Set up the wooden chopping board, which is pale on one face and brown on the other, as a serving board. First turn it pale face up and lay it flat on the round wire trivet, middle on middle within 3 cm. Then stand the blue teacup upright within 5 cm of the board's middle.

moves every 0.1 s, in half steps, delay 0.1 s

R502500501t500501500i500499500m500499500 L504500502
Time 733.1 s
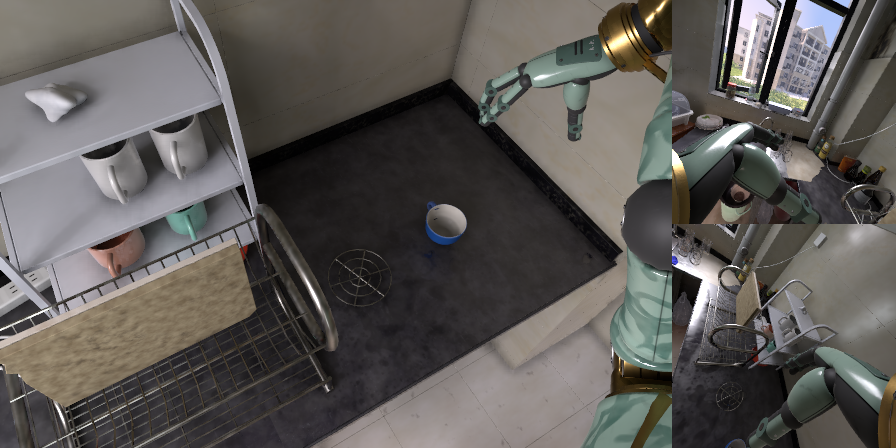C557 R556605354500600500404500527080t513490603i518589604m503590605e564578303 L495603203435544562568499573080t513510603i518411604m503411605e543622154

R492500498503496504500t500509501i500491501m500491500
R477500497506488510500t500511501i500486501m500488500
R460500494508482515500t500513501i500488501m500488500
R449500493510478519500t500505500i500495500m500495500
R443500492514476521500t500505500i500498500m500495500
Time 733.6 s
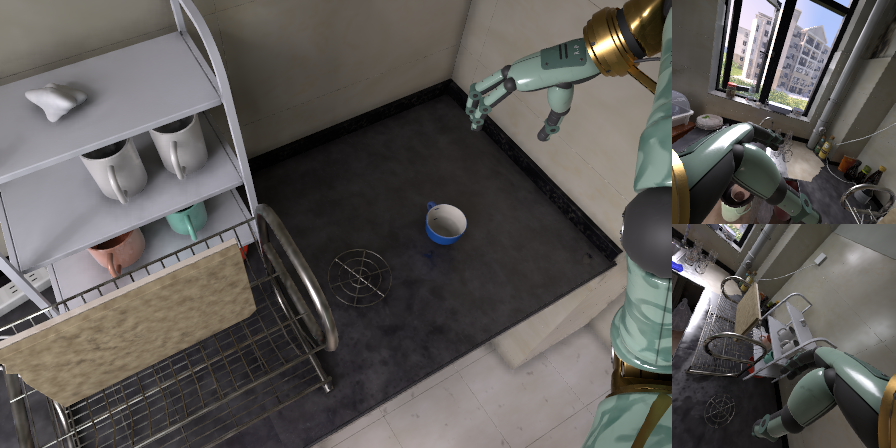C557 R548605353491600504402491517062t513502605i518575606m503577605e563578302 L495603203435544562568499573080t513510603i518411604m503411605e543622154

R441500491514474524500t500507500i500496500m500497500
R442500494513474523500t500502500i500499500
R442500494513474523500t500507500i500496500m500498500
R442500494513474523500t500498500i500501500m500499500
R442500494513474523500
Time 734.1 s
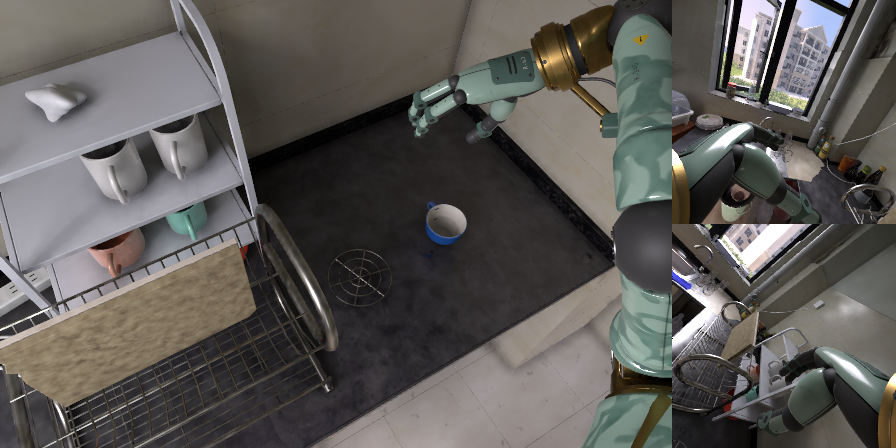C557 R530604351469594512405470490052t513508605i518572606m503574605e561579299 L495603203435544562568499573080t513510603i518411604m503411605e543622154

R442502494513474523500
R444502495513474523500
R444500495513474523500
R442500494513474523500
R442500494513476523500
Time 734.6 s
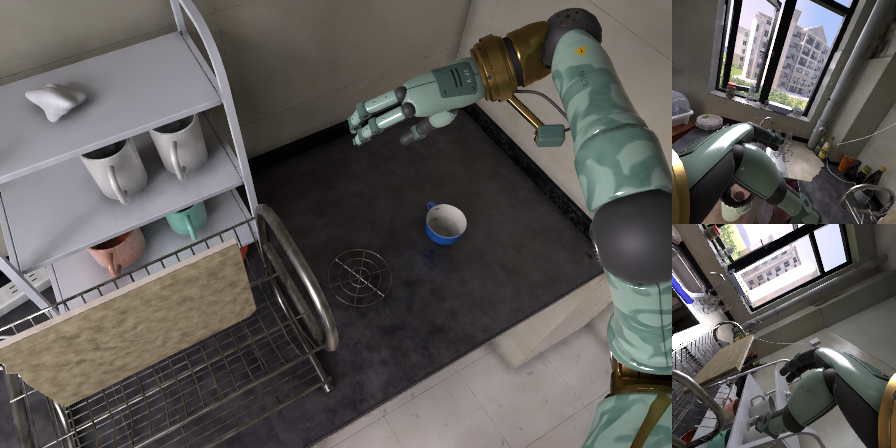C557 R510604348444582512421453460056t513505605i518573606m503573605e558581303 L495603203435544562568499573080t513510603i518411604m503411605e543622154

R442502494513476523500
R443498492512478525500
R444494490509482530500
R448488488505488532500
R454482484500494534500
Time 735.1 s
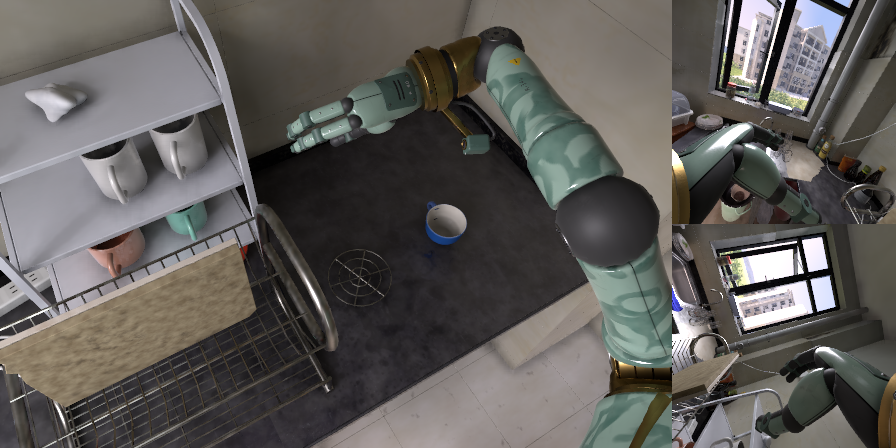C557 R494603346426567507442442443056t513505605i518574606m503573605e555584307 L495603203435544562568499573080t513510603i518411604m503411605e543622154

R460478481496498537500
R461476479495500538500
R461476479494502536500
R462478482493502535500
R462478482494502536500
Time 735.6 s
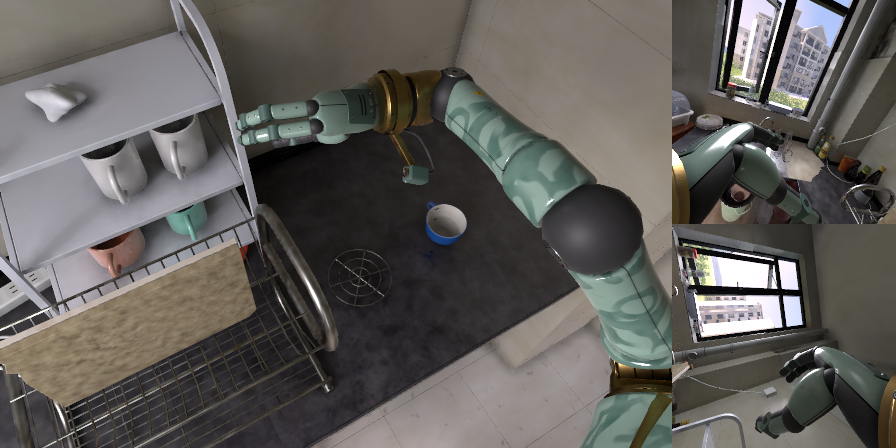C557 R480595339406535504468422446056t513505605i518574606m503573605e552586306 L495603203435544562568499573080t513510603i518411604m503411605e543622154

R462478482494502536500
R460478481493502537500
R462478482493502537500
R463482485491504534500
R466486491485510528500
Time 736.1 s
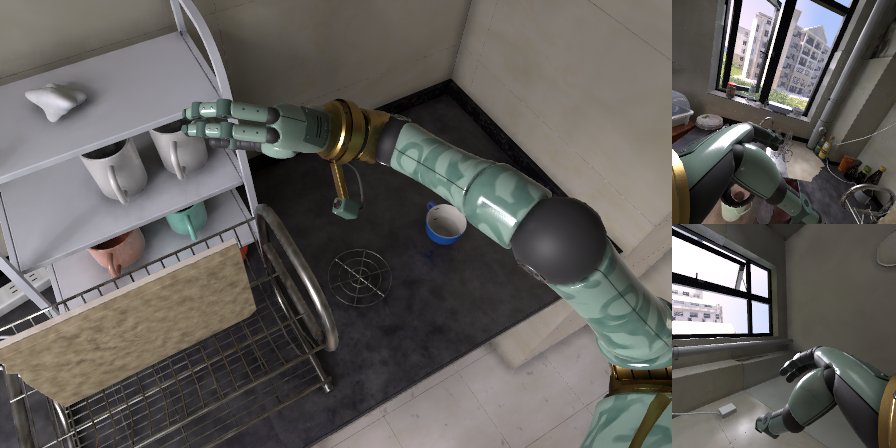C557 R469588334400505505493413451056t513505605i518574606m503573605e547590306 L495603203435544562568499573080t513510603i518411604m503411605e543622154

R474494497480514521500
R482504504475518514500 L504498500
R486510509470520509500
R489510512469520506500
R489510512470520504500
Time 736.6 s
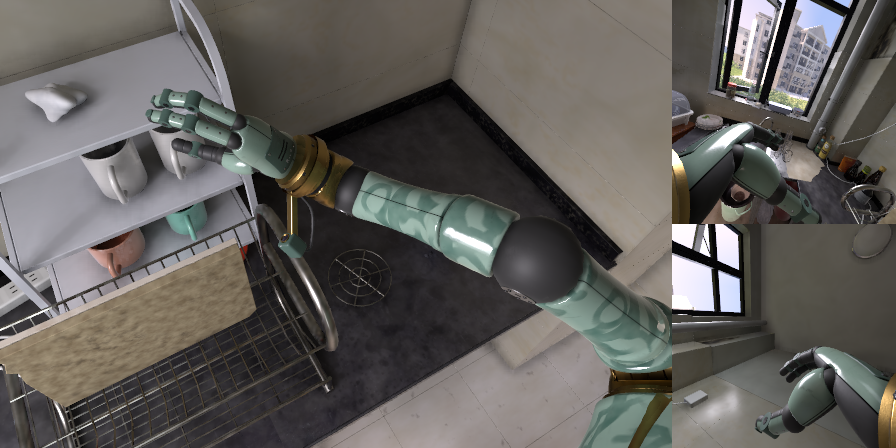C557 R461588335403493523501403476056t513505605i518574606m503573605e543593303 L495603203435544562568499573080t513510603i518411604m503411605e543622154

R489510512470520504500e490510481
R487510511470520504500
R487510511470520504500
R487512511469518503500e495506502 L504500502
R490512510470518502500e494506506
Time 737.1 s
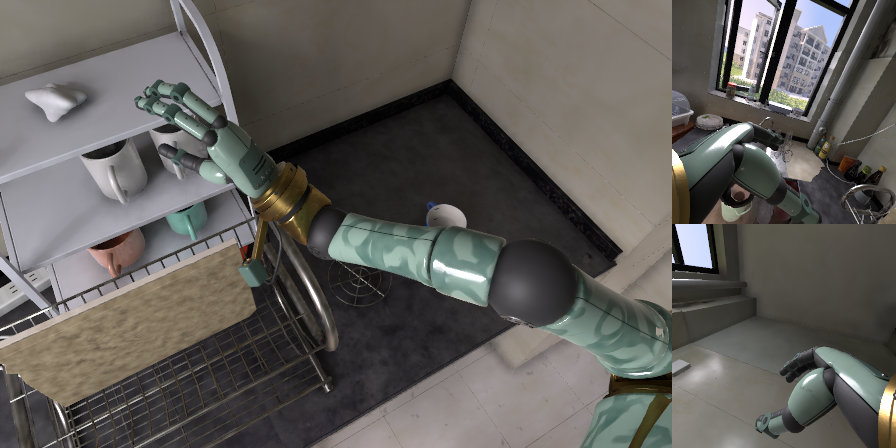C557 R457591338409498541502400502056t513505605i518574606m503573605e542595299 L495603203435544562568499573080t513510603i518411604m503411605e543622154

R492516502470514497500
R491524491468508492500
R492528482467502485500
R495532475469498481500e511488501
R497534471469496481500e511488506
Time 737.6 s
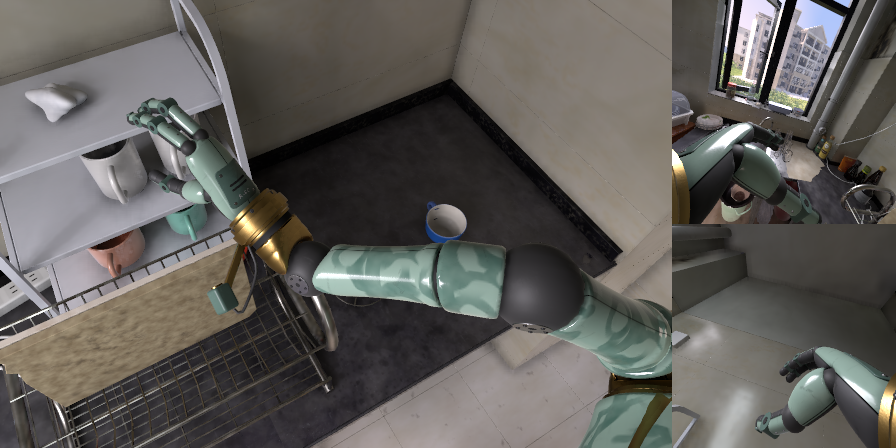C557 R453599335414523545493406534056t513505605i518574606m503573605e544593298 L495603203435544562568499573080t513510603i518411604m503411605e543622154

R496532473469494481500
R495534475470494479500
R494536474470494479500
R497524480478494486500
R502510492
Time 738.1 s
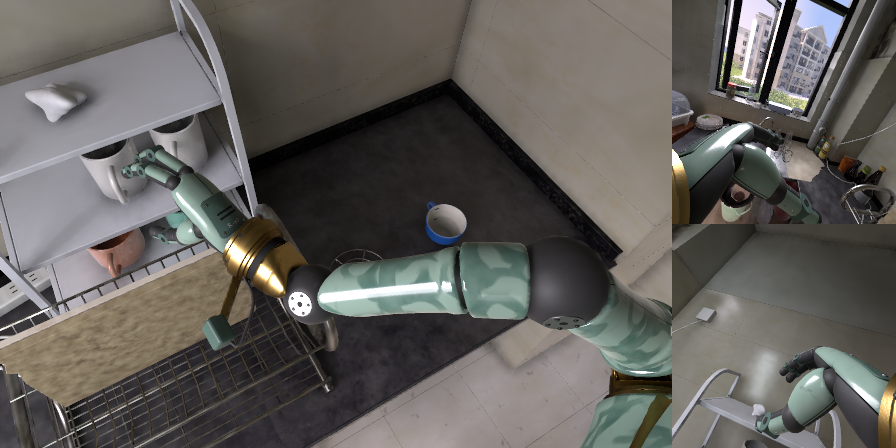C557 R451609327418548531475421556056t513505605i518574606m503573605e546590297 L495603203435544562568499573080t513510603i518411604m503411605e543622154

R504502500
hold
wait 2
R505500503
R509500505
hold
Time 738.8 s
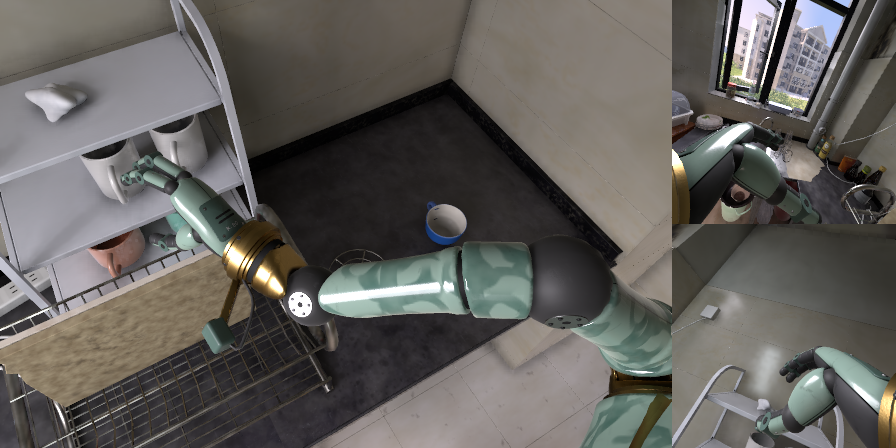C557 R451609327418548531475422557056t513505605i518574606m503573605e546590297 L495603203435544562568499573080t513510603i518411604m503411605e543622154

R507500504
hold
hold
R504502500498500499500
R500516491487498491500
R495530479475496484500
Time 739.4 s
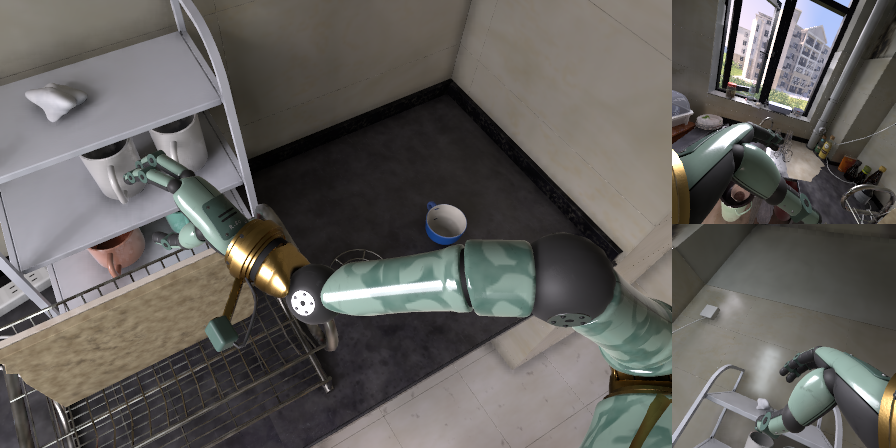C557 R452609327418549531475422557056t513505605i518574606m503573605e546589297 L495603203435544562568499573080t513510603i518411604m503411605e543622154

R494534474471496482500
R488536471472494480500
R472544471473494483500
R458548473476496485500
R452542479485496490500
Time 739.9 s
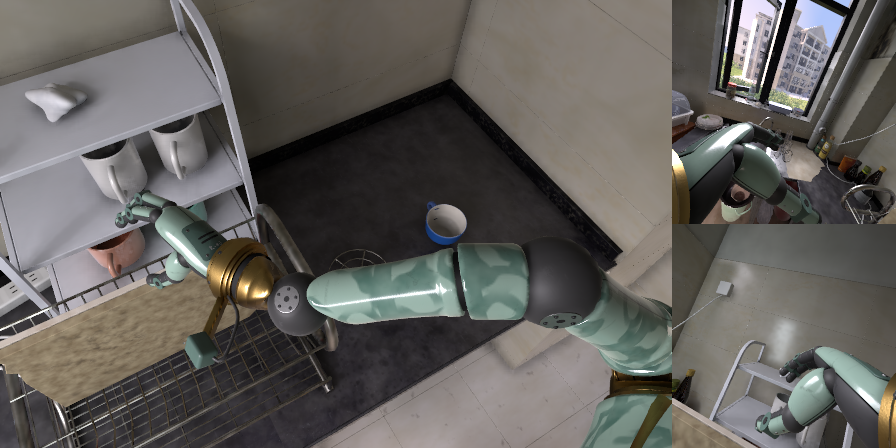C557 R446621318428569511460446574056t513505605i518574606m503573605e541596299 L495603203435544562568499573080t513510603i518411604m503411605e543622154

R457532488493498496500
R478516495
hold
hold
hold
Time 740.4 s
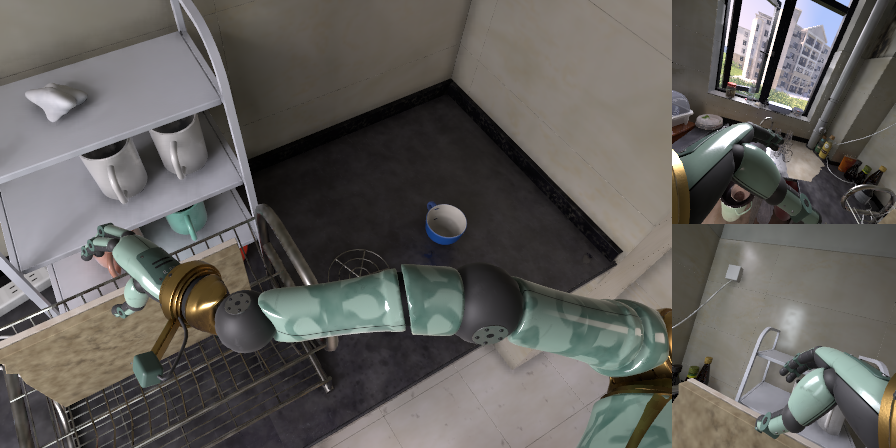C557 R437627315431572506457452576056t513505605i518574606m503573605e535605299 L495603203435544562568499573080t513510603i518411604m503411605e543622154

R508500502500500500500
R505502503
R504514505t500504500i500496500m500495500
R505532507
R508544507t500504500m500495500
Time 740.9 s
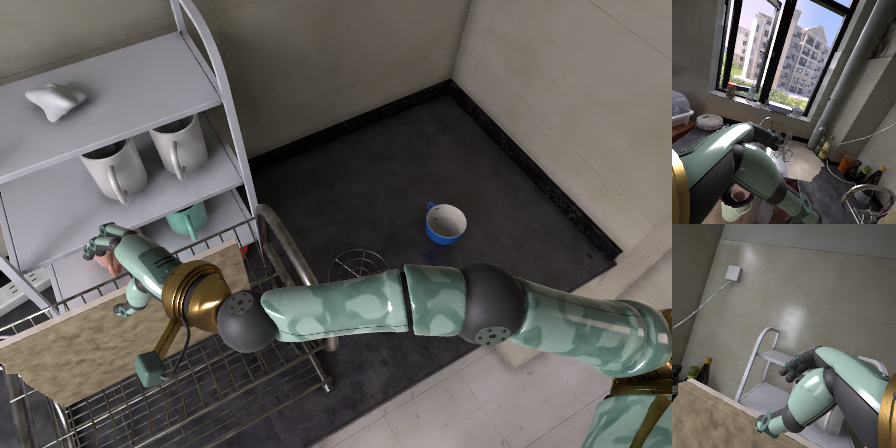C557 R438628315431572506457451576054t513505605i518573606m504572605e535606299 L495603203435544562568499573080t513510603i518411604m503411605e543622154

R509546505t500504500i500496500m500495500
R508544502t500504500i500496500m500495500
R509544500t500504500i500496500m500495500
R507540499t500504500i500495500m500495500
R506534501t500504500i500495500m500495500
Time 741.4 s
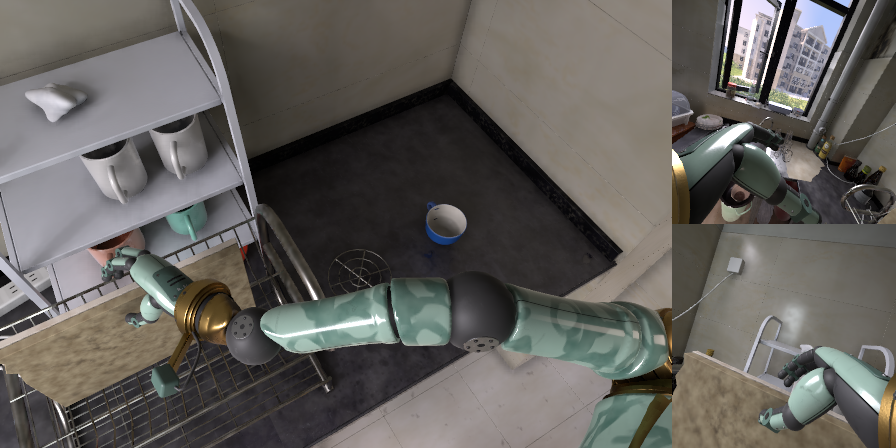C557 R438641316431572506457451576040t513512605i518566606m504564605e533609298 L495603203435544562568499573080t513510603i518411604m503411605e543622154

R507522504t500504500i500494500m500495500
R508510502t500504500i500494500m500495500
R508504502t500505500i500494500m500495500
Rt500505500i500494500m500495500
Rt500505500i500499500m500495500
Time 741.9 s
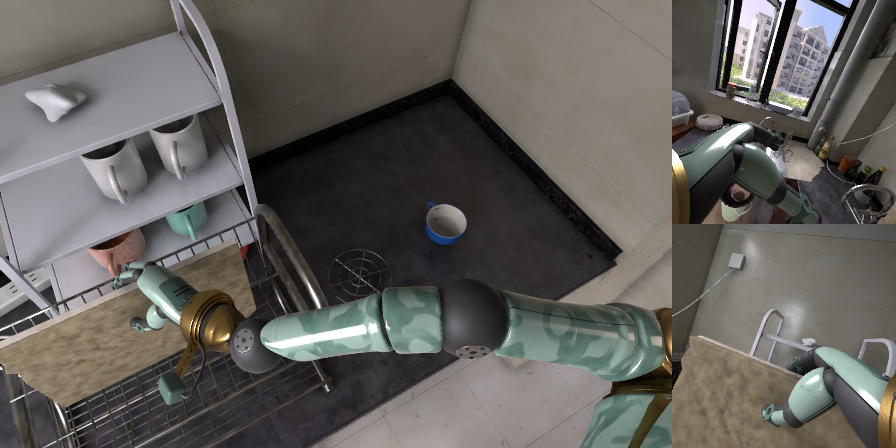C557 R438645316431572506457451576028t513517605i518558606m504557605e533611298 L495603203435544562568499573080t513510603i518411604m503411605e543622154

R506502501t499500500m500495500
R506502501m500495500
Rm500494500
R506502501t500509499i500494499m500498499
Rt502521494i500487496m500496497
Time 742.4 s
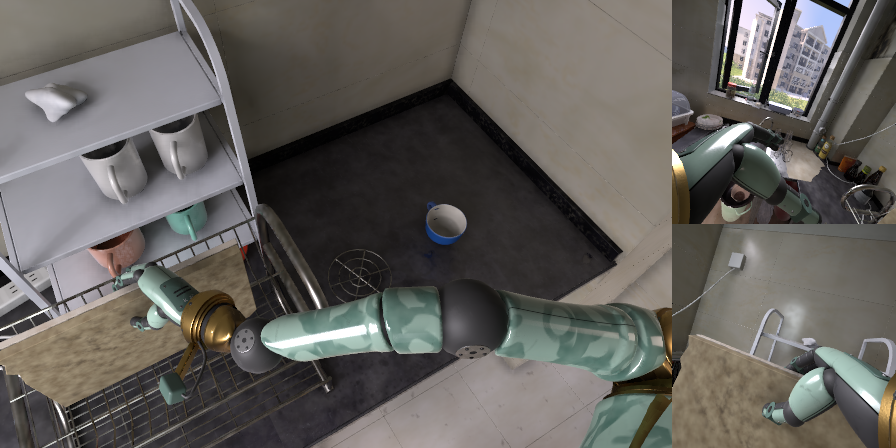C557 R438646316431572506457451576023t513518605i518558606m504550606e532611298 L495603203435544562568499573080t513510603i518411604m503411605e543622154

Rt503530489i499481493m500493495
Rt503531488i499482493m500491495
Ri499482493m501490495
hold
Rt502529488
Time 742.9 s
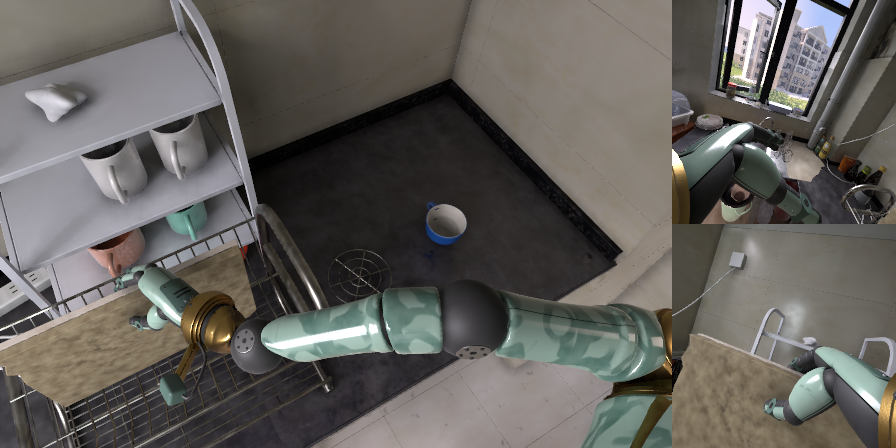C557 R438646316431572506456452576018t514522604i517554605m504550605e533611298 L495603203435544562568499573080t513510603i518411604m503411605e543622154

R505494503i500482494
R508482502
R509462500
R512442499
R522426496501500503500i499486494
R534408496
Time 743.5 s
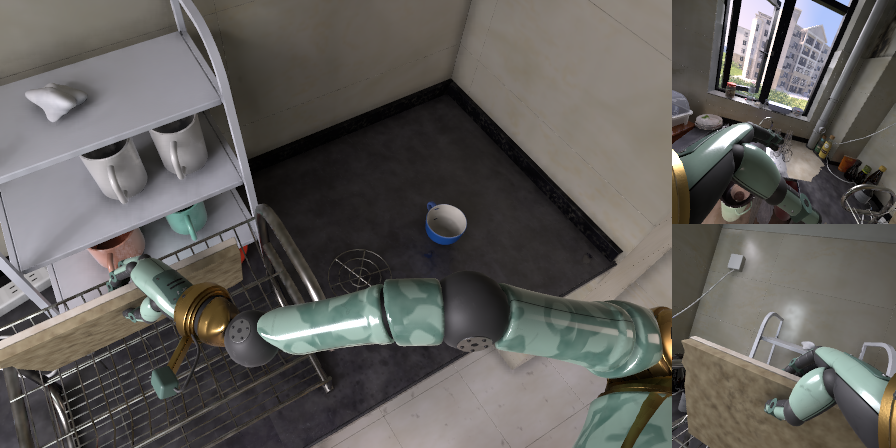C557 R437638316431572506457452576016t512522604i518551605m504550605e535605299 L494603204435544562568499573080t513510603i518411604m503411605e543622154

R540398497501500503500
R540400501
R541402504
R543404509
R551418523502500501500
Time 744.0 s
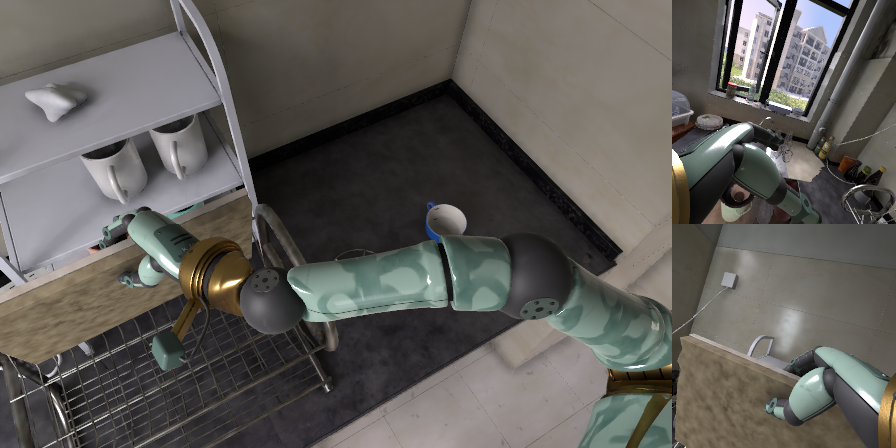C557 R446611316431572506457452576016t513523604i518552605m504550605e545591302 L495603203435544562568499573080t513510603i518411604m503411605e543622154

R566444542504500502500e550458520
R578468558504500505500
R582486567504500505500
R582496571505500503500
R579500572505500503500
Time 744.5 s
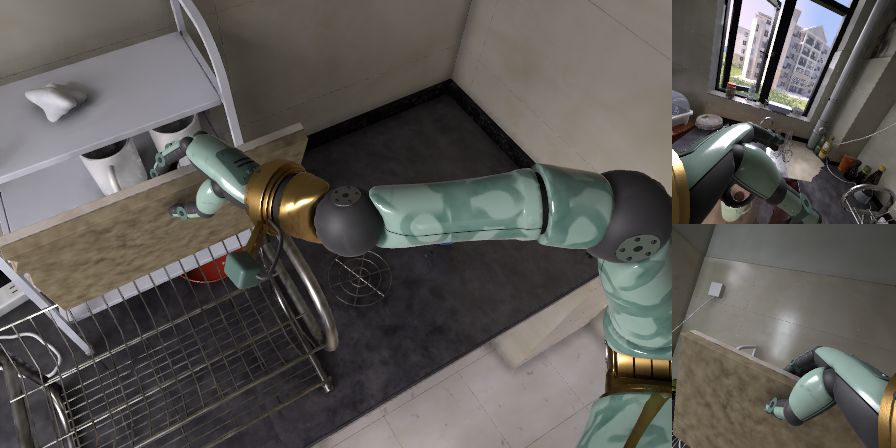C557 R462601328429570507458449575016t513523604i518552605m504550605e560581308 L495603203435544562569499573080t513510603i518411604m503411605e543622154

R577500571505502503500
R576500570
R567500561504500500500e559526589
R556498548e552556619
R550496543504500502500e540568603
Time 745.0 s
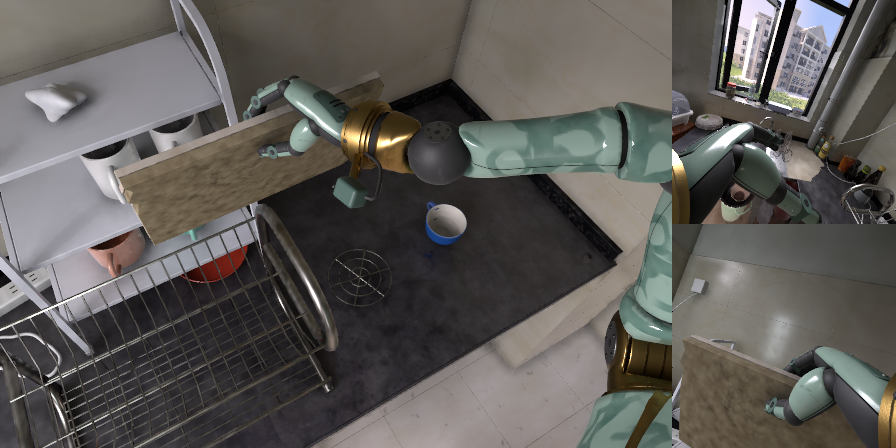C557 R481602348428569510458446573016t513523604i518552605m504550605e579580323 L495603203435544562569499573080t513510603i518411604m503411605e543623153

R547496539e531572581
R556494548504502505500t504529488m499489495e533588577
R571494559505502503500e537604570
R578494565505500503500e535606553
R579498568505500503500e531598535
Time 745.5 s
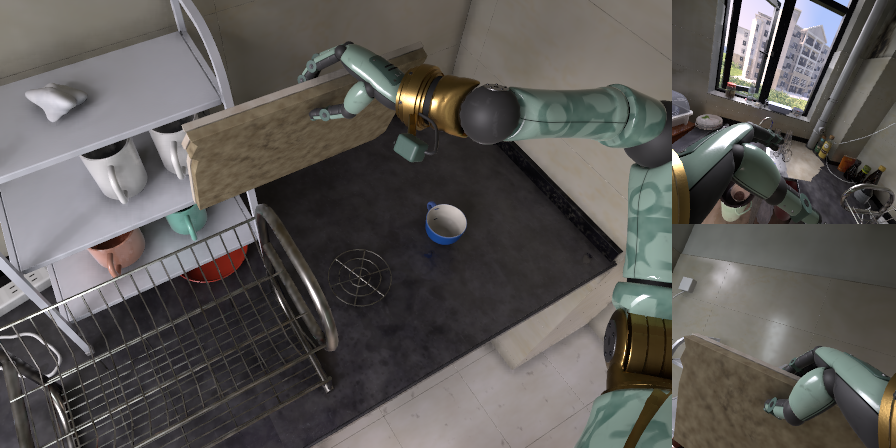C557 R496602363427567512459443572015t514523604i518552605m503550605e591604347 L495603204435544562569499573080t513510603i518411604m503411605e543623153

R576502566505500503500e523586521
R572510560507500504500t500529488m502492496
R558538540507500504500
R540568519507500504500e531584494
R526586503509500505500e541576483
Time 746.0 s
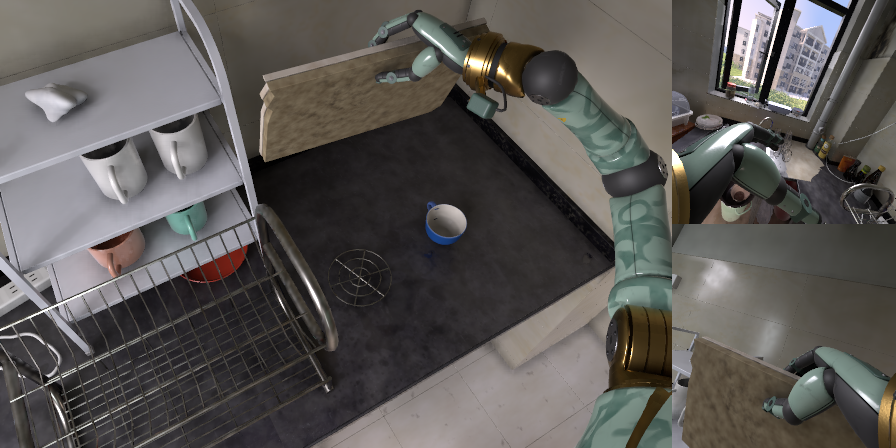C557 R515607381425565515461440569015t515522604i518552605m503549605e599630353 L496603204435544562569499573080t513510603i518411604m503411605e543623153

R520594493507500504500e547564476
R517594489507500504500e539562471
R516594488507500504500
R516594488507500504500t499529488m500491495
R516592491507498504500
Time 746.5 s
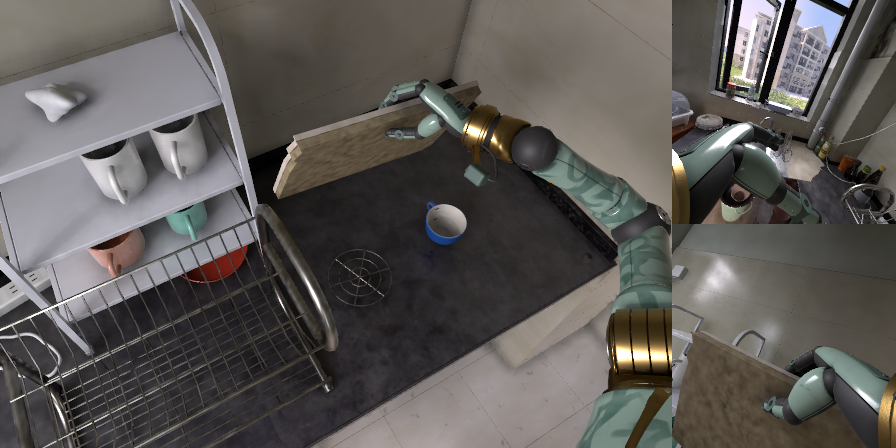C557 R520637381423561520464433565015t516522604i518552605m504549605e611653343 L495603204435544562568499573080t513510603i518411604m503411605e543623153

R514576491505498503500
R509554491504500502500
R507526492
R504504493
hold
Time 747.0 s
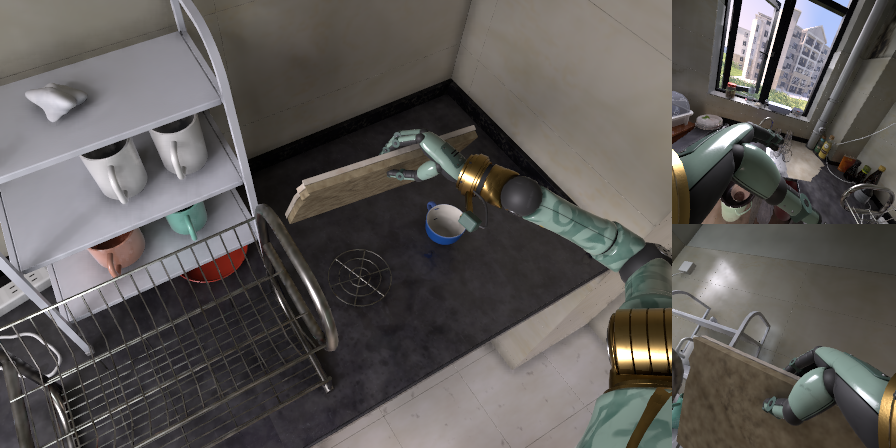C557 R523653381422559521465431563015t515522604i518552605m503549605e614661337 L495603204435544562568499573080t513510603i518411604m503411605e543623153

Rt498529488
hold
R504502497e496512500 L505508496e497504501
R504514497e496524500 L503520495e497518501
R502528496e497534501 L500534496e497530501
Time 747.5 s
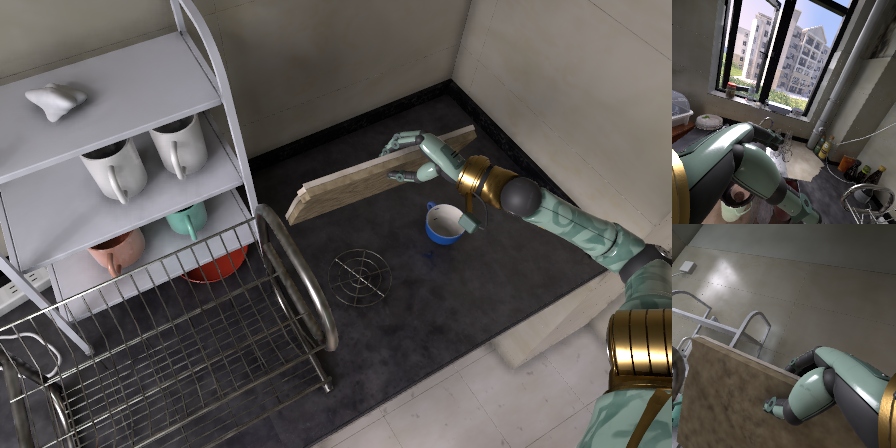C557 R523654380422559521465431563016t515522604i518552605m503549605e614662337 L496604204435544562568499573080t513510603i518411604m503411605e543623153

R503540495e498542499 L502546496e500540500
R503542495e498544499 L503550495e500544500
R503540495504500502500e497542501 L503546495e500542500
R505534496e499540502 L503540495e497536501
R505534496e498540504 L503540495e497536501
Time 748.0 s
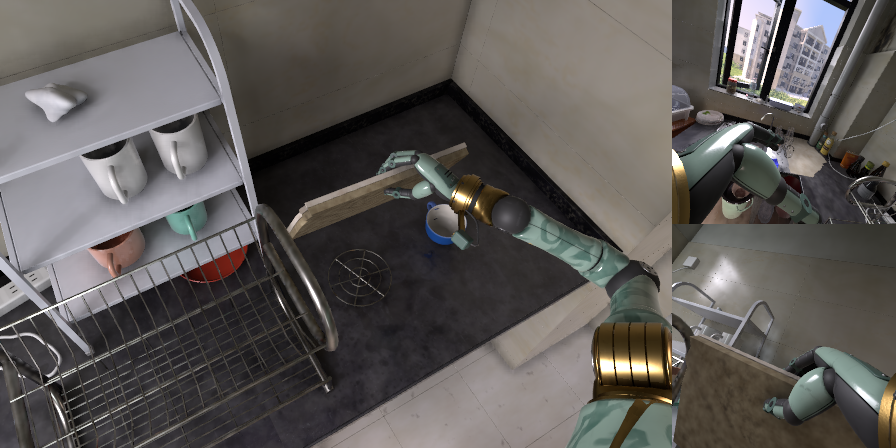C557 R522667380422559521465431563016t514522604i518552605m503549605e614675336 L495617204435544562568499573080t513510603i518411604m503411605e543637153

R505534496t498529488e496540503 L503542495e497538501
R502536496e496540503 L503542495e497538501
R502534496e496538503 L502540496e496534503
R503530495e498536504 L502534496e496532503
R505520496e498534508 L503526495e494526503
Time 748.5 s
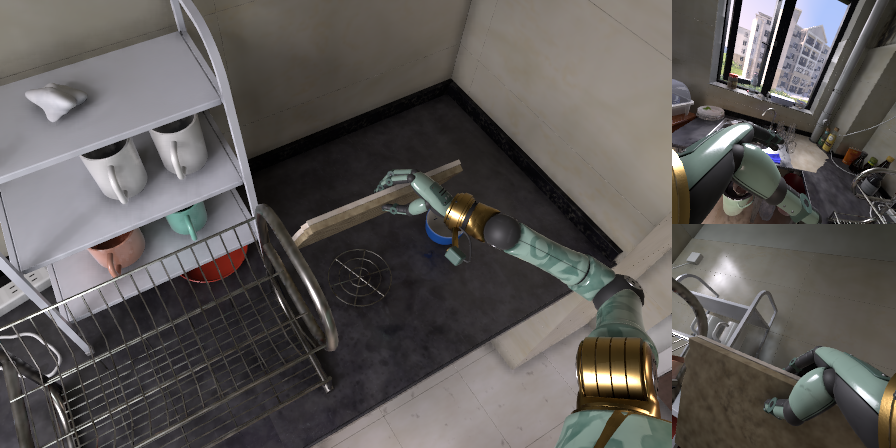C557 R522678380422559521465431563016t514523604i518552605m503549605e614686336 L495628204435544562568499573080t513510603i518411604m503411605e543648153

R504508497e494522506 L503514495
hold
hold
hold
hold
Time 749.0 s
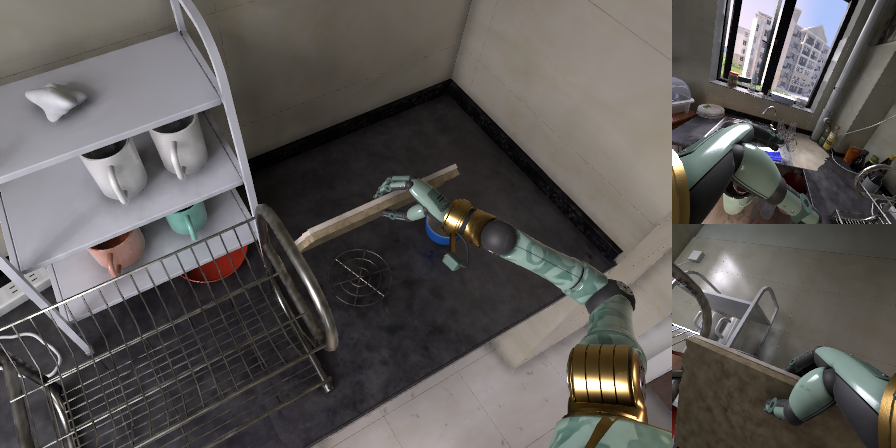C557 R522681380422559521465431563016t513523604i518552605m503550605e614689337 L495630204435544562568499573080t513510603i518411604m503411605e543650153

R495512493
R486532492
R481542492500498500500
R481542492e481516497
R483540493e483512498
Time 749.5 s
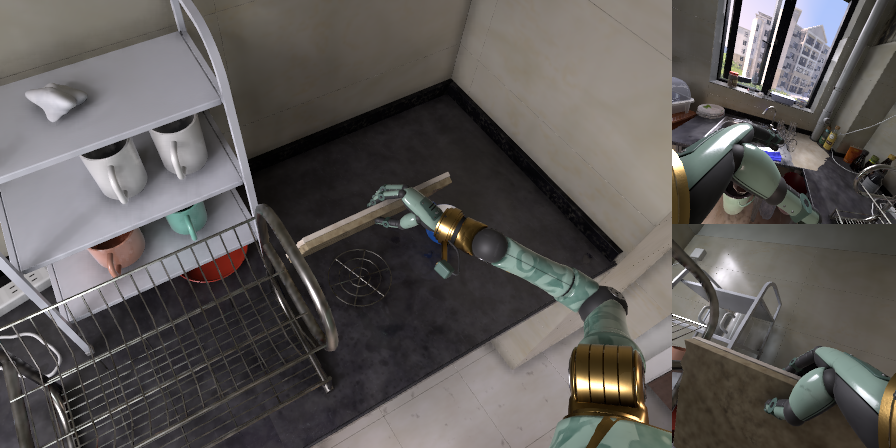C557 R519689380422559520464431563016t513523604i518552605m503550605e610694335 L495630204435544562568499573080t513510603i518411604m503411605e543650153

R485538494e485512499
R490534497e487510500
R496528503m501489494
R500524504
R500520504
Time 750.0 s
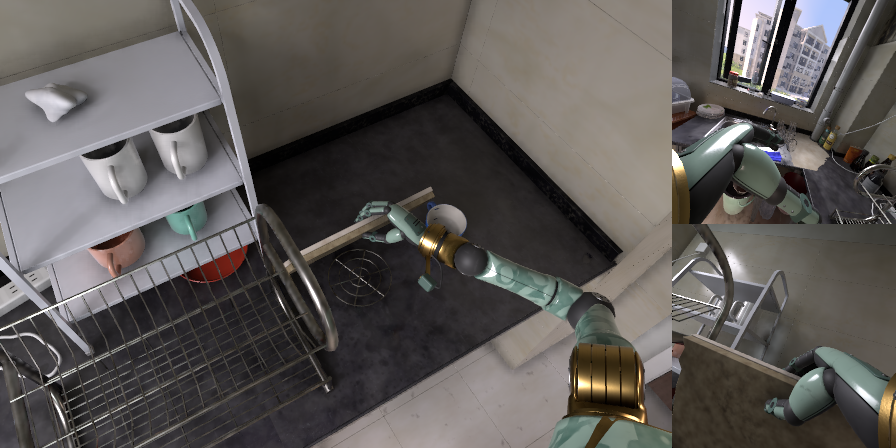C557 R515699380422559520464431563016t513523604i518552605m504550605e608696335 L495630204435544562568499573080t513510603i518411604m503411605e543650153

R499510502
hold
hold
hold
R511508483t499525490i499488495m500491495
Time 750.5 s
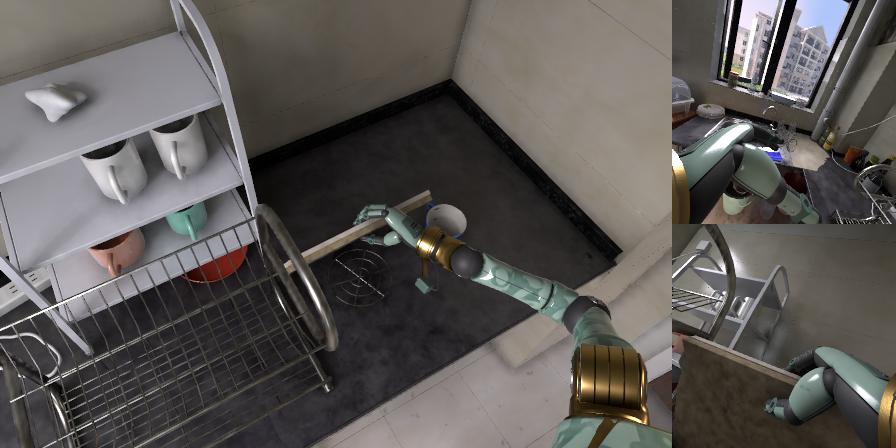C557 R515702381422559520464431563016t513523604i518552605m504550605e607697334 L495631203435544562568499573080t513510603i518411604m503411605e543650154

R521520466504500500500t498520493i499491497m500493496
R523524462506500501500t498516495i499494498m500494497
R521524466505502503500t498513497i499497499m500495498e514520462
R522526468505502503500t499510498i499499500m500496499e519506474
R520528472t500509498i500501500e522496485
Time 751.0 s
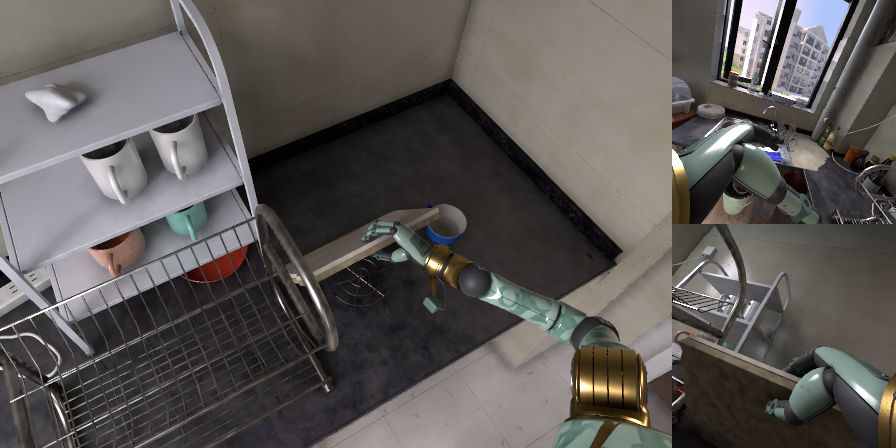C557 R519707373421557524466428561017t510522604i518552604m504550605e612702324 L495631203435544562568499573080t513510603i518411604m503411605e543650154

R516530475504500502500t500509498e519492494
R515530476505500503500t501508498e519490499
R515530476505498503500i500498500m499497499e517490498
R517534473504500502500t501507499e515492494
R519538469504500502500t502507499e514492496
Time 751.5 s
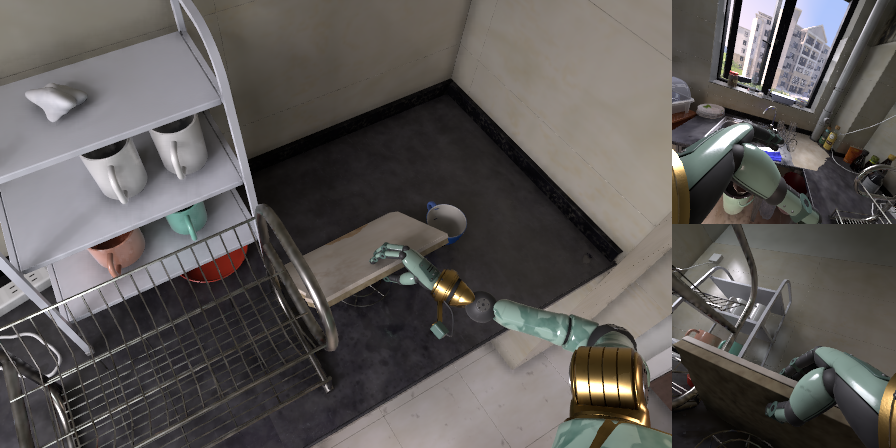C557 R523716366420554526467425557018t510521605i518552605m504551605e616700322 L495631204435544562568499573080t513510603i518411604m503411605e543650154

R519538469e509490505
R516536475502498501500e505490512
R514534478t503508498i500501500e499492515
R511532483e495494513
R508528489498500499500e493498510
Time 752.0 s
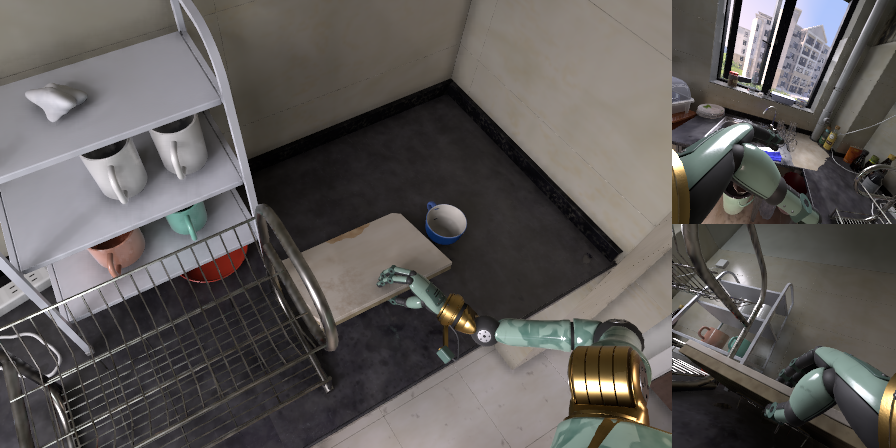C557 R527726359419552527468423555022t510519605i518552605m503556607e617698325 L496630204435544562568499573080t513510603i518411604m503411605e543650154

R505526491e491500509
R503528495t504509499e491502509
R503524499e493502505 L501500503
Re496500503
R501508503
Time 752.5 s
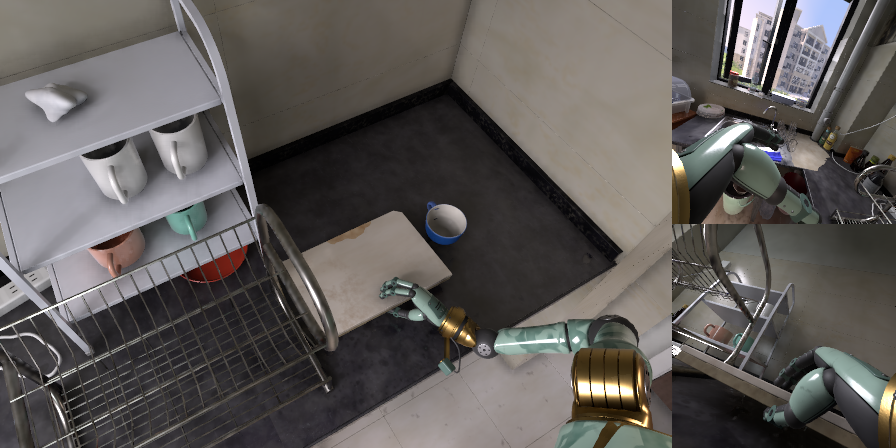C557 R528732357419551527469422554027t509515605i518552605m504558607e615698327 L496631203435543562568499573080t513510603i518411604m503411605e543650154

hold
R500504504t506512499i500499500
R501500503500500500500
hold
hold
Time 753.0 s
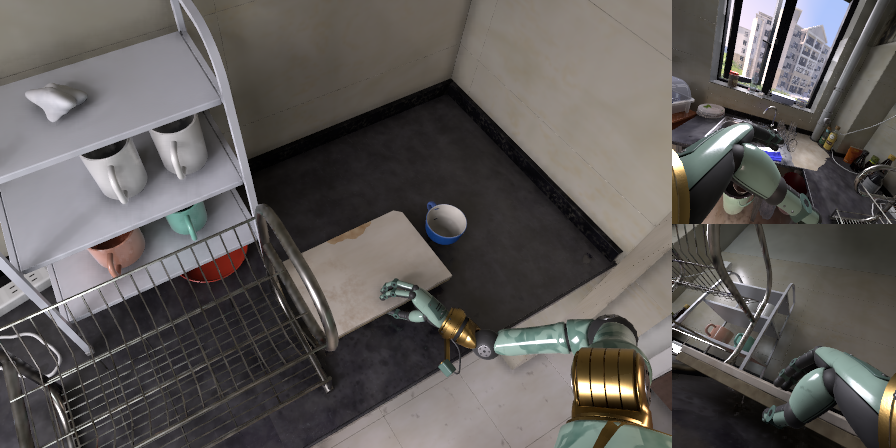C557 R528732357418551528469421553027t510516605i518552605m504558607e615698327 L496631203435544562568499573080t513510603i518411604m503411605e543650154

hold
hold
R501504503496500498500t503506500m500495499
R501506503495500497500t500499500m500499500
R501504503493502496500t500499500i500502500m500502500e501494507
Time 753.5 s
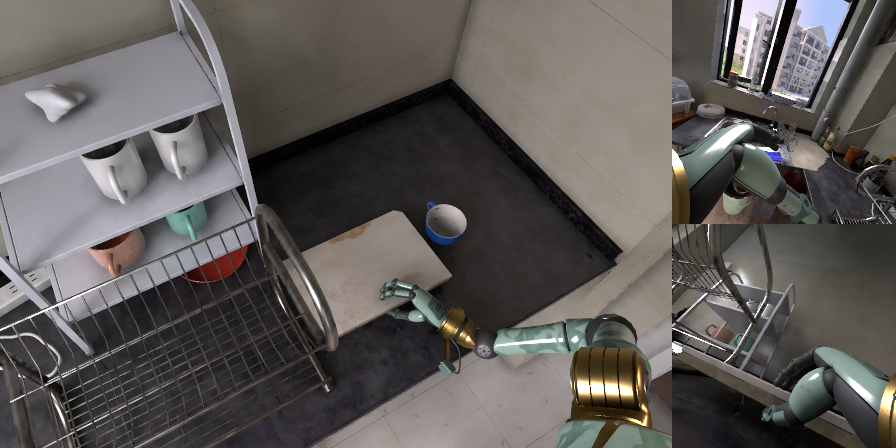C557 R528732357419552527468422554029t510513606i518552605m504558607e615698327 L496631203435544562568499573080t513510603i518411604m503411605e543650154

Rt500499500i500504500m500503500e501494507
Rt501499499i500505500m500505499
Rt501496499i500511500m500509499
Rt502498499i500510501m500507499
Rt503500499i500508500m500503499
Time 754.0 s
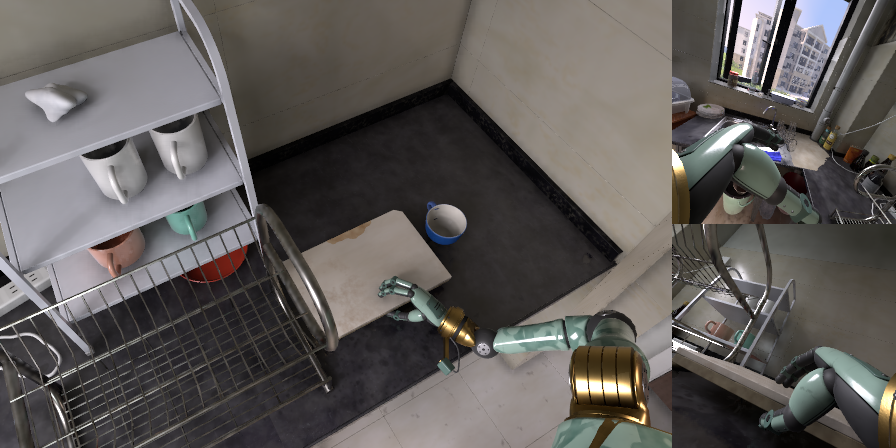C557 R528733358420553527468424556042t510508605i518560605m504565606e615697328 L495631204435544562568499573080t513510603i518411604m503411605e543650154

Rt503502500
Rm499499499
Rt501503500i500501500
hold
Rt500503500e497496510
Rt500503500
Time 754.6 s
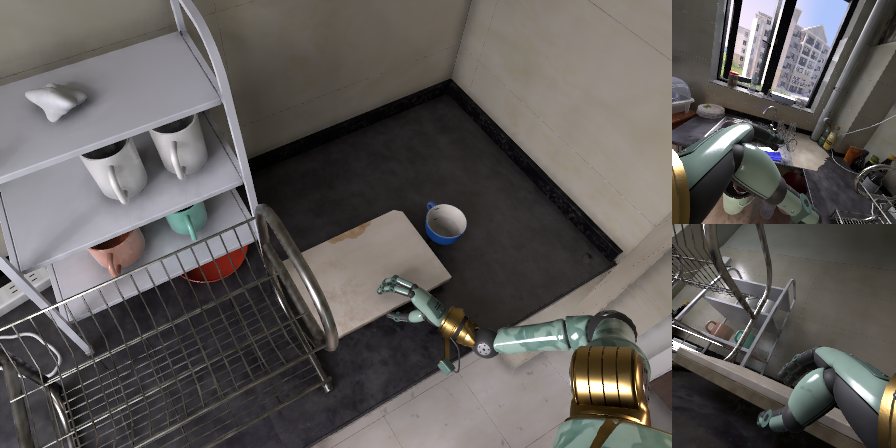C557 R528733357420553526468424556044t513509604i518566605m503566605e615697328 L495631203435544562568499573080t513510603i518411604m503411605e543650154

R505500491t500503500e500490509
R514500478496500498500e506486510
R520498468495500497500t501503500e513480509
R522492464493500496500t500502500e517478507
R518474471488500493500
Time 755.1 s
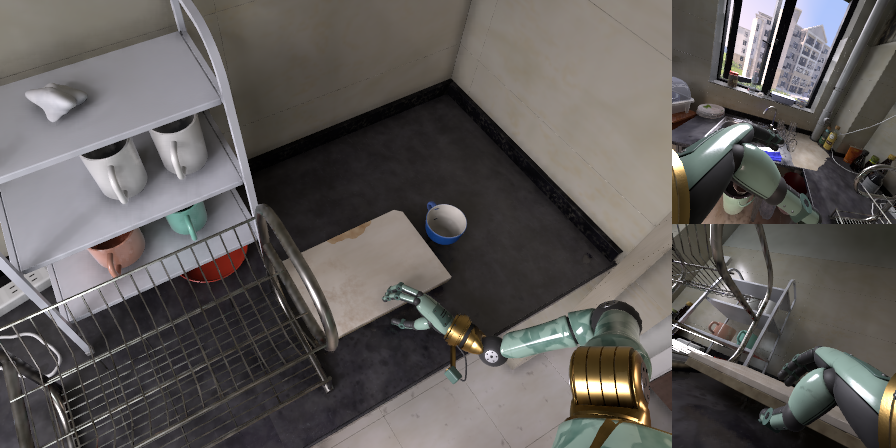C557 R532732351421556525466426559041t513512604i518566605m503566605e617693331 L496630203435544562568499573080t513510603i518411604m503411605e543650154

R509446487481500490500
R511428506481502490500
R517426523484508491500e520424531
R528442540491516495500e525442509
R543464560500524500500e527468487
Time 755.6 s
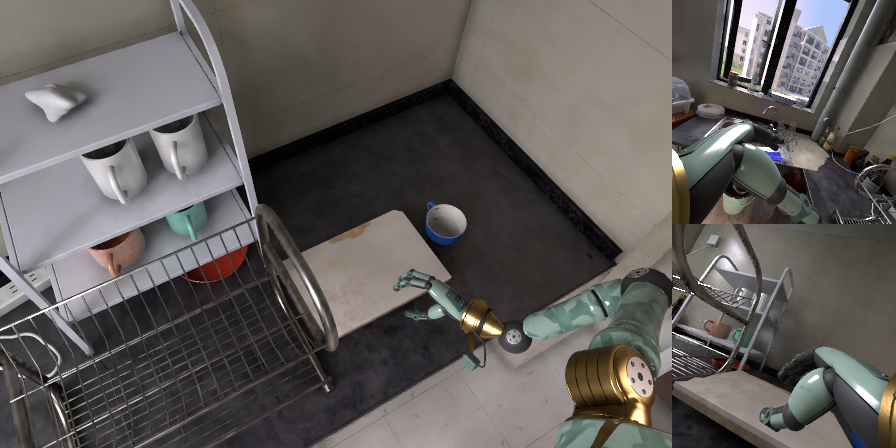C557 R535717353427566519463439570041t513513604i518566605m503566605e622678337 L495631203435544562568499573080t513510603i518411604m503411605e543650154

R554478572505528503500e528484477
R557482576508530502500e520492479
R556492578506528501500e517492484
R554504577498524499500e510494490
R554514577493522496500
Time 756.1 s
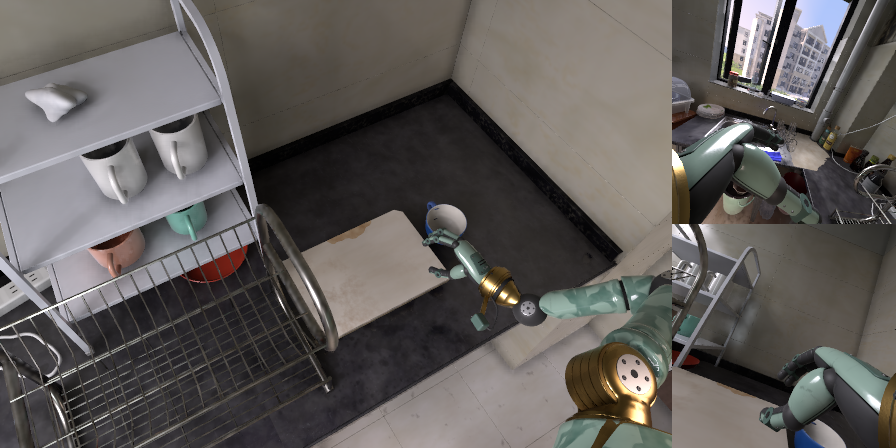C557 R551712376435565539483438576041t513513604i518566605m503566605e630671332 L496630203435544562568499573080t513510603i518411604m503411605e543650154

R552516576491522495500
R546514566493518496500
R539512550495514497500
R526508532496510498500
hold
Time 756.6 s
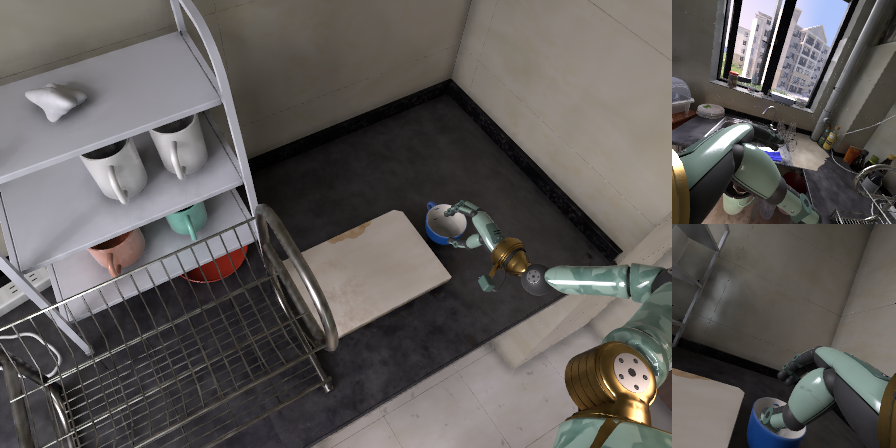C557 R561716391442570543492443582041t513513604i518566605m503566605e630669333 L496630204435544562568499573080t513510603i518411604m503411605e543650154

R502500501500502500500
hold
hold
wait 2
R498500495
R497500494
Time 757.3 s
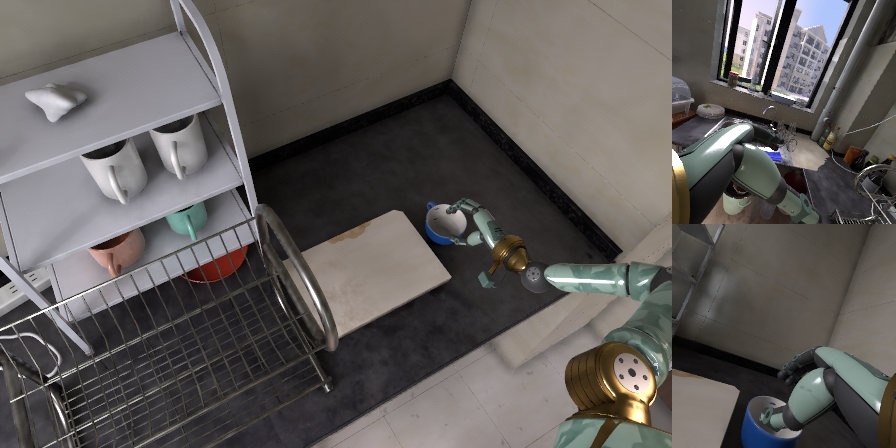C557 R562716392443570543493443582041t513513604i518566605m503566605e629669334 L496630204435544562568499573080t513510603i518411604m503411605e543650154

hold
hold
hold
R502520496502500501500t500505500i500495500m500495500
R504540493
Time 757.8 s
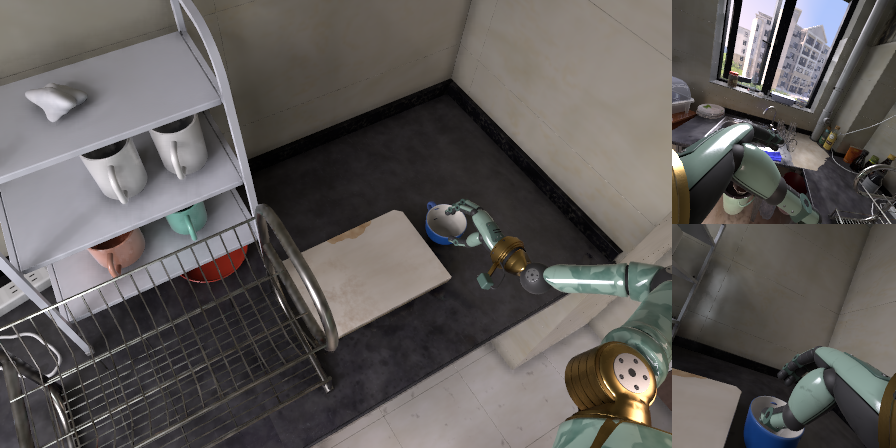C557 R561716392443570543493443582040t513513604i518566605m503566605e629669334 L496630204435544562568499573080t513510603i518411604m503411605e543650154

R503548495504500500500m500495500e491538495
R502548496t500504500i500496500m500495500e489538494
R501542498t500504500i500496500m500495500e488530496
R501532498i500496500m500495500
R501518498t500504500i500496500m500495500
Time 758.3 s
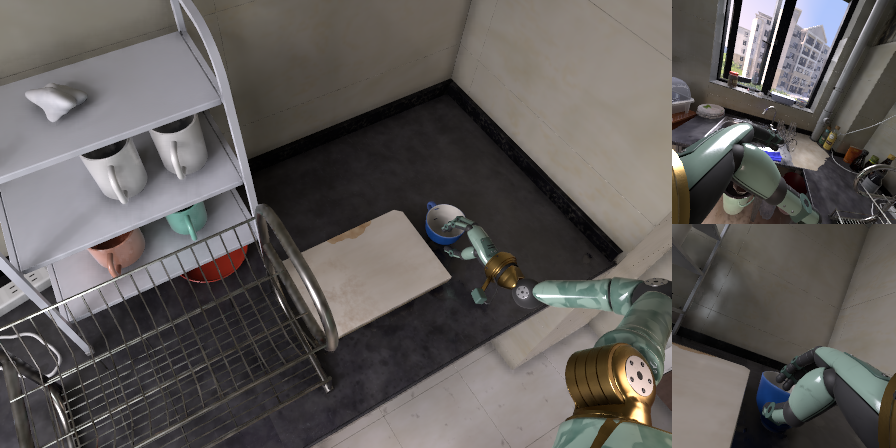C557 R562729391443568545493441580026t513519604i518558605m503558605e626679333 L496630204435544562568499573080t513510603i518411604m503411605e543650154

Rt500504500i500496500m500495500
R503500499t500504500i500496500m500495500
Rt500504500i500496500m500495500
R500500500t500504500i500496500m500495500
R500502500t499504500i500496500m500495500
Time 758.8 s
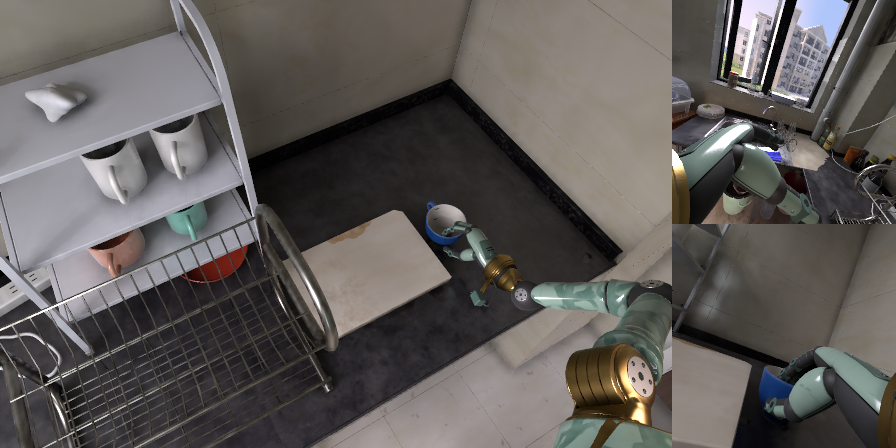C557 R562730391443569545493441581013t513525605i518552605m503550605e625680333 L496630204435544562568499573080t513510603i518411604m503411605e543650154

Rt499505500m500495500
Rt500505500i500501500m500495500
Rt500505500m500495500
R501502498t500505500
Rt500505500m500499500
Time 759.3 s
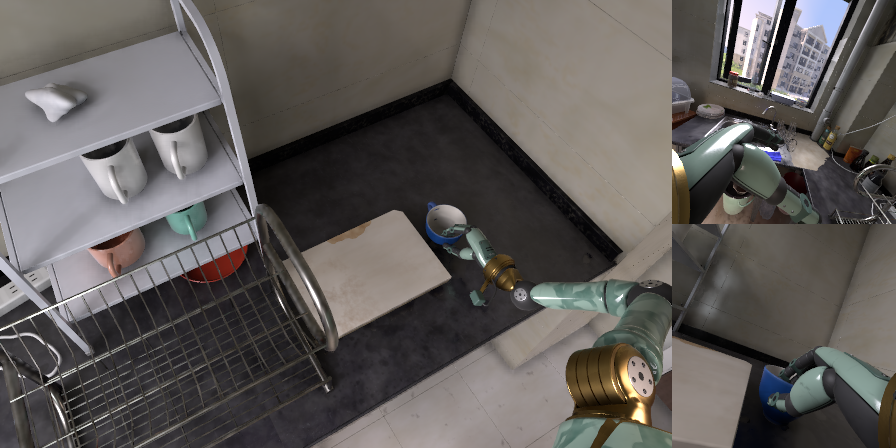C557 R562731391443569545493441581004t513532605i518552605m503544606e625681333 L496630204435544562568499573080t513510603i518411604m503411605e543650154

Rt500504499i500497500m501498499
Rt501510496i500492498m501494497
Rt502516492i499487495m501491495
Rt502518492i499488495m500491495
Rt501518492i499488495m500491495
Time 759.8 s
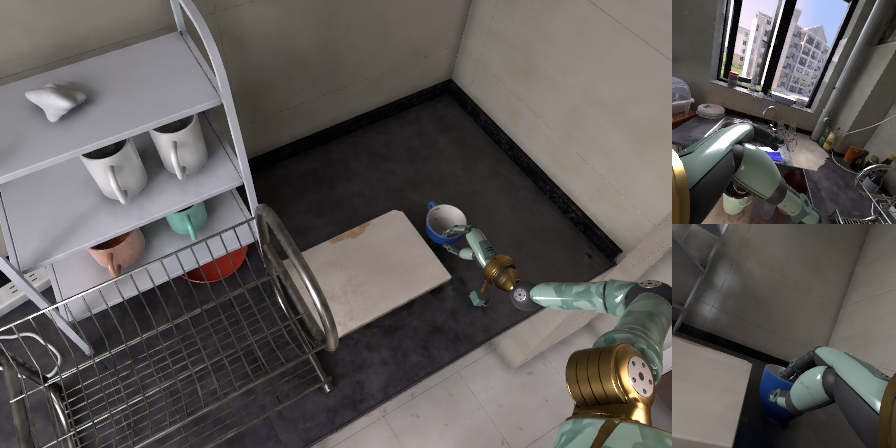C557 R562731391443569545493441581000t514535604i517549605m503543605e625681333 L496630204435544562568499573080t513510603i518411604m503411605e543650154

R502496496i500489496
R502482496500498500500
R501464498
R501448498500498500500
R496436495500494500500
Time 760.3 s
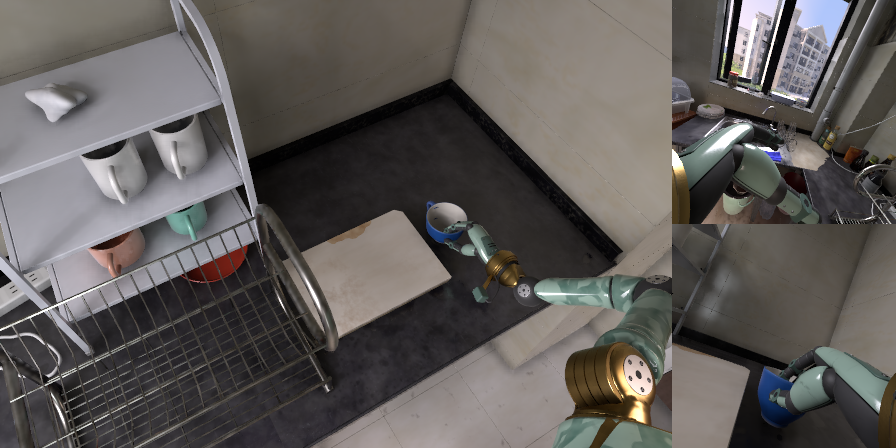C557 R562724391442569543491442581000t515535604i518549605m502541605e627675333 L496630204435544562568499573080t513510603i518411604m503411605e543650154

R473434483497490501500t498516492
R449442468496486500500
R431462456494484499500
R420482450494484499500
R414492449496484500500t497516493
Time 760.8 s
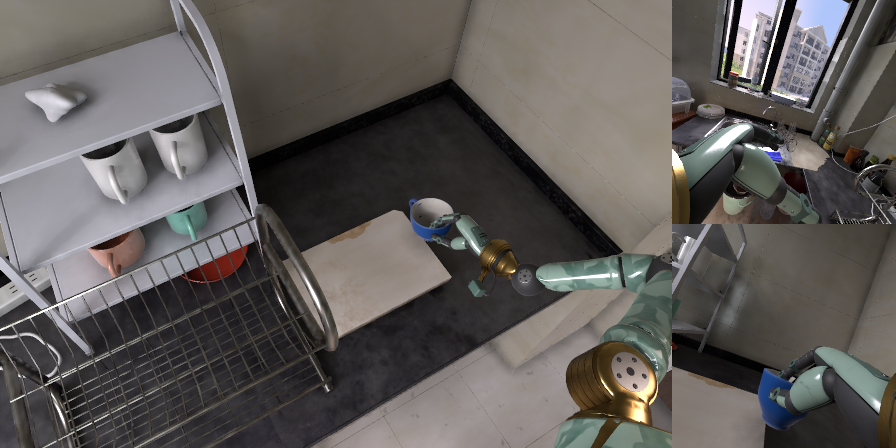C557 R547712382438572532480447582000t515536603i518549605m502541605e624665339 L496630204435544562568499573080t513510603i518411604m503411605e543650154

R414498449496484500500
R417502448496484500500
R423504449496486500500t496516493m503492495
R436508459496488500500
R452514467498490499500
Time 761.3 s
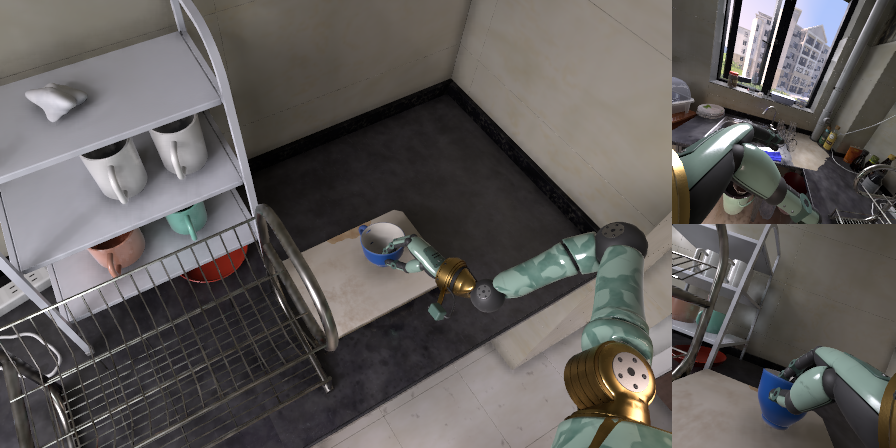C557 R524713368435574520469451581000t515535604i518549605m506542605e605664351 L495631204435544562568499573080t513510603i518411604m503411605e543650154

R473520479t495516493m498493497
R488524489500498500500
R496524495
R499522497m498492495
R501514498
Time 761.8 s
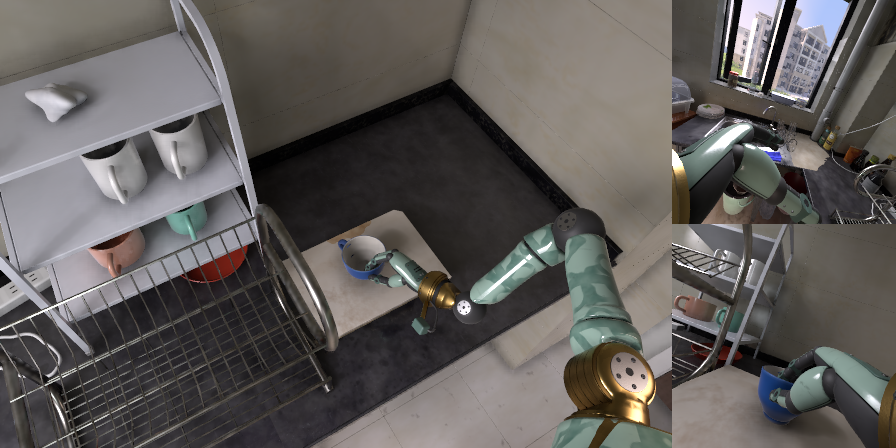C557 R520720365435574518467451581000t513535604i518548605m504543606e592662354 L496630203435544562568499573080t513510603i518411604m503411605e543650153

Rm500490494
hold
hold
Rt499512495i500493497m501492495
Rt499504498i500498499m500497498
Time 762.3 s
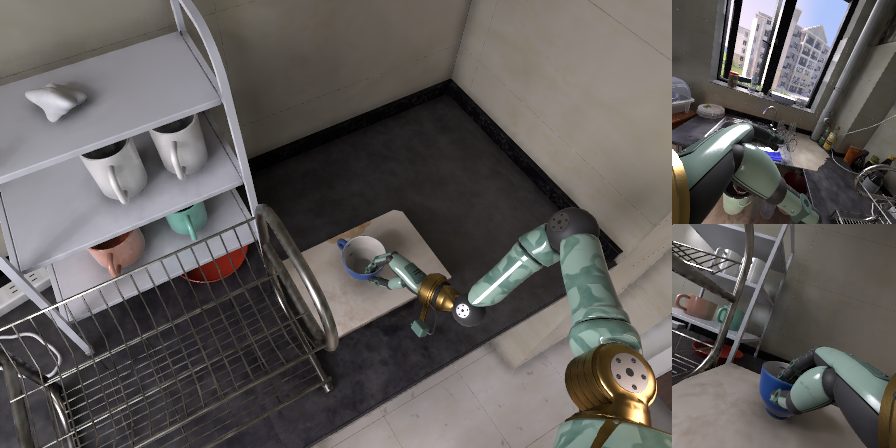C557 R520720365435574518467451581000t513535604i518547604m504543606e591662354 L495631203435544562568499573080t513510603i518411604m503411605e543650153

Rt500499500i500501500m499501500
Rt499498500i500502500m499502500
Rt499497500i500503500m499503500
Rt499496500i500504500m499504500
Rt499486500i500514500m500516500
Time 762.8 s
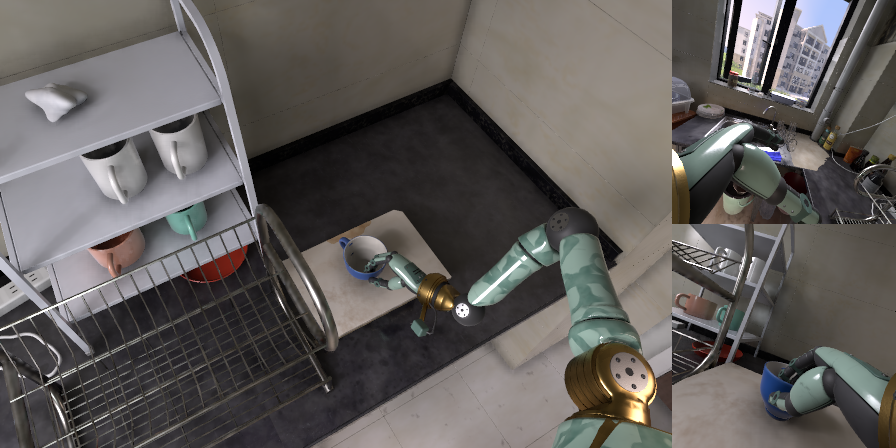C557 R520721365435574518467451581005t513531604i518551605m502546606e591662354 L495631204435544562568499573080t513510603i518411604m503411605e543650154

Rt500482501i500518501m500519500
Ri500512500m501515499
Ri500504500m501508499
R501498498
hold
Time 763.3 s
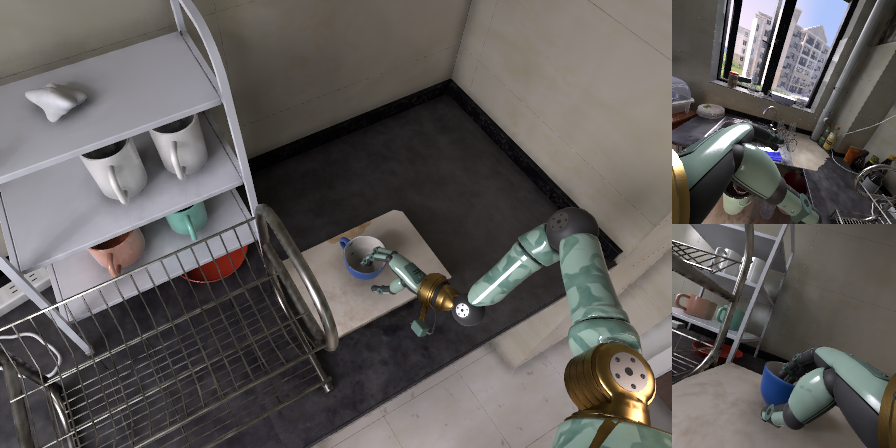C557 R520720365435574518467451581039t513514605i518566605m503565605e591662354 L496630203435544562568499573080t513510603i518411604m503411605e543650153

hold
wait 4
R503498499
R503494499
R501484498
R501474498
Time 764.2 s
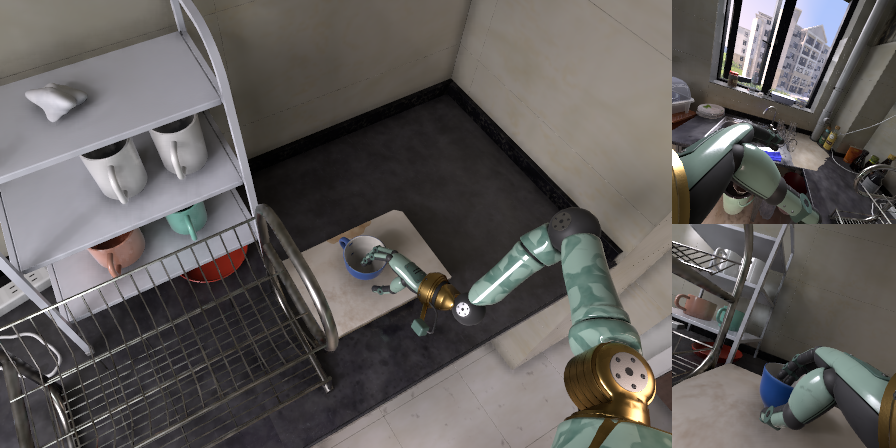C557 R520719365435574518467451581039t513513605i518566605m503565605e593662354 L495631204435544562568499573080t513510603i518411604m503411605e543650153

R504464497
R504456497
R501450498499500502500
R501448498
R500450500
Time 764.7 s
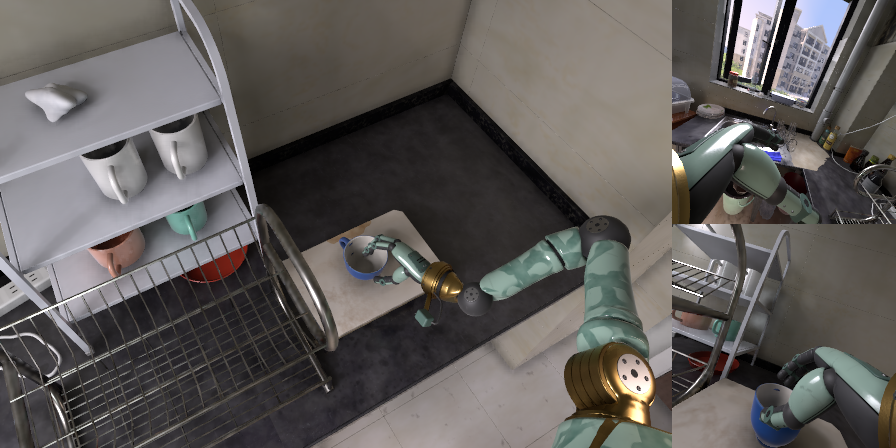C557 R520706365435574518467452581039t513513605i518566605m503565605e605664351 L496630204435544562568499573080t513510603i518411604m503411605e543650154

R500456500
R502472501
hold
R501500498
hold
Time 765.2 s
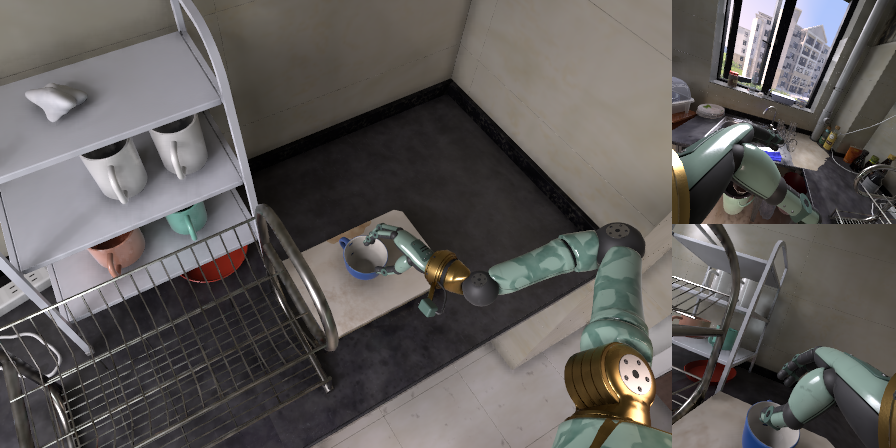C557 R520700365435574518467451581039t513513605i518566605m503565605e608665349 L495631204435544562568499573080t513510603i518411604m503411605e543650154

R506498501
R527488517500506500500
R550476534500514500500
R566468547500520500500
R572464552500522500500
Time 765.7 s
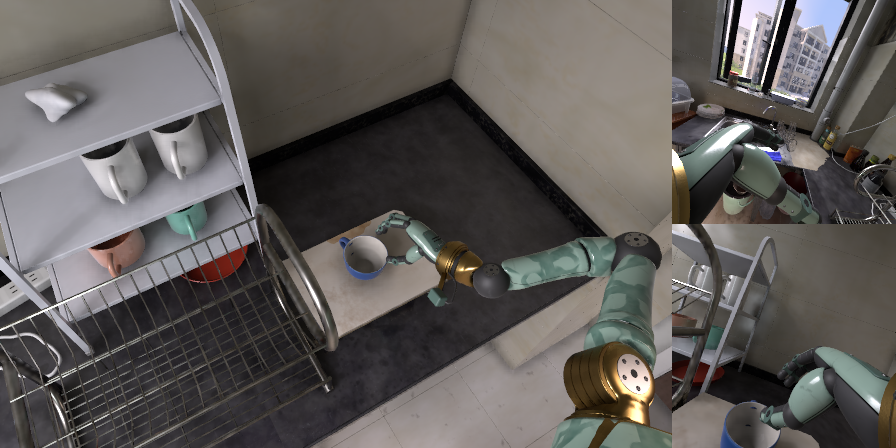C557 R529696372437574523474452584039t513513605i518566605m503565605e618667344 L496630204435544562568499573080t513510603i518411604m503411605e543650154

R564468546500520500500
R549476536500516500500
R526486519
hold
hold
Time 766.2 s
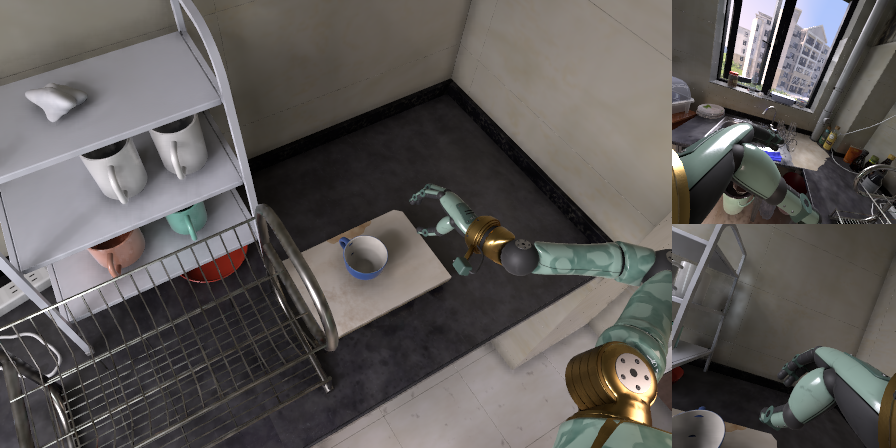C557 R540690381440574530484452586039t513513605i518566605m503565605e625667339 L496630204435544562568499573080t513510603i518411604m503411605e543650154

hold
hold
hold
hold
hold
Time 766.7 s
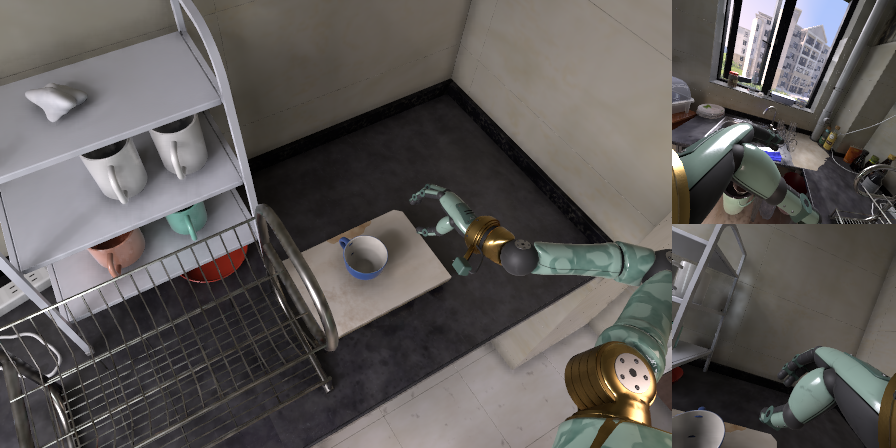C557 R540690381440574530484452586039t513513605i518566605m503565605e625667339 L496630204435544562568499573080t513510603i518411604m503411605e543650154

hold
hold
hold
hold
hold
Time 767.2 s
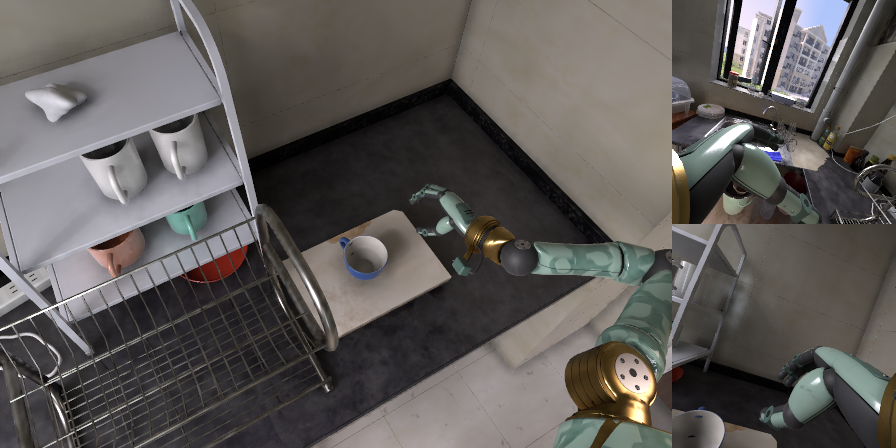C557 R540690381440574530484452586039t513513605i518566605m503565605e625667339 L495630204435544562568499573080t513510603i518411604m503411605e543650154

done
